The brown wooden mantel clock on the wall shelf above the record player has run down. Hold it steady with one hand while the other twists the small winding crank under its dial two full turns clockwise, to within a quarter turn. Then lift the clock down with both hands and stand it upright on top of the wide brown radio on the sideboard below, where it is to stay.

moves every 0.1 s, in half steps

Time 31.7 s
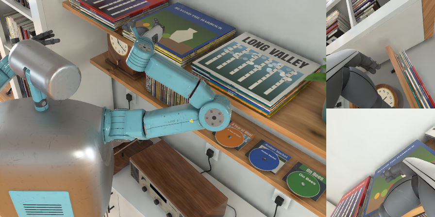C541 R483651537450511586586508550096t515488623i521606624m504606625e542679456 L393689579586487549545478414096t515512623i521394624m504394625e315743519

hold
R485496489499500496500 L505500514511500501500t500494501i500506501m500506500
R461490471495500491500 L511498536529500506500t500489501i500511501m500512500
R439488458492500485500 L514498546543498510500t500489501i500512501m500512500
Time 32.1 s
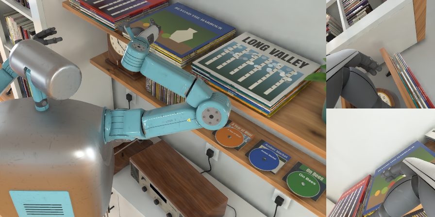C541 R478650533450515586587505549096t515488623i521606624m504606625e539674452 L394689584587483547546492412086t515504624i521403626m504402625e316744518

R426486459490498480500 L513500548550496512500t500488500i500512500m500512500
R429490472490498480500 L512502540552494513500t500488500i500511500m500512500e525532489
R445494490490498482500 L511504533550494514500t500488500i500511500m500512500e528530489
R464498505492500485500 L511504525544494514500t500487500i500511500m500512500e533530489
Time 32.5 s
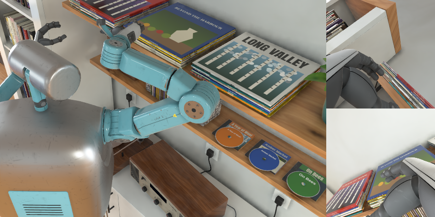C541 R465648528453527584587497550096t515488623i521606624m504606625e527658443 L397689592587476542548528417058t515490624i521417626m504417625e321751516

R479500513492498488500 L513504518539494514500t500489500i500511500m500512500
R486502518492498488500 L512502513533494513500t500490500i500512500m500512500
R489504523492498488500 L508502512530494513500t500491500i500506500m500505500
R490502522494498490500 L504500507522494510500t500496500i500506500m500505500
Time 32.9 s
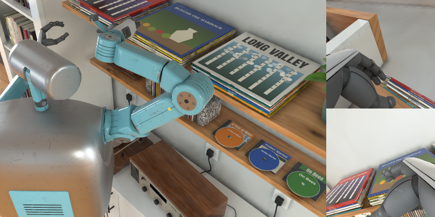C541 R462649532455536582586492551096t515488623i521606624m504606625e522651444 L399689595588475540547552429035t515478625i521429626m504428625e329756514

L501502504511498503500t500497500m500503500
R500500503 Lt500501500i500502500m500501500
L500500500500500500500t500491498i500506498m500503499
Lt500498500i500501500m500501500
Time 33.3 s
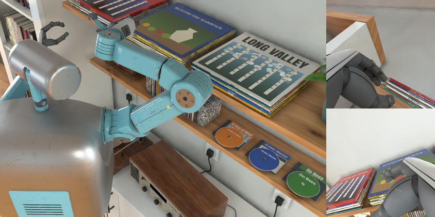C541 R462649533455537581585491551096t515488623i521606624m504606625e522650445 L399690595588474540547554430026t515474624i521434625m504431625e331757514

Lt500494499i500504499m500503499
L500500500t501490498i500507499m500504499
R501508501e499508496 L500506500t500501500i500498500m500500501e507512499
R500520500e495520491 L500518500m500498501e516528497
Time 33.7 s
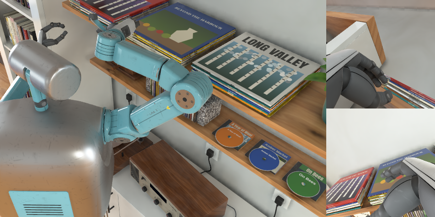C541 R462650533455537581585491551096t515488623i521606624m504606625e521651444 L399690595588474540547554430017t516468623i521438624m504434625e332758514

R500534500e494532490 L500534500i500494501e517544495
R500544500e494540490 L500544500m500499500e517552493
R500552500e495544488 L500554500e518558490
R500552500e496544490 L500552500e516554491
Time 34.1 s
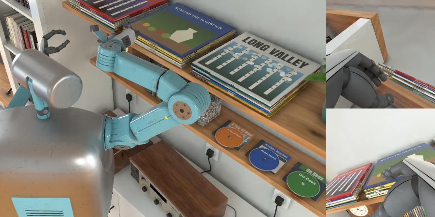C541 R462660533455537581585491551096t515488623i521606624m504606625e520659442 L399701595588475540547554430027t515474624i521432625m504431625e335768512

R500546500e498542494 L500546500e512550495
R500542500e496542496 L500542500e507546499
R500542500e496544496 L500542500e506546500
R500542500e497544497 L500542500e506546500
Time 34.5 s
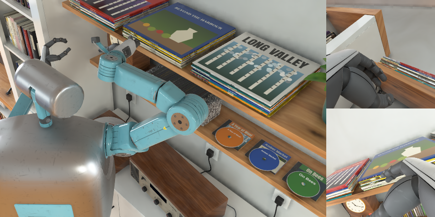C541 R462670533455537581585491551096t515488623i521606624m504606625e520668441 L399710595588474540547554430027t515474624i521432625m504431625e337779512

R500542500e497542497 L500542500e507546499
R500542500e497542497 L500542500e507544499
R500542500e497542497 L500542500e507546499
R500542500e497544497 L500542500e506546500
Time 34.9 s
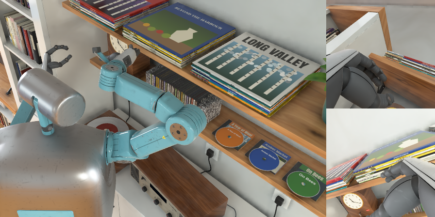C541 R462679533455537581585491551096t515488623i521606624m504606625e519677440 L399719595588474540547554430027t515474624i521432625m504431625e339788511

R500542500e497544497 L501542501e506546500
R500542500e497544497 L500542500e508546501
R500536500e496542496 L500536500e510546502
R500526500e495538497 L500526500e511540506
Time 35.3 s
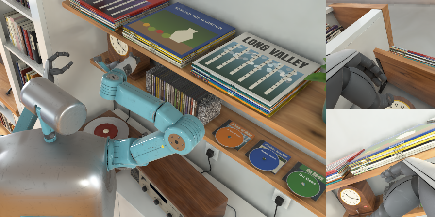C541 R462686533455537581585492551096t515488623i521606624m504606625e519686440 L399726595588475540547554430027t515474624i521432625m504431625e340798511

R500512500e496522496 Le510522505
hold
hold
hold
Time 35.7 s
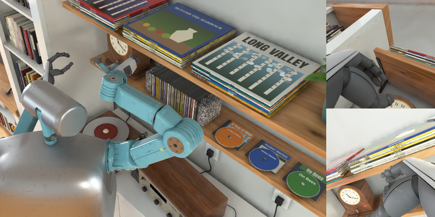C541 R462687533455537581585491551096t515488623i521606624m504606625e518689439 L399727595588474540547554430027t515474624i521432625m504431625e341801512

L500504500
hold
R500506500 L500506500
R500516500e499516499 L500516500e507520499
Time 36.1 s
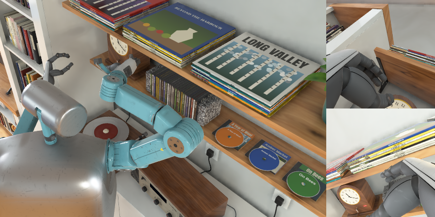C541 R462688533455537581585491551096t515488623i521606624m504606625e518689439 L399728595588474540547554430027t515474624i521432625m504431625e341801512

R500530500e497532497 L500532500e513536499
R501544501e499544499 L501544501e511548498
R500552503e500546500 L500552503e507550496
R500554503e500548500 L499556501e504552496
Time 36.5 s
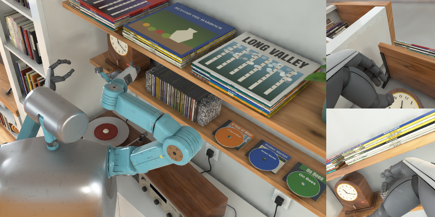C541 R462696533455537581585491551096t515488623i521606624m504606625e518697439 L399737595588475540547554430027t515474624i521432625m504431625e343810511

R500548500e500548500 L500548500e504550499
R500542500e501546501 L500542500e507546502
R500542500e500544503 L500542500e506546500
R500542500e500544503 L500544500e504546502
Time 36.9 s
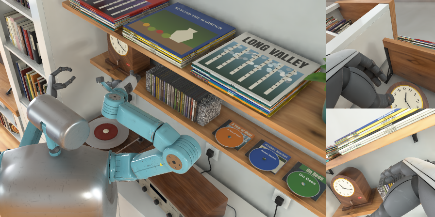C541 R462707533455537581585491551096t515488623i521606624m504606625e518707439 L399748595588475540547554430027t515474624i521432625m504431625e344820511

R500542500e500546503 L500542500e504546502
R500544500e501546504 L500544500e506548500
R501542501e501546504 L500542500e507546502
R500542500e500546503 L500540500e507546502
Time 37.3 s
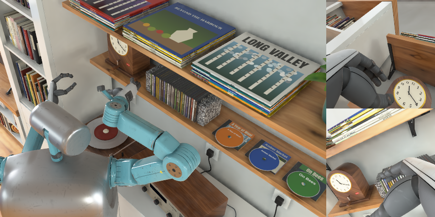C541 R462716534455537581585491551096t515488623i521606624m504606625e518716440 L399757595588475540547554430027t515474624i521432625m504431625e345830511

R500540500e500546503 L500540500e507546502
R499540499e501546504 L500540500e507546502
R501536499e501546504 L500536500e510546505
R501526499e500542503 L500524500e514540506
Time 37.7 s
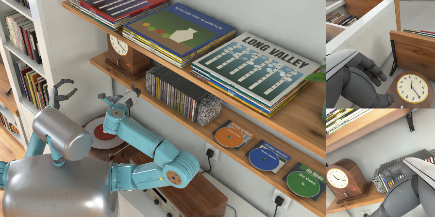C541 R462724533455537581585491551096t515488623i521606624m504606625e518726440 L399765595588475540547554430027t515474624i521432625m504431625e347840512

R500510497e499522501 L500510497e512522505
Re499506499 L500500497e506506500
Le499498499
hold
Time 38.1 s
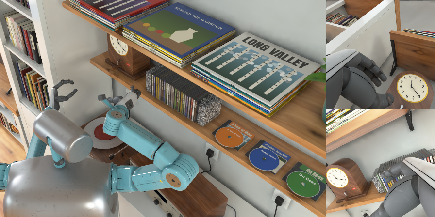C541 R462725533455537581585491551096t515488623i521606624m504606625e518729440 L399765595588474540547554430027t515474624i521432625m504431625e349843513

hold
E500499
E505484
E514456
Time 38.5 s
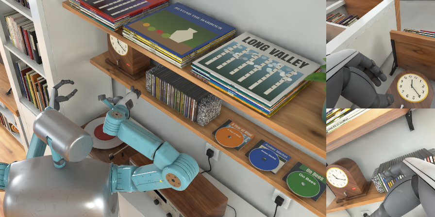C541 R462725533455537581585491551096t515488623i521606624m504606625e518729440 L399765595588474540547554430027t515474624i521432625m504431625e349843512

E524426
E529408
E528412
E520436
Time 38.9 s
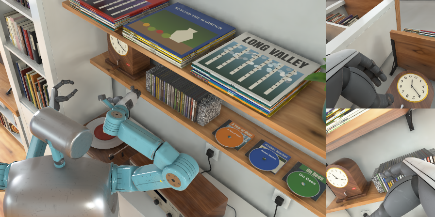C541 R462725533455537581585491551096t515488623i521606624m504606625e518729440 L399765595588474540547554430027t515474624i521432625m504431625e349843512

hold
hold
hold
hold
hold
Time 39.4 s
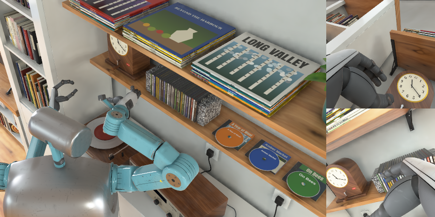C541 R462725533455537581585491551096t515488623i521606624m504606625e518729440 L399765595588474540547554430027t515474624i521432625m504431625e349843512

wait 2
Rt500498500i500503499m500501500
Rt500492496i500510495m500506497
Rt500484491i500521487m500514491
Rt501480487i500520486m500516489
Rt500483487i500516486m500517487
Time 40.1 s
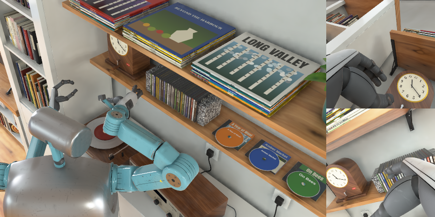C541 R462725533455537581585491551096t515473615i521622616m504618618e518729440 L399765595588474540547554430027t515474624i521432625m504431625e349843512

Rt501490491i500503494
Rt499496496i500504495m500507494
Rt498499498
Rt500499499
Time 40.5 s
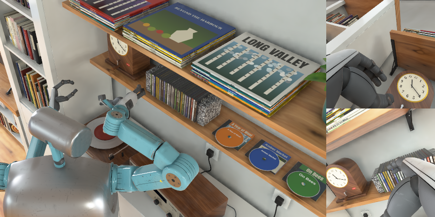C541 R462725533455537581585491551096t515464607i521629608m504630609e518729440 L399765595588474540547554430027t515474624i521432625m504431625e349843512

R506502513499500498500e508498516 L499492510499494513500
R512504530497498495500e521496539 L495482522494486530500e491476534
R519506547496496493500e522496548 L491476534492474546500e474460552
R523508557495496492500e517496544 L485478543492464553500e454446561
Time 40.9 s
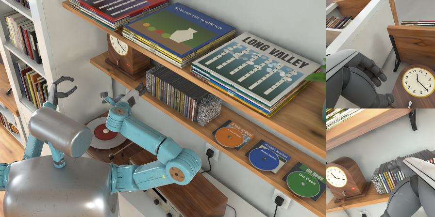C541 R464726538455540580584490553096t515463606i521630607m504630608e521728446 L398763599587493549543560433027t515474624i521432625m504431625e346838519

R525508560495498492500 L482478542495456551500e452438562
R525510565495498492500 L484476541498450549500e460434557
R526510569495498492500 L491480537506446546500e473438546
R527512571496498493500 L493486538517446544500e485450536
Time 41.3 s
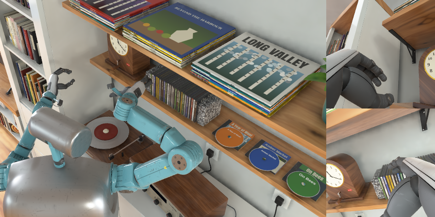C541 R469728552456546577583487555096t516463606i521630607m504630608e523726455 L394759609562521576540575447027t515474624i521432625m504431625e338825530

R525512572497500495500 L491494534527450542500e503476519
R522510571497500495500 L487498535533454540500e503490508
R520510571498500494500 L491504530542464542500e494498499
R520512571498500497500 L496508524548474545500e490508492
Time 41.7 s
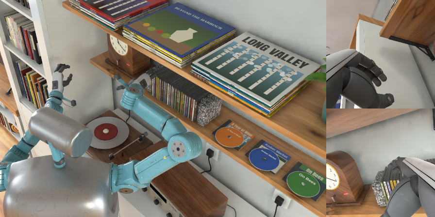C541 R474730567458550575582485556096t516463606i521630607m504630608e522724464 L391758617527514595527594479027t515474624i521432625m504431625e337821533

R519510569e499496553 L499512517551486546500e487516487
R517510567499502498500e505502559 L498510516548496545500e470502491
R517510567499502498500e500500555 L504516509546504549500e444474503
R516510568498502501500e490496551 L514524503545506552500e431448511
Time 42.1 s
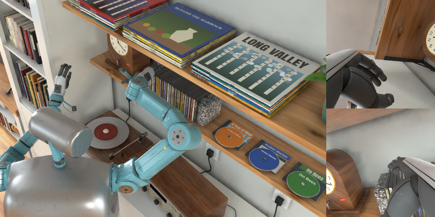C541 R479733582459552575582485555096t516463606i521630607m504630608e522723476 L391760620522487597494599514027t515474624i521432625m504431625e331821532

R512510571498502504500e493500555 L518530498545506554500e434432516
R516512573499502506500e499510560 L518524495546504556500e445422519
R517512575497500507500e496510557 L526520495543502558500
R516512573498500508500e489506553 L534516494539500560500
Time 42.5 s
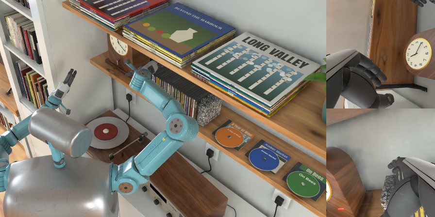C541 R482735597458553574583489555096t516463606i521630607m504630608e521724488 L395765619534468589458579544027t515474624i521432625m504431625e320806535

R515508571499500510500e486506552 L543514493536500563500
R513508572499498513500e494518557 L549510495530500564500
R513508572500498514500e498526559 L557506499525498567500
R513506568500496514500 L560502504520494568500e504390517
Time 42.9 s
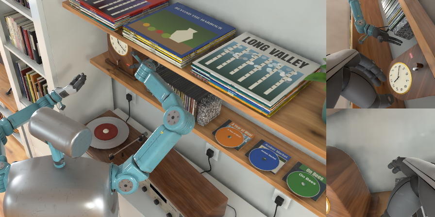C541 R484737612453550573583497556096t516463606i521630607m504630608e519727500 L406767618548468581429540558027t515474624i521432625m504431625e318791539

R507502562501494516500 L571498506516492568500e523370516
R501498557504492517500 L582490509510490567500e550358515
R497496550507490515500 L584488515506486561500e570364505
R493496545508490512500 L573488524502480551500
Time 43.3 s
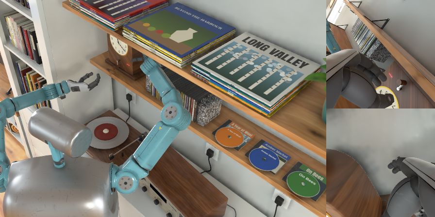C541 R485737625444543571579505561096t516463606i521630607m504630608e516731509 L422766621553485583416497554027t515474624i521432625m504431625e327763542

R490494540508490509500 L562490529503478541500
R488492534510490508500 L555490526504480528500
R491492523509492506500 L542494518504486517500
L523498506
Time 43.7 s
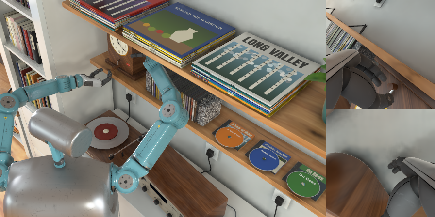C541 R482735631436535569575505566096t516463606i521630607m504630608e515734514 L434765626544493590412477541027t515474624i521432625m504431625e343751542

hold
R497498499 L497500499
hold
R499502506
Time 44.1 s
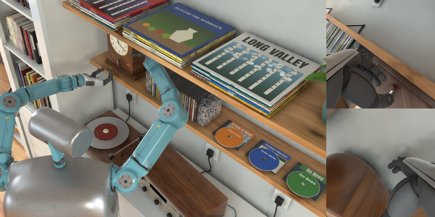C541 R482735632436534569574505567096t516463606i521630607m504630608e515734514 L434765626544493590412476541027t515474624i521432625m504431625e344751542

R492508513498498501500
R479510519499496503500
R475512524499494503500
R477512524498494501500
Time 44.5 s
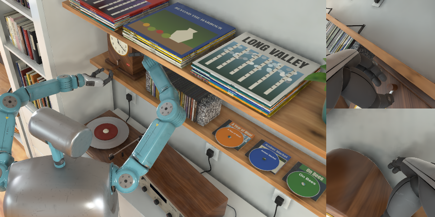C541 R479736635434534567573506568096t516463606i521630607m504630608e512735518 L434765626544494590412476541027t515474624i521432625m504431625e344751542

R481514522498494501500
R481510519499494503500
R486508516499494503500
R492506513
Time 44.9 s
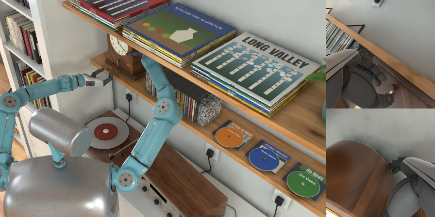C541 R475738639431534564570508571096t516463606i521630607m504630608e509738523 L434765626544494590412476541027t515474624i521432625m504431625e344751542

R497504507500498500500
R498502504
Rt499501500
hold
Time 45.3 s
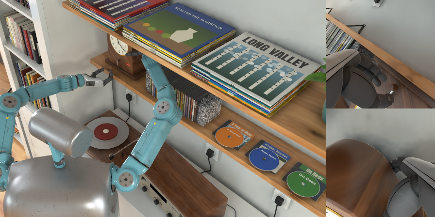C541 R474739639430534563568508572096t515463606i521630607m504630608e509738523 L434765626544493590412476541027t515474624i521432625m504431625e344751542

Rt486505504i502495505m500495506
Rt487505505i502494506m500492507
Rt488505504i502486508m499489506
R499502503500500500500t488506503i501485508m499488506
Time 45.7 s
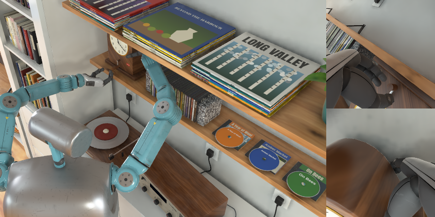C541 R474739640430534563569508572096t504467609i523625612m504624614e509738523 L434765626544493590412476541027t515474624i521432625m504431625e344751542

Rt491511505i502485507m499488505
Rt495518508i502484506m500490505
Rt501519507i502484505m500489504
R491500501t503520508i501484504m500489504
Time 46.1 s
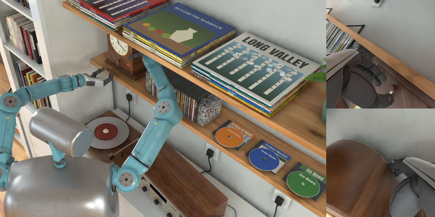C541 R475739640430533563569509572096t495476614i526612618m503613620e509739523 L435765626544494590412476541027t515474624i521432625m504431625e344751542

Rt500527508i499485504m500488503
Rt500533508i498486504
Rt498534507
Rt496533506
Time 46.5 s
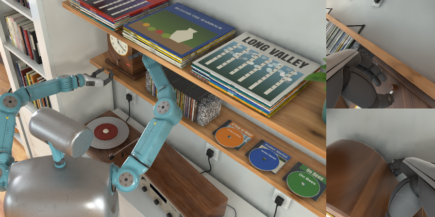C541 R475739640430533563569509572096t494481615i525611617m503613620e509739523 L435765626544493590412476541027t515474624i521432625m504431625e344751542

Ri499485504
Rt498530506 L503500505500498500500t500496500i500504500m500505500
R493502500 L515502512502496499500
L525504520501494497500t500500501i501500500m500501500
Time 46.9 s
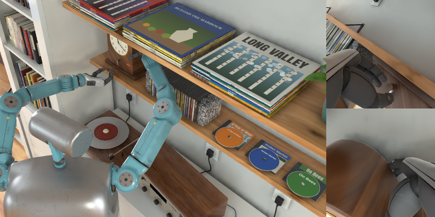C541 R475739640430533563569510571096t492482615i525612617m503613620e509738523 L436765627542493590411476540022t515472624i521435625m504435626e345752542

R493504500 L529504522502494496500t501492499i500505499m500502499
L526502521505494497500t500499500i500502500m500501500
R491506501 L520500523506492498500t500494498i499504499m500503499
L507500522508492502500t501488496i499508497m500506498
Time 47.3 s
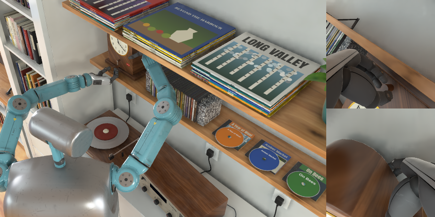C541 R475739640430533563569510571096t493482615i526612617m504613620e509738523 L441765632538490592409477535016t516468624i521437625m504437625e353756544

L493498519513496506500t499502500i500499500m500500501
L481496522519498511500t500502501i500499501m500501500
L474492526527498520500t500497499i500502500m500503499
L472486527543496534500t501490497i500508498m500505498
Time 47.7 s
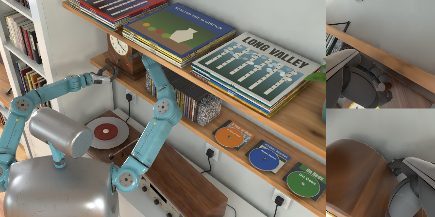C541 R475739640430533563569510572096t493482615i526612617m504613620e509738523 L440765635538481590411465530016t515467623i521437625m504435626e355757544

L473480525561496551500t500503501i500500501m500502499
L476474522571496559500i500499501
L480470520574494559500t499507502
L485466514576492558500t500503501i499501500m501504499e502490496
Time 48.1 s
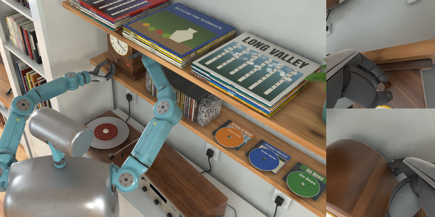C541 R475739640430533563569510572096t493482615i526612617m504613620e509738523 L436760639549458576433426502019t515469624i522435626m503434626e355756544

L489462509576492558500e501488494
L495462503575492561500t500499500i499502499m501505499
L500464500574492562500t500499500m501506499
L507466496572492560500
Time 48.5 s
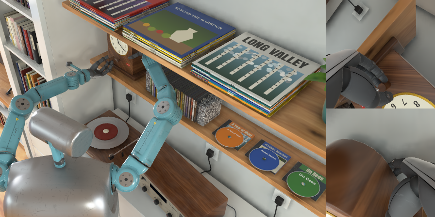C541 R475739640430533563569510572096t493482615i526612617m504613620e509738523 L436754638567448553471416455020t515470625i521435626m504433626e355755543

L511468491571494561500i499503499m501507498
L513472487571496561500m501508498e494518506
L516474485569496562500e495522508
L517480482571498566500e493524507
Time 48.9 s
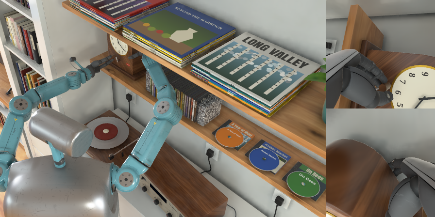C541 R475739640430533563569510571096t493482615i526612617m504613620e509738523 L439750635586462533506442418019t515470625i521436625m504434626e354757544

L522484479568500565500m501509497e498516504
L524490478566500562500e500516504
L524496475566502562500e498518504
L526502474565504563500i500502500m501510497e499520506
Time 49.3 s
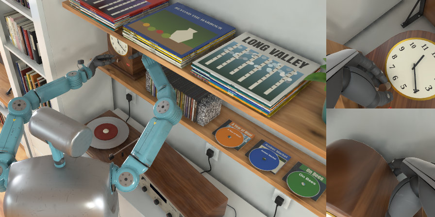C541 R475739640430533563569510571096t493482615i526612617m504613620e509738523 L443749632597493523523494403019t515470625i521436625m504434626e353760545

L526508474563504564500m501511496e502518506
Re499504503 L524516475562504562500e500520504
L525524476562506562500m501511495e502520506
Re499502503 L521528481562506562500i500503499m501512495e502518503
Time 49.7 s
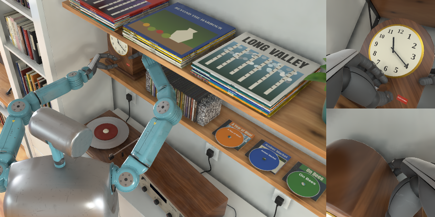C541 R475739640430533563569510571096t493482615i526612617m504613620e509738523 L446752628593526527513545412019t515470625i521437626m505435626e353763545

L516526485548506548500e502512503
L512520490522506524500m500511495e500510500
Lm500511495e504508502
L507510493i501501500
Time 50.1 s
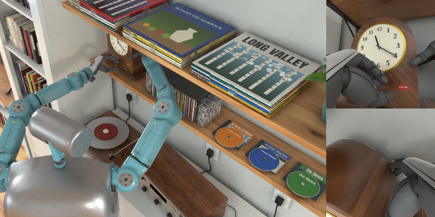C541 R475739640430533563569510571096t493482615i526612617m504613620e509738523 L447755628586539533500564424017t515470625i521438625m505436625e353765546

Li501500500
Li500498501m500510496
R500500500500500500500 L500500500500500500500
hold
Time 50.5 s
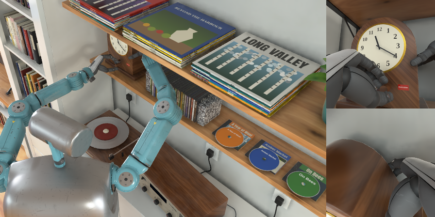C541 R475739640430533563569510571096t493482615i526612617m504613620e509738523 L447755628586539533501565424017t515471625i521437626m504440624e353765546

Lm500507497
Lt500497499m500504498
Lt500496499m500503499
Lm500502499
L507514493509504511500t500496499m500502500
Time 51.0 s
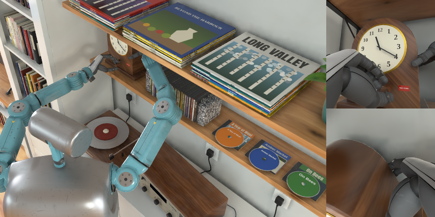C541 R475739640430533563570510571096t492482615i526612617m504613620e509738523 L446755628586539534500565424017t515471625i521437626m504441623e353765546

L514526489522506526500m500501500
Re502500499 L514534489539506542500t499496499m500501500e501508502
L513534491554506553500t499500500e504510502
Re500500500 L509536496559506562500t500501500i500502499e504500500
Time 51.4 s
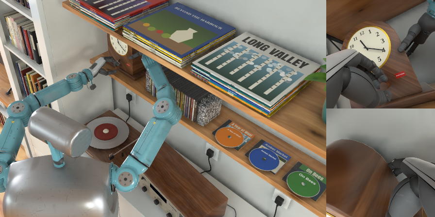C541 R475739640430533563570510571096t492482615i526612617m504613620e509738523 L446760627572551546476582448017t515468624i522433626m503437625e352765546

L506536501561506565500i500504498m501503499
L503532505561506565500i499505498m501503499
L500530507557506563500t500501500i499506498
L502526506538504544500i499508499m502502500
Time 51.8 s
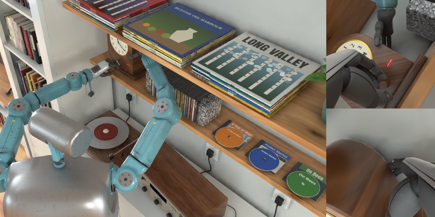C541 R475739640430533563570510571096t492482615i526612617m504614620e509738523 L444764630550553568439578484019t515469624i522432626m503438625e353762545

L504520502516502521500
Li499509498
Li499510498
L509516499496502500500t500503501i498508498m502499500
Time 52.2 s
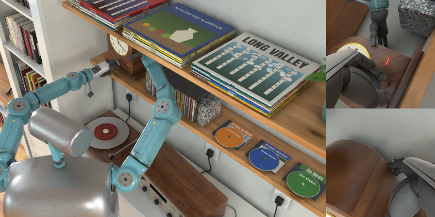C541 R475739640430533563570511571096t492482615i526612617m504614620e509738523 L444764630548553570436576487019t515470624i522433626m504438625e353761545

L509512499470500476500m502498500
L510506501439496447500t500502500i498508498m502497500
Re502500499 L508500502420492428500i499508498e503528505
L508498502412490423500i499508498m502496501
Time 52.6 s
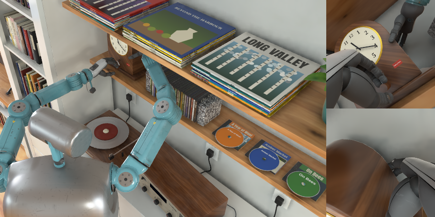C541 R475739640430533563570511571096t492482615i526612617m504613620e509738523 L445763630567555549470581450021t515472624i520437625m505434625e353764546

L502502503411490422500
L497506507411488422500i500502499
L494510509411488425500
L494512509409490426500i500498500m500502500
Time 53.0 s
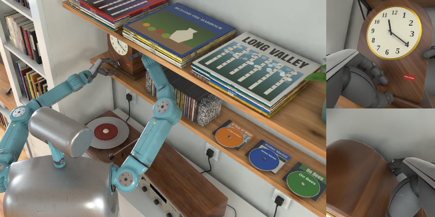C541 R475739640430533563570511571096t492482615i526612617m504613620e509738523 L445762630591534525511539409021t515472624i521440624m506431626e353773547

L494514506408492424500i500497500m500504499
L492518503408492424500i500496501m499505499
L493518497409494426500i500497501m499505499
L495514492409494423500i500499501m498504499
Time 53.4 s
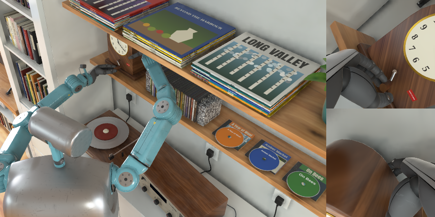C541 R475739640430533563570511571096t492482615i526612617m504613620e509738523 L444763630598495520517467407022t515472624i521434625m505434625e355782547

L495512492411494422500m498501500
L496512491413494421500i500501500m499500500
L502510492412494423500m500499500
L505508492412492426500e511516498
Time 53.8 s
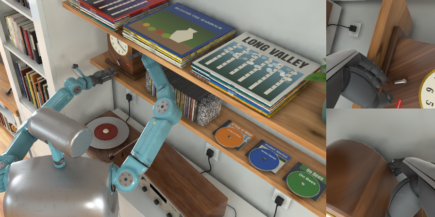C541 R475739640430533563570510571096t492482615i526612617m504613620e509738523 L443763628583461540486416447022t515472624i521434626m504436625e357791546

L506508494410494427500m500498500e501498502
L507504496408496428500e501490502
L505502497407498429500m499497501e503488501
L506500494408498431500m500499501e499484503
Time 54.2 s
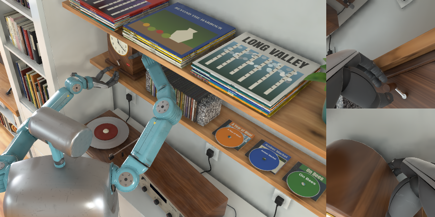C541 R475739640430533563570511571096t492482615i526612617m504613620e509738523 L443764629560461570442419504023t515472624i521435625m504434625e357790546

L507496496409498430500e499482503
L510496501408496428500m500501500e502480503
L512496504407496429500e504476502
L512494504408498428500e504474502
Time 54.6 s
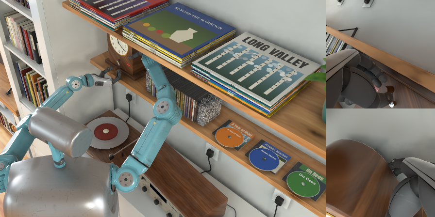C541 R475739640430533563570511571096t492482615i526612617m504613620e509738523 L445765629544489589412475540022t515472624i521435625m504434626e358786547

L507492503409498430500e504484500
L503492501413498432500e498490501
L502496499439500454500e496494500
L498498501474500479500
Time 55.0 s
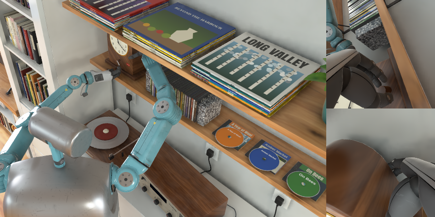C541 R475739640430533563570510571096t492482615i526612617m504613620e509738523 L445764630544518588413532537022t515472624i521435625m504434626e358783547

L498500501495500496500
hold
hold
L493504504502500503500
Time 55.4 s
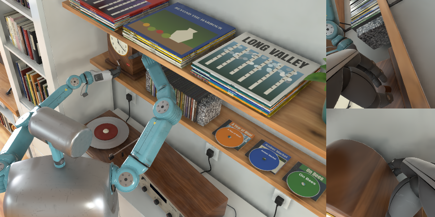C541 R475739640430533563570510571096t492482615i526612617m504613620e509738523 L445764630544518588413532537022t515472624i521435625m504434626e358783547

L488508510504500507500
L483510518510498512500
L479510523519498521500
L476508525533496536500
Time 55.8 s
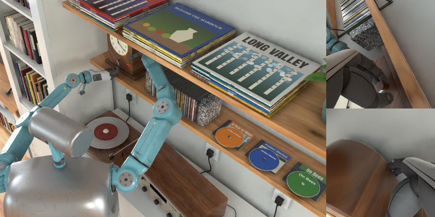C541 R475739640430533563570510571096t492482615i526612617m504613620e509738523 L442766633542514590410518540025t515472624i521434625m504429626e358782547

L474502526549496549500m501506498
L474496526562498560500
L474490526569500562500m500508498
L476482525575502564500m500509498
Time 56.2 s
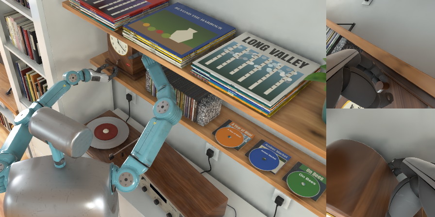C541 R475739640430533563570510571096t492482615i526612617m504613620e509738523 L438764637542490590414463535025t515472624i521434625m504429626e358777547

L477476524575502564500m500510497
L481470519576504563500m500511497
L485466514577506564500m500511497
L491464508579508563500m501512496
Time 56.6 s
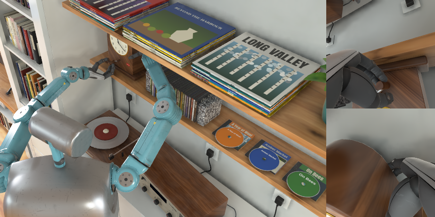C541 R475739640430533563570510571096t492482615i526612617m504613620e509738523 L436759639556467576445417504024t515472624i522434626m503431626e357773547

L498464504578508561500i499500500m501512496
L502464499577508560500m501512496
L506466494577508560500m501512496
L511470491575510561500m501511496
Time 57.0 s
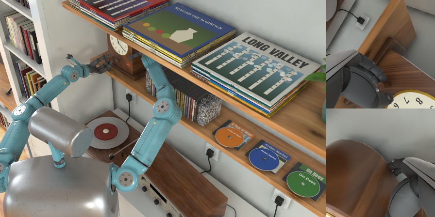C541 R475739640430533563570510571096t492482615i526612617m504613620e509738523 L436753638575460554479410462024t515472624i521433626m504433626e356770546

L514472489575510561500
L518476484574508559500i500502499
L520480480574508559500i500503499
L522486479572508560500
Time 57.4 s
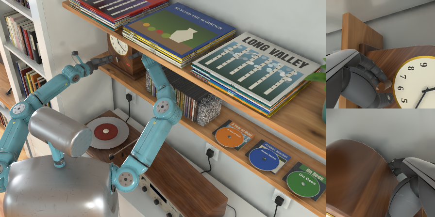C541 R475739640430533564570510571096t492482615i526612617m504613620e509738523 L440749635594479528513446417023t515472624i521433625m504435625e355767546

L525490476572508560500
L527496475572506560500i499504499
L528502473573506558500
L528508473571508559500
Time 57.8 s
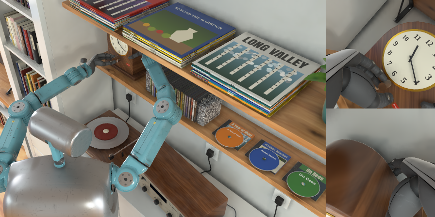C541 R475739640430533564570511571096t492482615i526612617m504613620e509738523 L444750631597509522522504402023t515472624i521433625m504435625e354764546

L527514475571508559500m501508496
L525518476570508560500i499505499
L524524478569508558500m501507497
L520528480566508557500
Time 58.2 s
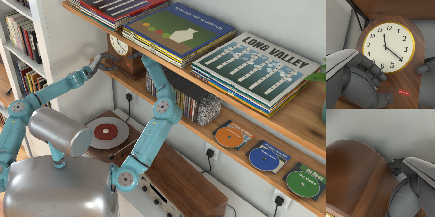C541 R475739640430533564570511571096t492482615i526612617m504613620e509738523 L446753628589534529508552415023t515472624i521433625m504435625e353764546

L518532484564506559500i500506499e499518503
L516536487562506560500e502514503
L511538491561508561500m501507497e502512503
L507538496559508562500i499506499m501507498
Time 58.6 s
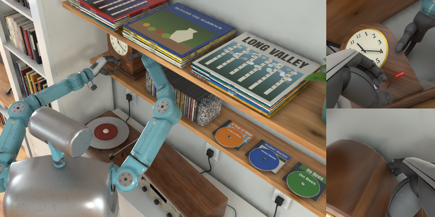C541 R475739640430533563570510571096t492482615i526612617m504613620e509738523 L447759628569552550471583452023t515472624i521433626m504435625e353766546

L504540500556506561500i499507499m501507498
L500538504557504563500
L495538508557506563500
L492536513556506564500m501506498
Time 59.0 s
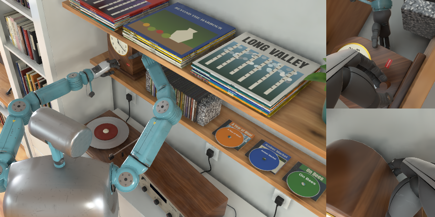C541 R475739640430533563570510571096t492482615i526612617m504613620e509738523 L444763630547551572435575489023t515472624i521434626m504435625e353762545

L488534515554504565500i499507498
L486528519552502562500
L484524520550502558500
L485522517533500540500
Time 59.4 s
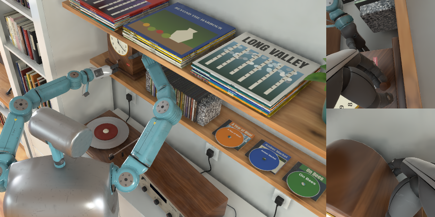C541 R475739640430533563570510571096t492482615i526612617m504613620e509738523 L442765633531535588410541515022t515472624i521434626m504435624e355757544

Lm501505499
hold
Lm501504499
Li500506498
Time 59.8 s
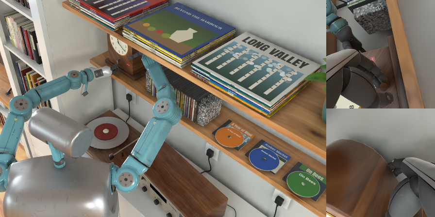C541 R475739640430533563570510571096t492482615i526612617m504613620e509738523 L441765633529534590409538516022t515472624i521435626m504435625e355756544

Lm502504500
L503516505500500496500
L512514500504504488500
L513514501505510475500i499503499m501503500
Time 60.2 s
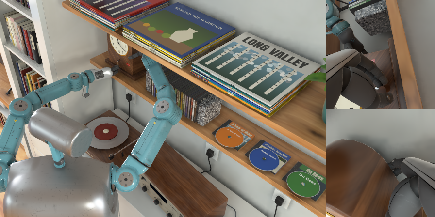C541 R475739640430533563570510571096t492482615i526612617m504613620e509738523 L443765633534529590412542519018t515472624i521440624m506438625e354760545

L506506506503514465500i500497501m500501499
L500506507498520461500i500495501m499497500
L498506508497522462500i501495501m499496500e527558504
L499506510497522462500
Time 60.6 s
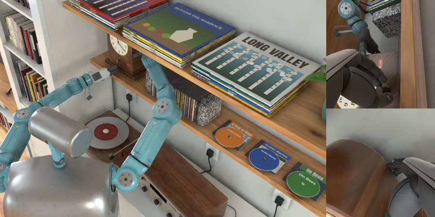C541 R475739640430533563570510571096t492482615i526612617m504613620e509738523 L444766634550520584427562529021t515472624i521436625m505436625e356776547

L500504507497518466500e546522497
L500506504498512478500
L500500500501504490500
hold
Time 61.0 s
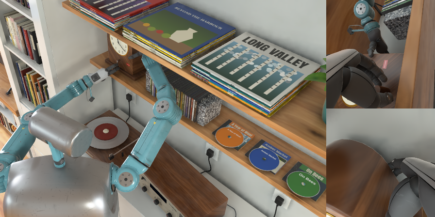C541 R475739640430533563570510571096t492482615i526612617m504613620e509738523 L445766634560511579442574535022t515472624i521434625m505435625e363780546

L498500501
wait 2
Lt500498500m499501500
Lt500495500i500503500m499504500
hold
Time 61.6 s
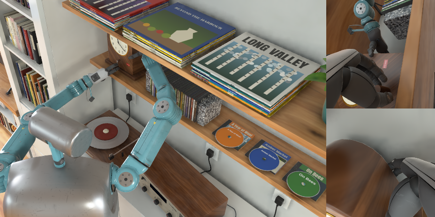C541 R475739640430533563570510571096t492482615i526612617m504613620e509738523 L444766634560511579442574534020t515470624i521435625m504436625e363780546

Lt500496500i500504500m500504500
Lt500496500i500504500m500504500
Lm500504500
Lt500496500i500504500m500499500
Lt500501500i500504500
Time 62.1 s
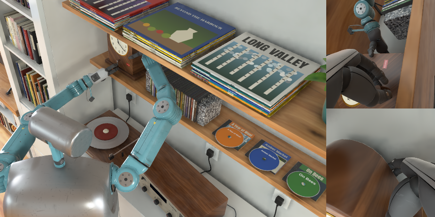C541 R475739640430533563570510571096t492482615i526612617m504613620e509738523 L444766634560511579442574534011t515466625i521440625m504439626e363780546

hold
Li500504500
Li500504500
Li500504500
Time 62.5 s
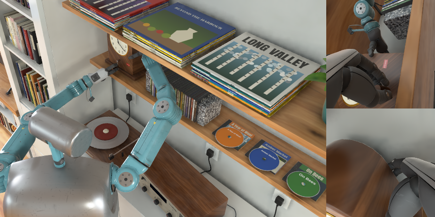C541 R475739640430533563570510571096t492482615i526612617m504613620e509738523 L444766634560511579442574534010t515467624i521445625m504438625e363780546

Li500505500
Lt501490497i499505498m501503499
Lt502478492i498512494m501508497
Lt503472488i498515492m501510496
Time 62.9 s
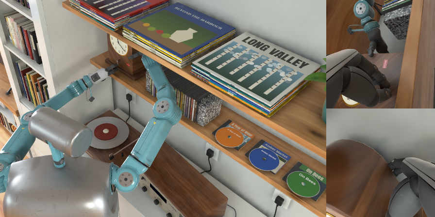C541 R475739640430533563570510571096t492482615i526612617m504613620e509738523 L444766634560511579442574534003t516463623i521451624m504439625e363780546

Lt501481493i499509496m500509497
L500498500i499508496
Lt500487496i498504498m500507498
Lt500486495
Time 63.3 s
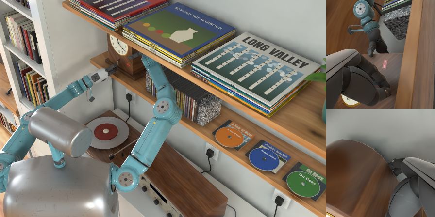C541 R475739640430533563570510571096t492482615i526612617m504613620e509738523 L445766634560511579442574534001t516462624i520452623m504439625e363780546

Lt501483494i500507497m501508497
Lt501479491i500509495m501509496
Lt502477489i500511494m501510495
hold
Lt500483493i498507497m500509496
Lt498490497i495500500m500507498
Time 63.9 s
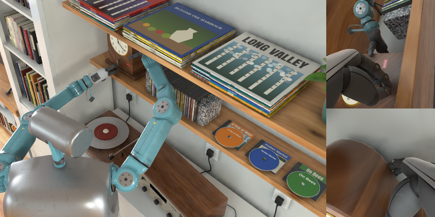C541 R475739640430533563570510571096t492482615i526612617m504613620e509738523 L444766634560511579442574534000t517461623i525454622m505439625e363780546

R496500498502498499500 L500500496i496501500
R495500496502496499500 L497500492i498504499m500506498
R493500493502494499500 L496500486t499486495i499506498m500507497
R491500489502494499500 L494500480t500483493i499508496m500509496
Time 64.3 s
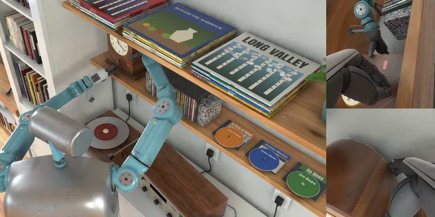C541 R475739640430533563569510572096t493483615i526612617m504614620e509738523 L445766633560511579442574534001t516462624i521452624m504440625e360781547

R489500486502492499500 L490500478t502480492i499510495
R485500481502490499500 L489498476t503478490i499512493
R481500479502490499500 L488498474t504477489i498515492m501506497
R480498477502490499500 L490498473t504477489i498516492
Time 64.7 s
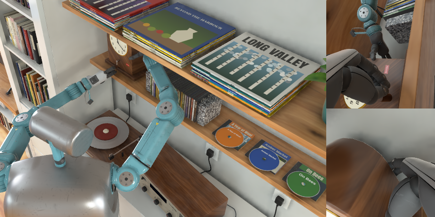C541 R475739638427533560566510574096t493486617i527615616m505616619e511739522 L443766629560511579441574534000t514456622i522450624m504447622e352784547

R478498476501488497500 L490498473t505477488i498518491m500504498
R475498476502488499500 L490498473t501506503i499497501m499495503
R471498478500488500500t498526504 L490496473t502502503i500500501m499499503
R469500482500490500500t502510502i498485504 L488498474m500500503
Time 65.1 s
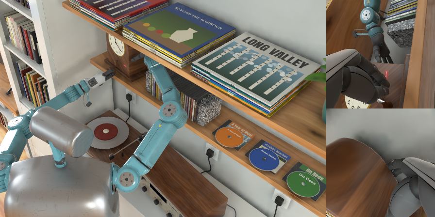C541 R474739634424533556562510578090t490507620i526611618m504612621e514740520 L442766624560511579441573534000t514459624i521448625m504445624e347788547

R469500485500490500500t501503500i498488503m499490502 L488500477m500503501
R469500485500490500500t499516498i499486503m499489502 L488500477t501497499i500503499m501500500
R470500486i499486504 L491498479t501495498i500504498m500500499
R472500490
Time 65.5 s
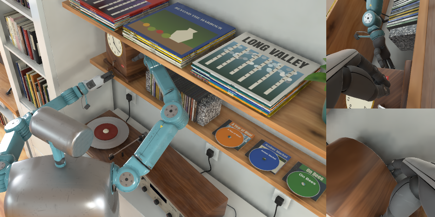C541 R473739632423533554559509580074t489521620i525610618m503611621e515740519 L441766620560511579441573534000t514458624i522449626m504447625e343791546

Rm500490502
Ri499486503
Li499504499
R496498498500500500500i499487503
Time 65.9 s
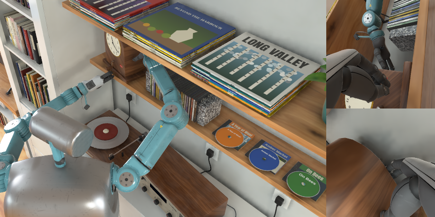C541 R472739632423533554559509580066t489526619i525607619m503608622e515740519 L441766619560511579441573534000t514457624i522449625m504447624e343791546

Ri499487503 Li499504499
Ri499488502
Ri499489502m500494501
Ri499488502m500494501 Li500503499
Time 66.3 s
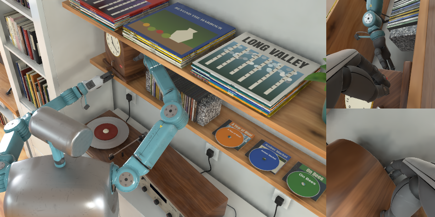C541 R473739632423533554560509579062t489526619i525603620m503604623e515740519 L441766619560511579442574534000t514457624i521449626m504447624e343791546

R490498495i498487502m500493501 L493498497494502499500t501497499
Rm500493501 L481490493475514495500t501503500i500497500m500496501
Ri499487502 L468482487455524489500t501512501i500488501m500489501
Ri499487502 L459478488441528486500t501517501i500488500m500486501
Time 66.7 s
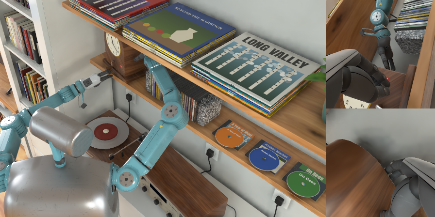C541 R473739633423533554560509580060t489526619i525601621m503602623e515740519 L438765618568521571447581526001t514460624i522446626m504443625e338784546

Ri499486502m500495501 L460480490434526486500t501515500i500484500m500489500
L462480496429522486500t500508500i499492499
Ri498487501 L463480498425516487500
R482498495i498487501m500495501 L464480504422508486500t500501500i500499500
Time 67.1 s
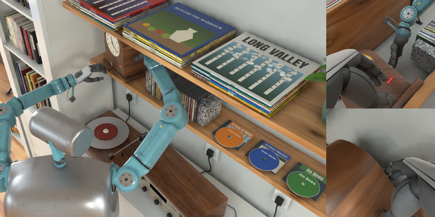C541 R473739632423533555560509579057t489526619i525598621m503600624e515740519 L431762616580543542458590490027t515474625i521432625m504432625e332767544

R478498495i499487501m500494501 L467480507421500485500
R473498496i499487501m500493501 L469482511421492482500
R469500496i499486501 L471482514425484480500
R465500497 L473484517428478477500
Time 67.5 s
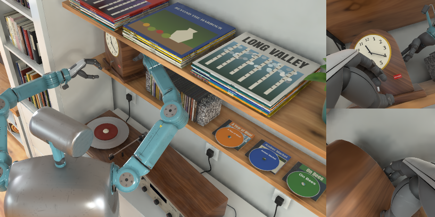C541 R472739632424533555561509579055t489526619i525596621m503597624e515739519 L425758618585549519470575441028t515475624i521432626m504432625e331753540

R462500496i499486501 L477486520432472475500
R461500494m500495501 L480490520435466470500
R461500494i499486501 L483496521442464466500
R460500497 L487502520448466464500e481572522
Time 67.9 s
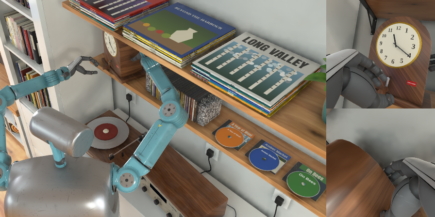C541 R470739632424533556561509578055t489526619i525596621m503597625e514737519 L423756622590539518500542409028t515475624i521432626m504432625e329751539

R460500497i499486501 L490502521457468463500e496580527
R463500498e492498503 L495500522467474460500e508576523
R466500496e494502506 L501500521474482457500e517574520
L502504522484490458500
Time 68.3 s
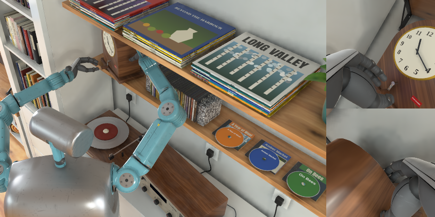C541 R468739632424533556561509578054t489526619i524595621m503596625e512736519 L423755627595518527525512404028t515475624i521432626m504432625e330767543

L502506522491496460500
Ri499486500 L500506514497498473500
Rm500496500
Ri499487500m500495500
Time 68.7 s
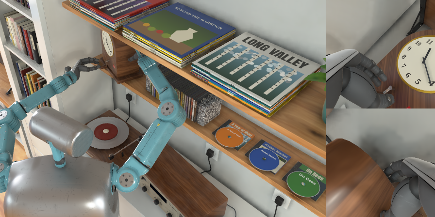C541 R467740632424533555561509579052t489526619i524592621m503594625e512737519 L424755630596501529529503404028t515475624i521432626m504432625e334777545

Ri499487500m500494501
Rm500493501
Ri500487500m500493501
hold
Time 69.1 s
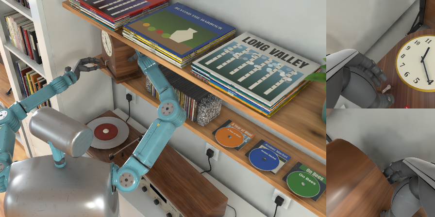C541 R466740632423533555561509579048t489526619i524589621m503590626e512737519 L424755630596501529529503404028t515475624i521432626m504432625e334777545

Ri499488500 L493498497
Rm500497500
Ri499489499
Ri500488499m500497500
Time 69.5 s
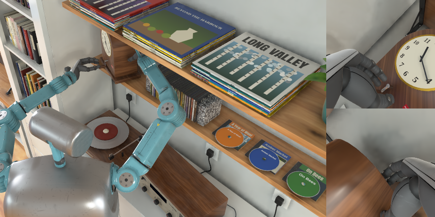C541 R466740632423534555561509579046t489526619i523586621m502588626e512737519 L423755630596501529529503404028t515475624i521432626m504432625e333777545

Rm500495500
Rm500494500
R490498492i500495500m500498500 L498500504501500502500
R502496482i500502500m500502500 L498502511505500504500
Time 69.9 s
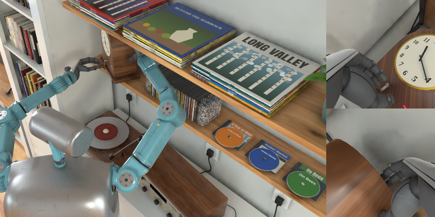C541 R466740632423534555560509579043t489526619i524583621m502585626e513737519 L423755630596502529529504404028t515475624i521432626m504432625e334777545

R516494470t500499500i500503500m500503500 L502502518508500509500
R533492459502500499500t500498500i500503500m500504500 L507502522512500511500
R545492459t501496501i499503501m500504500 L514500522512500511500
R547488462502500499500t512483504i498507503m501508500 L519504519508500509500
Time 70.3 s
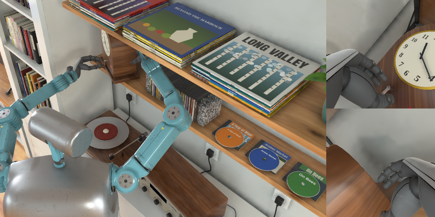C541 R472738624423533555560508580048t489524619i524587621m502589626e519737512 L425756634596506529528513405028t515475624i521432626m504432625e338774546

R540486467501500497500t515478504i498507503m501513499 L520502513507500507500
R534484468502502496500t518475504i498514503m501516499 L520500509505500504500
R529486472t514480502i499509501m501518496 L519500504504500502500
R525488476t511480498i499517495m501518493 L517502504502500503500
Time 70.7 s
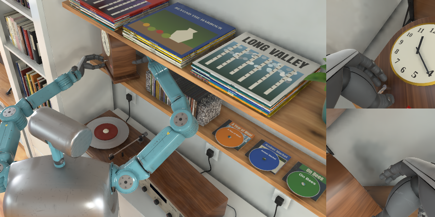C541 R480735618424534556561506579092t508497624i522602625m503606625e525738506 L429756636595509529527518405028t515475624i521432626m504432625e343773547

R517492486t507482494i500515493m501518489 L512502504
R508496495t504483492i500519489m500514489
R502498499502500499500t500483489i500522483m500510491
Rt498484488i500516486m500508493 L500500500
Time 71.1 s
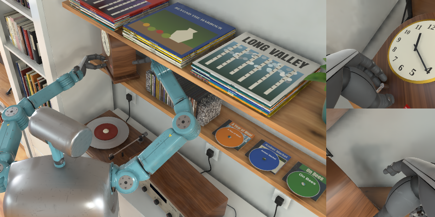C541 R482734616424534556561506579096t515476616i521619616m504625613e527739504 L430757637595510529527518405028t515475624i521432626m504432625e345772547

Rt499488490
Rt501493494
hold
hold
L503500501
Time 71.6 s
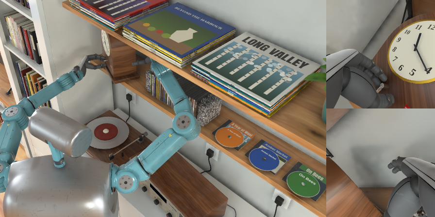C541 R482734616424534556561505579096t515464607i521630607m504630608e527739504 L430757637595510529527518405028t515475624i521432626m504432625e345772547

hold
hold
hold
L503502491
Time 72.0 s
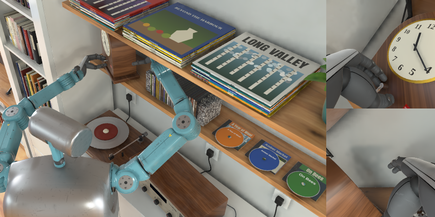C541 R482734616424534556561505579096t515464607i521630607m504630608e527739504 L431757637595510529527518405028t515475624i521432626m504432625e345772547

L507502481
L511502474
L514500467
L520500461499500498500m501507499
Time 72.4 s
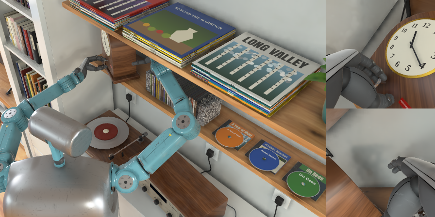C541 R482734616424534556561505579096t515464607i521630607m504630608e527739504 L432757633595510530528518406033t515475624i522431626m503421627e343776547

L528498458i499502499m501513497
L533498455499504498500m501520496
L538496452i499500500m501525495
L539496451501508497500i500499500m501528493
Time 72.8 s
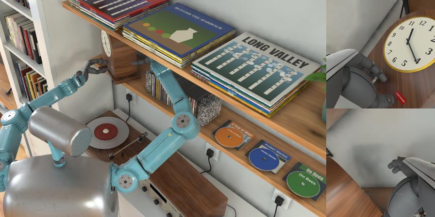C541 R482735617424534556561505579096t515464607i521630607m504630608e527739504 L435758628595509531529516406037t515475624i521432625m503413628e343780547

R502496492500500500500 L536490448501510497500m502531492
L540490448m502534490
L542490451501510497500m502534489
L540490455501508497500m502528490
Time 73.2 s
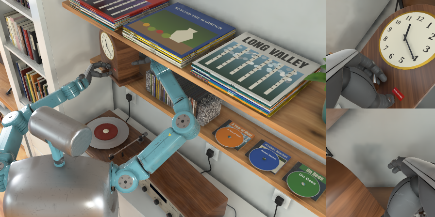C541 R482735617425534556561506579096t515464607i521630607m504630608e527739504 L439758622596508528526515405029t515475624i521433625m503429625e343782547

L537490457501508497500m502525490
L538490459502510499500i500498501
L539490461500510500500
L540492462i500497501m503524490
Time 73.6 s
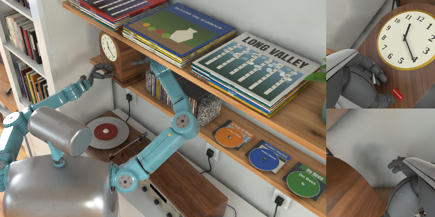C541 R481734617425534556561506579096t515464607i521630607m504630608e527739504 L443758618596507526525514404028t515475624i521434625m502431625e344783547

L536492467502508499500m503524490
L530492473
Li500496501
Li500495501
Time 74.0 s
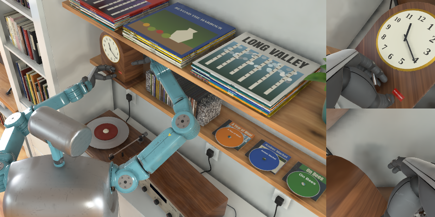C541 R481734616425534556561506579096t515464607i521630607m504630608e527739504 L445758616597507525524513404026t515475624i521434625m502433625e346783547

Li500494501m503521491
Li500493501
Li499492501
Li499491501m501519492
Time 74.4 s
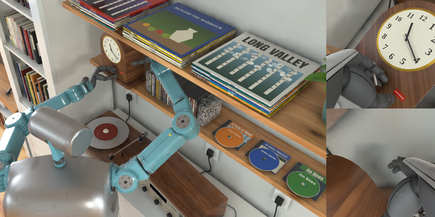C541 R482734616425534556561506579096t515464607i521630607m504630608e527739504 L446758615597507524523513404024t515475624i522436625m504435625e346783547

L511490488i498490501m501518492
Li498489501m501517492
Li498489501m502516492
Li498488501m502515492
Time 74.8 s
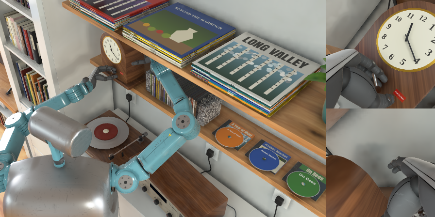C541 R482734616425534556561505579096t515464607i521630607m504630608e527739504 L446758614597507524523513404024t515475624i522435625m504436625e346783547

Li498488502m502514493
Li497487502m502513493
Li497486502
Lm502512493
R494502499500504500500 Li497485502
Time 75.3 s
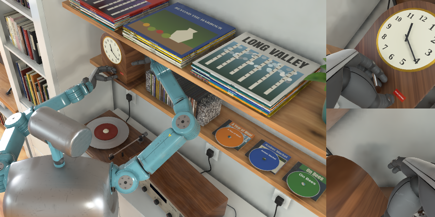C541 R482734616425534556561505579096t515464607i521630607m504630608e527739504 L446758614597507524523513404025t515475624i522435625m504435625e346784547

R483504499500508500500 Lm503511494
R469506501498510501500 Li497484502
R460508504499514503500e476476506 Lm503510494
R458510506499514503500 Li496484501e498484501
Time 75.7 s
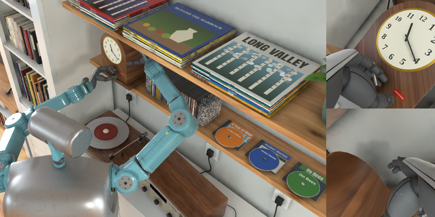C541 R476735616429534561567506574096t515464607i521630607m504630608e523734504 L447758614597507523522513403025t515475624i521434625m504434625e346784547

R462514511498512501500 Li496483501m503510494
R468512513498508501500 Lm503510495
R476512518498502501500 Lm503510495
R483512521499498503500 Lm503510495
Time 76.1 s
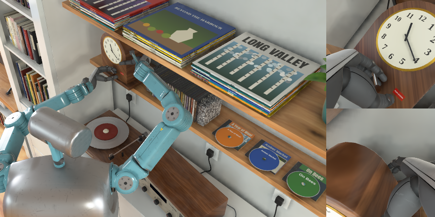C541 R469738619432534565571507570096t515464607i521630607m504630608e518731508 L447758613597507523522513403027t515475624i521433625m504433625e346782547

R489510519499496503500 Li496484501
R493506514 Lm503510495
hold
Li496485502
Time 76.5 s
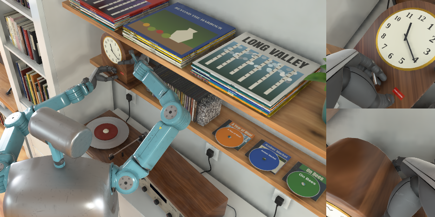C541 R467739621430533563569508572096t514463606i521630607m504630608e516731510 L447758613597507523522513403029t515475624i521431625m504431625e346782547

Rt501500500
Rt500501500i501498502m500499502 Li495486502
Rt488505504i501495505m500495506 Lm504512495
Ri501494506m500491506
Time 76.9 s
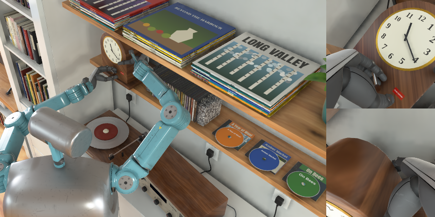C541 R467739622430533563569508572096t509465608i522629609m504628612e516731510 L447758613597507523522513403029t515475624i521431626m504431625e345782547

Rt489508506i501486508m499487506
Rt491517509i501485507m499488505
R498504504t493523511m499490505
Rt495518509m498490505 Li495486501
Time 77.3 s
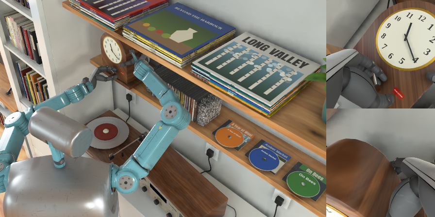C541 R468739622430533564569509572096t499473613i523621612m504619617e516731510 L447758614597507523522513403029t515475624i521431626m504431625e345782547

Rt496527510m498490505 Lm504513495
Rt497533510m498489504 Li495487501
Rt497534509m498489504
Rt501534508i500493504
Rt502534508
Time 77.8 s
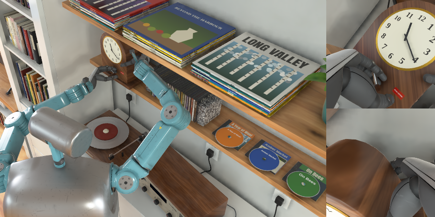C541 R467738622430533563569509572096t495484617i523622612m503620618e516731510 L447758614597507523522513403029t515475624i521431626m504431626e345782547

Rt504532507 Li495488501
Lm504514495
L503494498510504508500m504514494
L501500502521506517500i495489501m504515494
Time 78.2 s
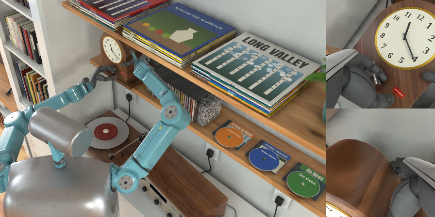C541 R467738622430533563569509572096t497489618i523624611m503621618e516732510 L446758614597509522521516404029t515475624i521430626m504430626e345782547

L496502505530508528500
L493502507536510534500
L488500510540510536500i495490501e484468498
L484496513541510538500e486470497
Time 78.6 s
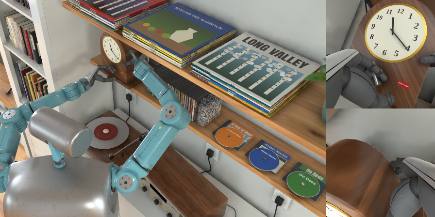C541 R467738622430533563569509572096t497489619i523623611m503621618e516731510 L445761615594526521508543410028t515475624i521431626m504433626e342777547

L481486515536510534500i495490500e488458496
L476474518530510524500e491448497
L469468515524510515500e483448492
L462468508519508511500m503509494e474458489
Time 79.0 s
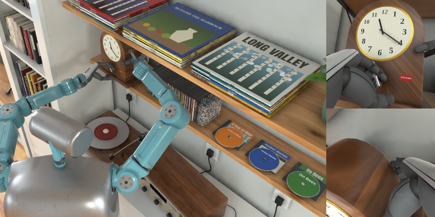C541 R466738622430533564569509572096t502489620i523623611m503620619e515731510 L442760618590538520493558419026t515475625i522431625m504436625e340770546

L454470499i494489500
L450474489504500500500m503507494
L447476484496498493500t498496500i494496500
L449478480491498489500t498495499i497500499m502508496
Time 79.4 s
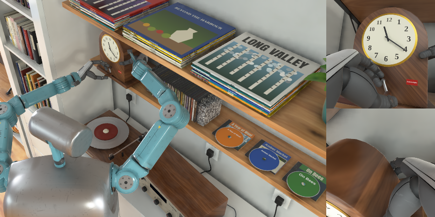C541 R465738622430533564569509571096t501488619i523622612m503620619e515731510 L436758617590538520493559419038t518481625i518420626m506435623e334767545

L467488478491500489500t498485497i502512498m499503500
L487504487490500492500t501479494i502517497
L495502492491500494500t502477492i501519496m498500501
Lt499508502i501499501m499493503
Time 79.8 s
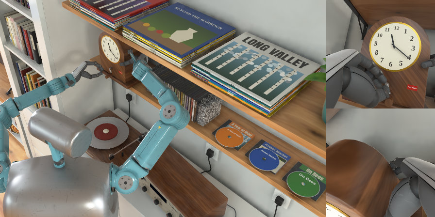C541 R466739622430533563569508572096t498490619i524622612m503620619e515731510 L430756613593533517497553416001t516456619i520440623m505439623e328769543

Li501494502m499493502
hold
hold
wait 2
L503500501
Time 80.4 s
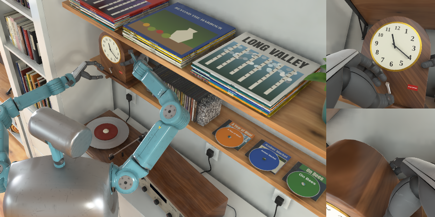C541 R466739622430533563569508572096t498490619i524622612m503620619e516731510 L430756613593533517496553415028t515475625i521432625m504432625e328769543

hold
hold
L499502503496500498500i500501500
L494508509484498486500t500505500i500495500m500495500
L485514517470494472500t500506500i500494500m500494500
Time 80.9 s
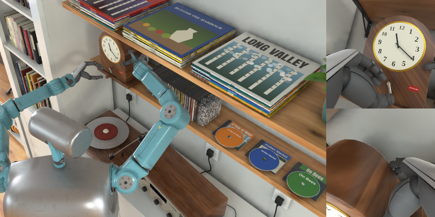C541 R466739622430533563569508572096t498490619i524622612m503620619e516731510 L429757614595528516501547412032t515477625i521430625m504429625e328771543

L475520524456490462500
L470522527448490457500
L470524527445488455500
L472524527443488453500
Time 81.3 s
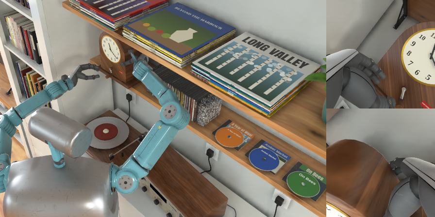C541 R466739622430533563569508572096t498490619i524622612m503620619e516731510 L423761620598504517517508402039t514480625i521426625m504426625e328784544

L476524525442488454500
L479524526440490455500e511532498
L480522525440490458500
L483522525438490459500
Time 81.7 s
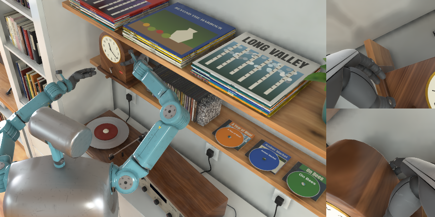C541 R466739622430533563569508572096t498490619i524622612m503621619e516731510 L418765625594482528519459411039t514480625i521426625m504426625e330792543

L489520524438492459500
L490518525438494459500
L493518526437496462500
L497520528437498462500
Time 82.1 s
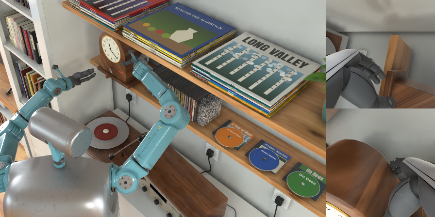C541 R466739622430533563569508572096t498490619i524622612m503621619e516731510 L416768631586472542504420440039t514480625i521426625m504426625e335793544

L502518529437500462500
L507514533442502462500
L516510535452502467500
L525510534464502473500
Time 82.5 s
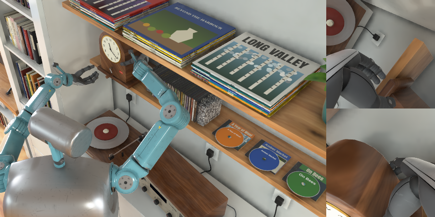C541 R466739622430533563569508572096t498490619i524622612m503621619e516731510 L417771639579469553480405475039t514480625i521426625m504426625e344789546

L528504529477500484500
L529500522488500493500
L524498515
L519500511
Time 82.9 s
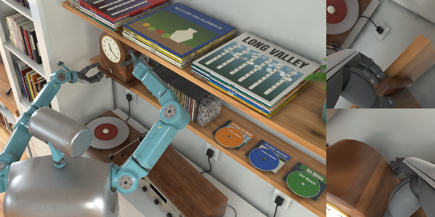C541 R466739622430533563569508572096t498490619i524622612m503621619e516731510 L423771643578469555474405482039t514480625i521426625m504426625e354783547

L510500508
hold
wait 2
Lt501495500i500502501m500503500
L504498502t501493500i500504500m500505500
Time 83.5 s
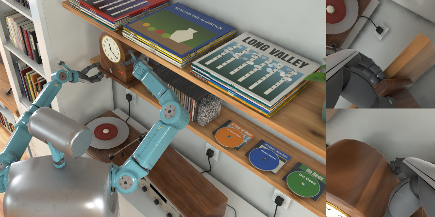C541 R466739622430533564569508572096t498490619i524622612m503621619e516731510 L423772644578469555475405483038t515480625i521426625m504426625e356781547

L506496501i500504500
Lt500494500i500505500m500505500
L504498502t500495500i500504500m500505500
L504498502t500495500i500504500m500505500
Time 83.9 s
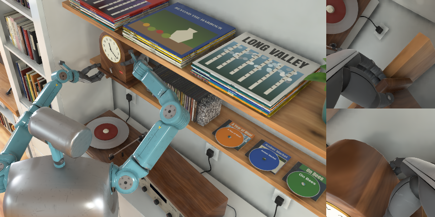C541 R466739622430533564569508572096t499490620i524622612m503621619e516731510 L424771644578469555475405482024t515472625i521432625m504432625e357781547

Lt500495500i500499500m500499500
L506494501t500495500
Lt500495500
Lt500495500e497490499
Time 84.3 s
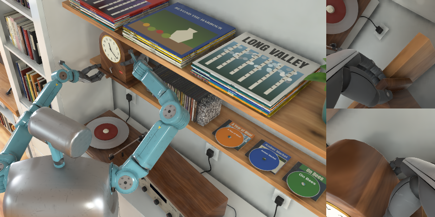C541 R466739622430533564569508572096t499490620i524622612m503621619e516731510 L424771644578470555475405483020t516467625i520432625m504431625e357780547

R504504500499498498500 L503496498t500499499
R506504501499494498500 L500494493t501488496i500507499m500505499
R506504501498490501500 L499496487t502477491i500516496m500510497
R504502500498490501500 L494496483t503471486i499522492m501513495
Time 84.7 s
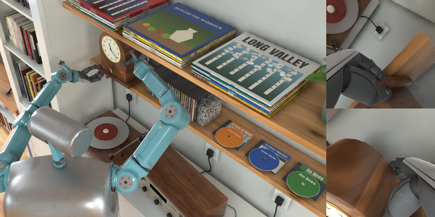C541 R466739622428533561567508574096t499490620i524623612m503621619e516732510 L424771643578469555475405482017t516463624i521431625m504431626e354781547

R504502500500490500500 L492496481t502473487
R504502500500488500500 L492496481t502473487i499522492m501514495
R502502499498488501500 L491496482
L490496485
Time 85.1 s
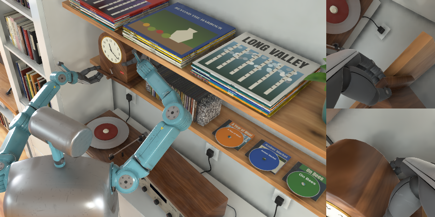C541 R467739622425533557563508578096t499490620i523623612m503621618e518734511 L423771640578470555476405482016t516462624i521432625m505431625e350784547

R500504500499494498500
L493496493
hold
hold
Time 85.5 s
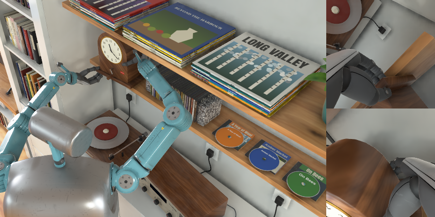C541 R467739622424534555561508579096t499491620i524623612m503621619e518735511 L422771639578470555476405483015t516462624i521432625m505431625e348784547

Lt502479491i499516495m500510496
L497498499t501493498i500505499m500503499
L499500498t500501500i500499500m500499500
L500502500t500501500i500499500m500499500
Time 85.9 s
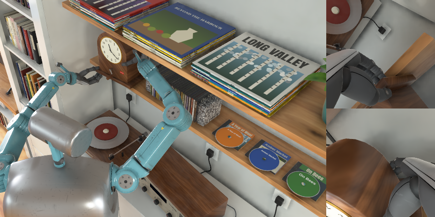C541 R467739622423534555560508579096t499491620i524623612m503621619e518735511 L422771639578470555475405482018t516464624i521431625m505430626e348785547

L504504502502504496500t500501500i500498500m500498500
L507504507504510495500t500502500i500498500m500498500
L508504509504512495500t500507500i500494500m500494500
L508502509503512493500t500514500i500493501
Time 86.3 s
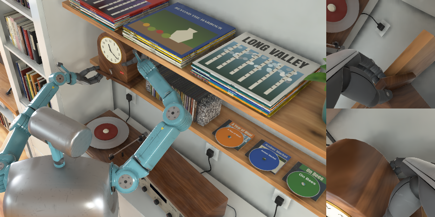C541 R467739622424534555560508579096t499491620i524623612m503621619e518735511 L423771640580466550471406482024t516467624i521428625m505427626e351785547

L507502507503510493500i500496501m499498500
L506502506502508496500t500508500i500501500m499502500
L505502504502506499500i500503500m499503500
Li500504500
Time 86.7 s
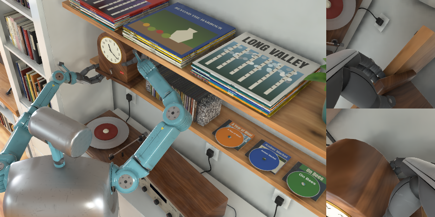C541 R467739622424534555560508579096t499491620i524623612m503621619e518735511 L424771641581463544467407482038t516479624i521425626m504426626e356782547

hold
hold
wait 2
L500498500
L499498498
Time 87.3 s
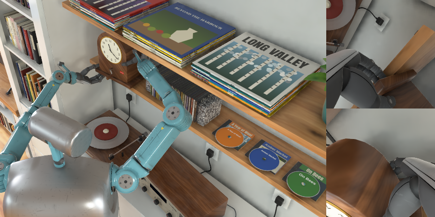C541 R467739622424534555560508579096t499491620i524623612m503621619e518735511 L424771641582463544467407482036t516479624i521428626m504427626e356782547

R503502498
hold
hold
Lt500497500i500504500m500503500
L500498500t500495500i500507500m500506500
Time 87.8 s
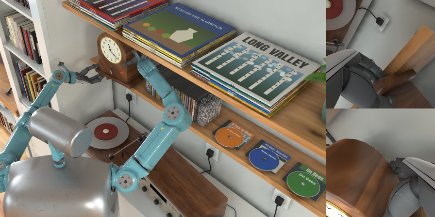C541 R467739622424534555561508579096t499491620i524623612m503621619e518735511 L424771641582463544467407482035t516479624i521429626m504428626e355782547

hold
L500496500t499495500i500502500m500506500
L502494499t499496500i500501499m500500499
L502492499t500496500
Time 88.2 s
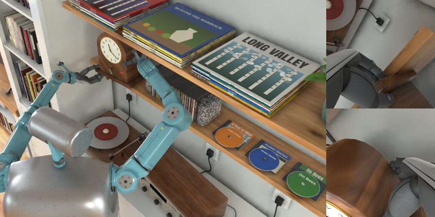C541 R466739622424534555560508579096t499491620i524623612m503621619e518735511 L424771641582463544467407482026t515473624i521431626m504431626e355782547

Lt500495500
hold
Lt500496500i500502500m501500500
Lt500496500
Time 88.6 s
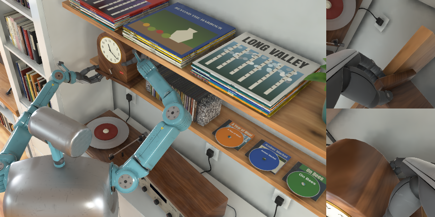C541 R466739622424534555560508579096t499491620i524623612m503621619e518735511 L423771641582463544467407482023t515468625i521429626m504429625e355782547

Lt500496500
L504496500t500496500
Lt499496500
Lt499496500
Lt499499499i500504499 E499502
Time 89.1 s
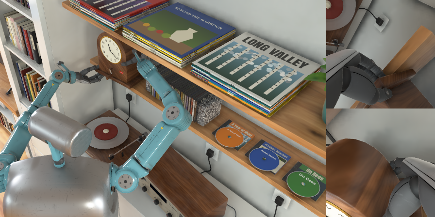C541 R466739622424534555561508579096t499491620i524623612m503621619e518735511 L423770641582463544467407482020t516464625i521429626m505428625e356781547

Lt500497498i500506498m500502499 E498514
E496531
Li500506499 E495540
Lt499497499 E496532
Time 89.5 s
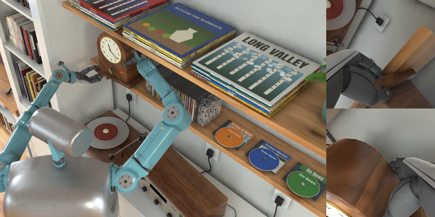C541 R466739623424534555560508579096t499491620i524623612m503621619e518735511 L424771641582463544467407482020t516464624i521429625m505429625e356781547

hold
hold
hold
hold
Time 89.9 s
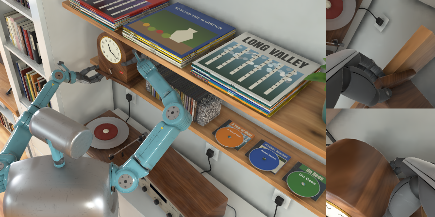C541 R466739623424534555560508579096t499491620i524623612m503621619e518735511 L423771641582463544467407482020t516464624i521429626m505429625e356781547

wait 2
R505494497 L502488496
R502486496498500501500 L501478494t500486495i499512497m500505499
R499478496 L501468494t502476490i499521494m500510497
R498472494 L501460494t502473488i499527492m500514496
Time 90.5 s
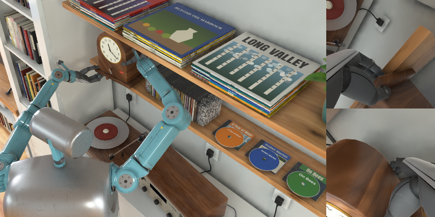C541 R466738623424534555561509579096t496491619i522623611m502622618e517734512 L423769641582464545468407483018t516459623i521427626m504426625e355781547

R496466491 L502456492t503474487i499527492m500514496
R491464487 L501456487
R487462487 L502452489
R488462489 L503454491
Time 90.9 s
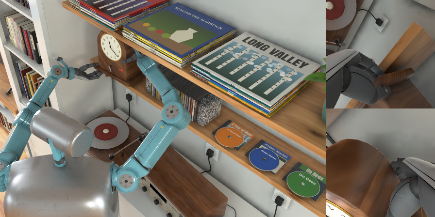C541 R466734623423533555561511579096t494492619i520624611m500622618e516733512 L422765641582466545470406484017t516458623i522427626m505426625e355777547

L508464490
hold
hold
hold
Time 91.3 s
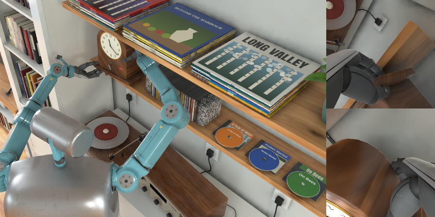C541 R466733623423533555561511579096t494492619i520624611m501622618e516733512 L422763641582466545470406484017t516458623i522426626m505426625e355776547

R482486481505500497500 L500478486504504492500
R475486471505504497500 L494480480504508492500
R466488460504506495500 L488480475504510492500
R460486455504508495500e495482482 L480480470504512492500
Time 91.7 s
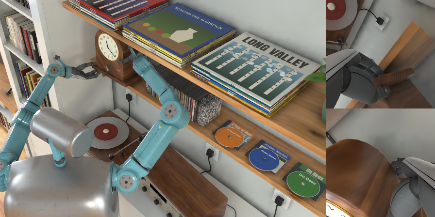C541 R462733619426533558564511576096t494492619i520624611m500622618e515730509 L420763638584466541469406485017t516458623i522426626m505425625e352777547

R450486444504510495500e496484483 L473480463503514493500
R443484434504510495500e496486483 L467478455503516493500
R436476423505510497500e492480481 L462470444504516492500
R435472416505508497500e487474477 L458466432504514492500
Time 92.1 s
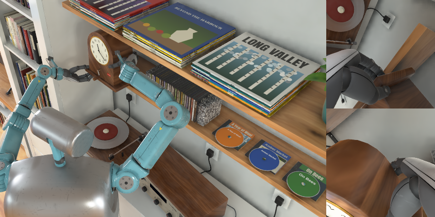C541 R452732607431533565571511570096t494492619i520624611m500622618e515727505 L412763630588466533468406488017t516458623i522426626m505425625e342783547

R446484413504502495500 L462476419
R465506417502494496500 L474498411503500493500
R489536437502486496500 L492528416503492493500
R507558457502482496500 L505550429503488493500
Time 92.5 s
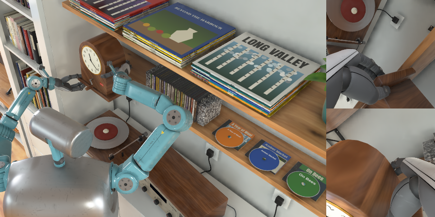C541 R447735594430533563569510572096t494492619i520624611m500622618e518726499 L406766616587466535468406487017t516458623i522426626m505426625e325794541

R515574468502480496500 L513566438503488493500e459580458
R514576471502480496500 L514566442504490492500e468574456
R512574468502482496500 L513564445504490492500
R511574466502484496500 L515564447504490492500
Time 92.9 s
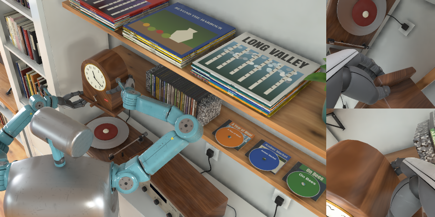C541 R451755588422533553559511580096t494492619i520624611m500622618e529737498 L407786605583466544469406484017t516458623i522426626m504425625e317808532

R512574468503486498500 L516566448503490493500
R513576472503486498500 L518566452504492495500
R516576474504486495500 L521566457505492494500
R522574475504484495500 L527566458504492492500
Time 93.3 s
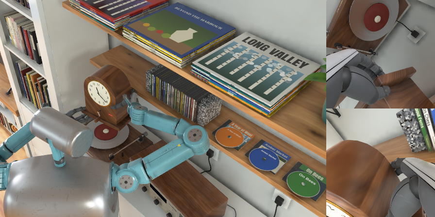C541 R455773583418533547553510584096t494492619i520624611m500622618e537750496 L410804596580466550471406482017t516458623i522426626m504425625e314820524

R526572475504486495500 L532564459504492492500
R530572477502488496500 L538564460505494494500
R538570477502490496500 L547560466
R543566478 L552556470505498494500
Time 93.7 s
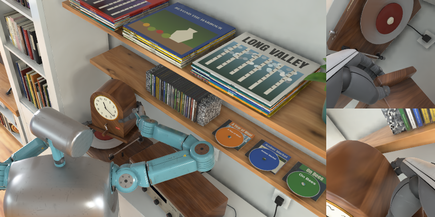C541 R463790579415533542547511587096t494492619i520624611m500622618e543766489 L417821590577466553472406481017t516458623i522426626m504425625e319832515

R545556474505494497500 L556546472505500494500
R545548470 L556540469
R542538466 L554530466
R539532464 L551526465505504494500
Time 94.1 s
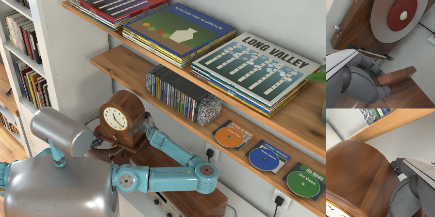C541 R473802574415532541546511588096t494492619i520624611m500622618e546783476 L427832584577466553472406481017t516458623i522426626m504425625e329840510

R539526461 L553518464
R541522460504498495500e488544433 L555514463
R543518456e488528426 L557512459
R545516455504498495500e482528427 L558510458504504492500
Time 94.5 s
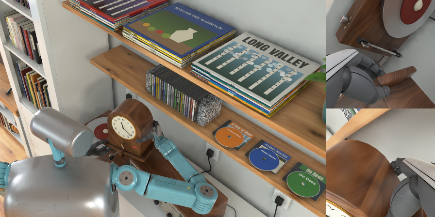C541 R483809566415533542547511588096t494492619i520624611m500622618e544794461 L437839577578466553472406481017t516458623i522426626m504425625e337846504

R545514452504500495500e476532425 L560506457504506492500
R543514449502502496500e470532424 L559506455
R543514446503502498500e463536424 L557506456505506494500
R541510446505502497500e453548428 L557504456505508494500
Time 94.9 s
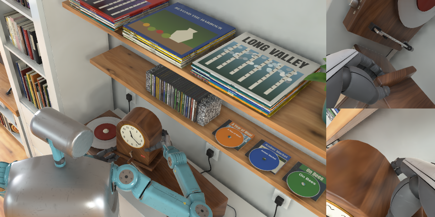C541 R494814557417533545550511586096t494492619i520624611m500622618e538802445 L448845569580465550471406481017t516458623i522426626m504425625e346849499

R539512447504502495500e443558434 L556504457504508492500
R536512449504504495500e439560445 L552506460503508493500
R531514453502504496500e444546453 L547506463504510495500
R527512458502504496500e448538463 L542506466504510495500
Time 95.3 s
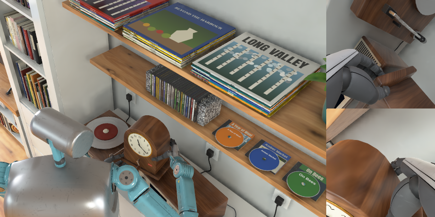C541 R502819547419533548554511583096t494492619i520624611m500622618e525813432 L458850562582466546470406483017t516458623i522426626m504425625e351850496

R521508464502502496500e453536474 L537502473504508492500e523502487
R514506471 L530500477504506492500e525506483
R505506482502500496500 L519500485503504493500e515504490
R497506492 L510498493
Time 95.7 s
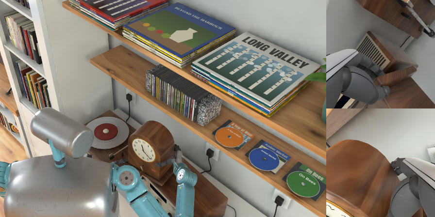C541 R506823542420533551557511582096t494492619i520624611m500622618e518819428 L462853558583465543469406484017t516458623i522426626m504425625e355851493

R492506498 L505500497
R492506498 L505500497
R493504497 L507500496e505500494
R495502496 L507498496e508502490
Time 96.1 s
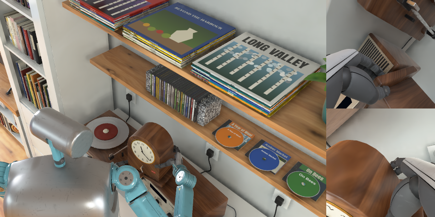C541 R505825542420533551556510582096t495492619i522624611m501622618e516820427 L462857558583465543469406484017t516458623i522426626m504426625e356851492

Le505502494
R499500498502498499500 L506490498
hold
hold
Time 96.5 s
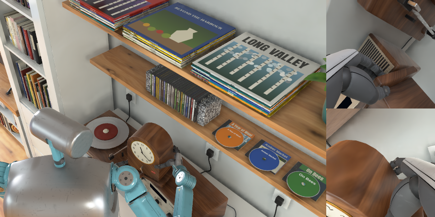C541 R505826542420533551556509582096t496492619i523624611m502622618e515821427 L462857558583464543468407484017t516458623i522426626m504426625e356852492

R497502499t503518504i500493504m500489503 L504498495t502481491i499521495m500511497
Rt501506502i500498502m500496502 L504500495t501493497i500507499m500504499
Rt500499500i500501500m500501500 L507502496t500501500i500499500m500499500
Rt499498499i500501499m499501499 L507506496t500501500i500498500m500498500
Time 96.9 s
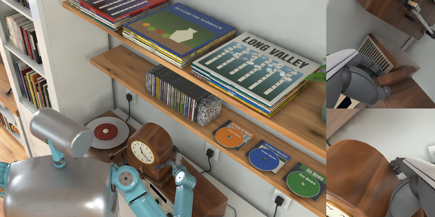C541 R505826542420533551556508582096t496490619i523627610m502624618e516821427 L462857558582463543467407483020t517460623i522424626m504424625e356852492

Rt497499499i500500499m500501498 L504508495t499501500i500498500m500498500
R502500499t501498499i500500499m500502497 L499510491t499502500i500499500m500498500
R514498493t500493497m500506494 L482510484498506501500t498509501i500496500m500495500
R529496483t512479488i499502499m501509490 L463510474498510501500t498519501i499496500m500495500
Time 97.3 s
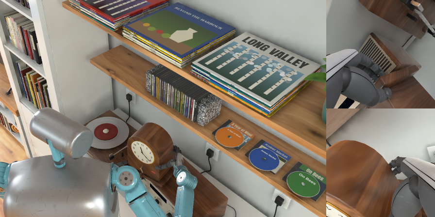C541 R507826541420533550556509583096t496485617i523627609m502628613e516820427 L460858556583462541466407484029t516465624i522421626m504420626e354852492

R542494474t515479490m502506493 L454506471498512501500t498519501i499498500m500498500
R551490465t514484491m502502496 L458502470500512500500t499512501i499502500m500502500
R555486460t512491494i499501499m501499500e481514496 L474500476501512502500t500504500i500504499m500504500
R553482457t507496497e482516498 L489498481499508503500i500505500m500504500
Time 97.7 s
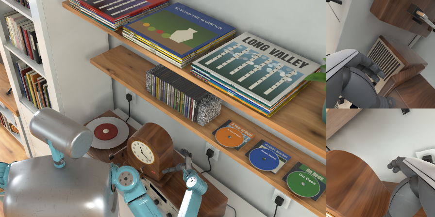C541 R518823534420533550556508583096t512466607i522629607m504632608e513822426 L453858551587463534465407486042t515480624i521423625m504422626e342850494

R547480459e489504495 L500490483498506504500i500504500m500504500
R539478461e496496493 L506480481497504507500i500503500m500504500
R530480465t501499500m500499500e494504499 L518460476497502509500
R523482473e493514507 L525448473496502512500
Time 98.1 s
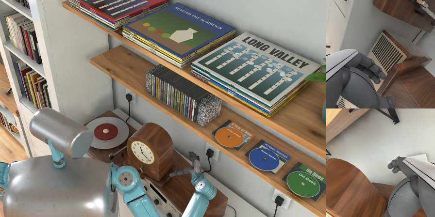C541 R525819526420533550556508583096t515464606i521629607m504631608e511823425 L456852546589468532470405489038t515479624i521426625m504426625e343851493

R514490485e496512508 L524452479496502512500t500501500
R507496496e501504504 L521464488497502509500
R500500500e501500502 L514482493
Re501500502 L511492498499500503500
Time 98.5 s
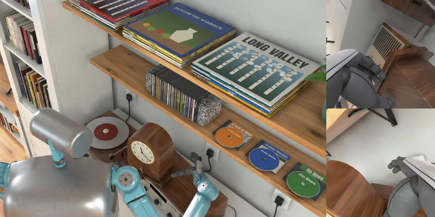C541 R527818525420533550556508583096t515464606i521629607m504630608e510824426 L459846543591474532476403491039t515480624i521426625m504426625e349852492

L511498505
L512500511
L516500523
L517500532
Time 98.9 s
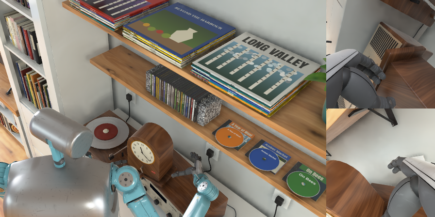C541 R526818525420533550556508583096t515464606i521629607m504630608e510824426 L462846547591475532476403491039t515480624i521426625m504426625e352851494

L522500536
L525500534
L530496533
L536492539i501496501
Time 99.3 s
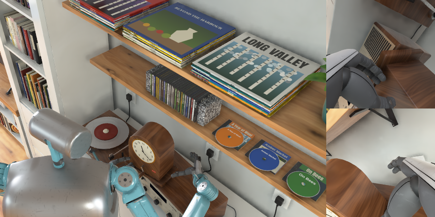C541 R526818524420533550556508583096t515464606i521629607m504630608e510824426 L466847552592476532477403492036t515480624i520431624m504426625e356849500

L539492539i502494502e525476544
L535492534i502492502e518472551
L532494529i502491502e516476542
L531494525i502490502e518480534
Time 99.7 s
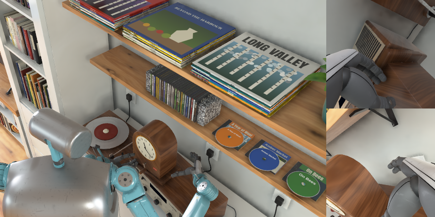C541 R526818524420533550556508583096t515464606i521629607m504630608e510824426 L471847558592476532477403492036t515480624i521432624m504426625e359845508

L528494520i502488502e516482528
L523494516i502487503e511484524
L506490508501502497500i501486503e497490514
L488488501501504497500i501486502
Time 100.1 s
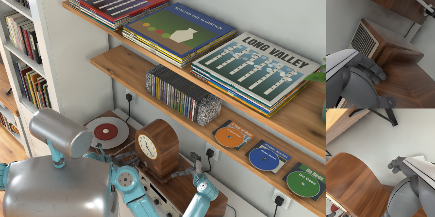C541 R526818524420533550556508583096t515464606i521629607m504630608e510824426 L473846560591475532477403492038t515480624i522428626m504426625e359842512

L467490494502506499500i501488501
L449486486502506499500i500496500
L436482481500508500500i499506499
L433480480500508500500i499509499
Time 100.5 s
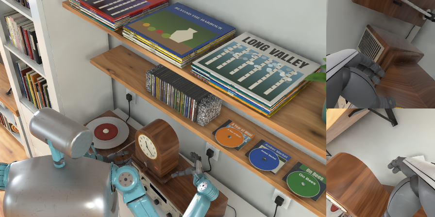C541 R526818525420533550556508583096t515464606i521629607m504630608e510824426 L461842557593475527476403493042t515480624i522421626m504426625e349842513

L436482483500508500500
L443484483500506500500e441496494
L452486487502506499500e449496493
L462488490
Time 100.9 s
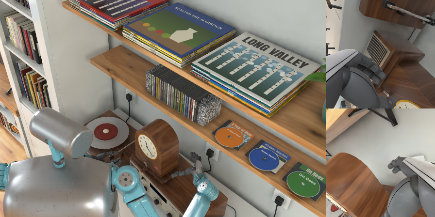C541 R526818525420533550556508583096t515464606i521629607m504630608e510824426 L450839553594475523476403493039t515480624i521426626m504426625e336841512

L477492494
L491498497499502498500
hold
hold
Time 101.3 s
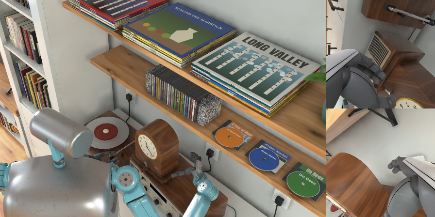C541 R526818525420533550556508583096t515464606i521629607m504630608e510824426 L448839553594474522475403494039t515480624i521426626m504426625e333840512

hold
hold
hold
hold
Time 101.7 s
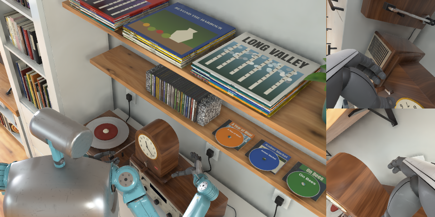C541 R526818525420533550556508583096t515464606i521629607m504630608e510824426 L448839553594474522475403494039t515480624i521426626m504426625e333840512

hold
hold
hold
hold
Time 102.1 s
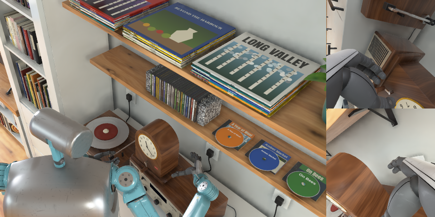C541 R526818525420533550556508583096t515464606i521629607m504630608e510824426 L448839553594474522475403494039t515480624i521426626m504426625e333840512

done
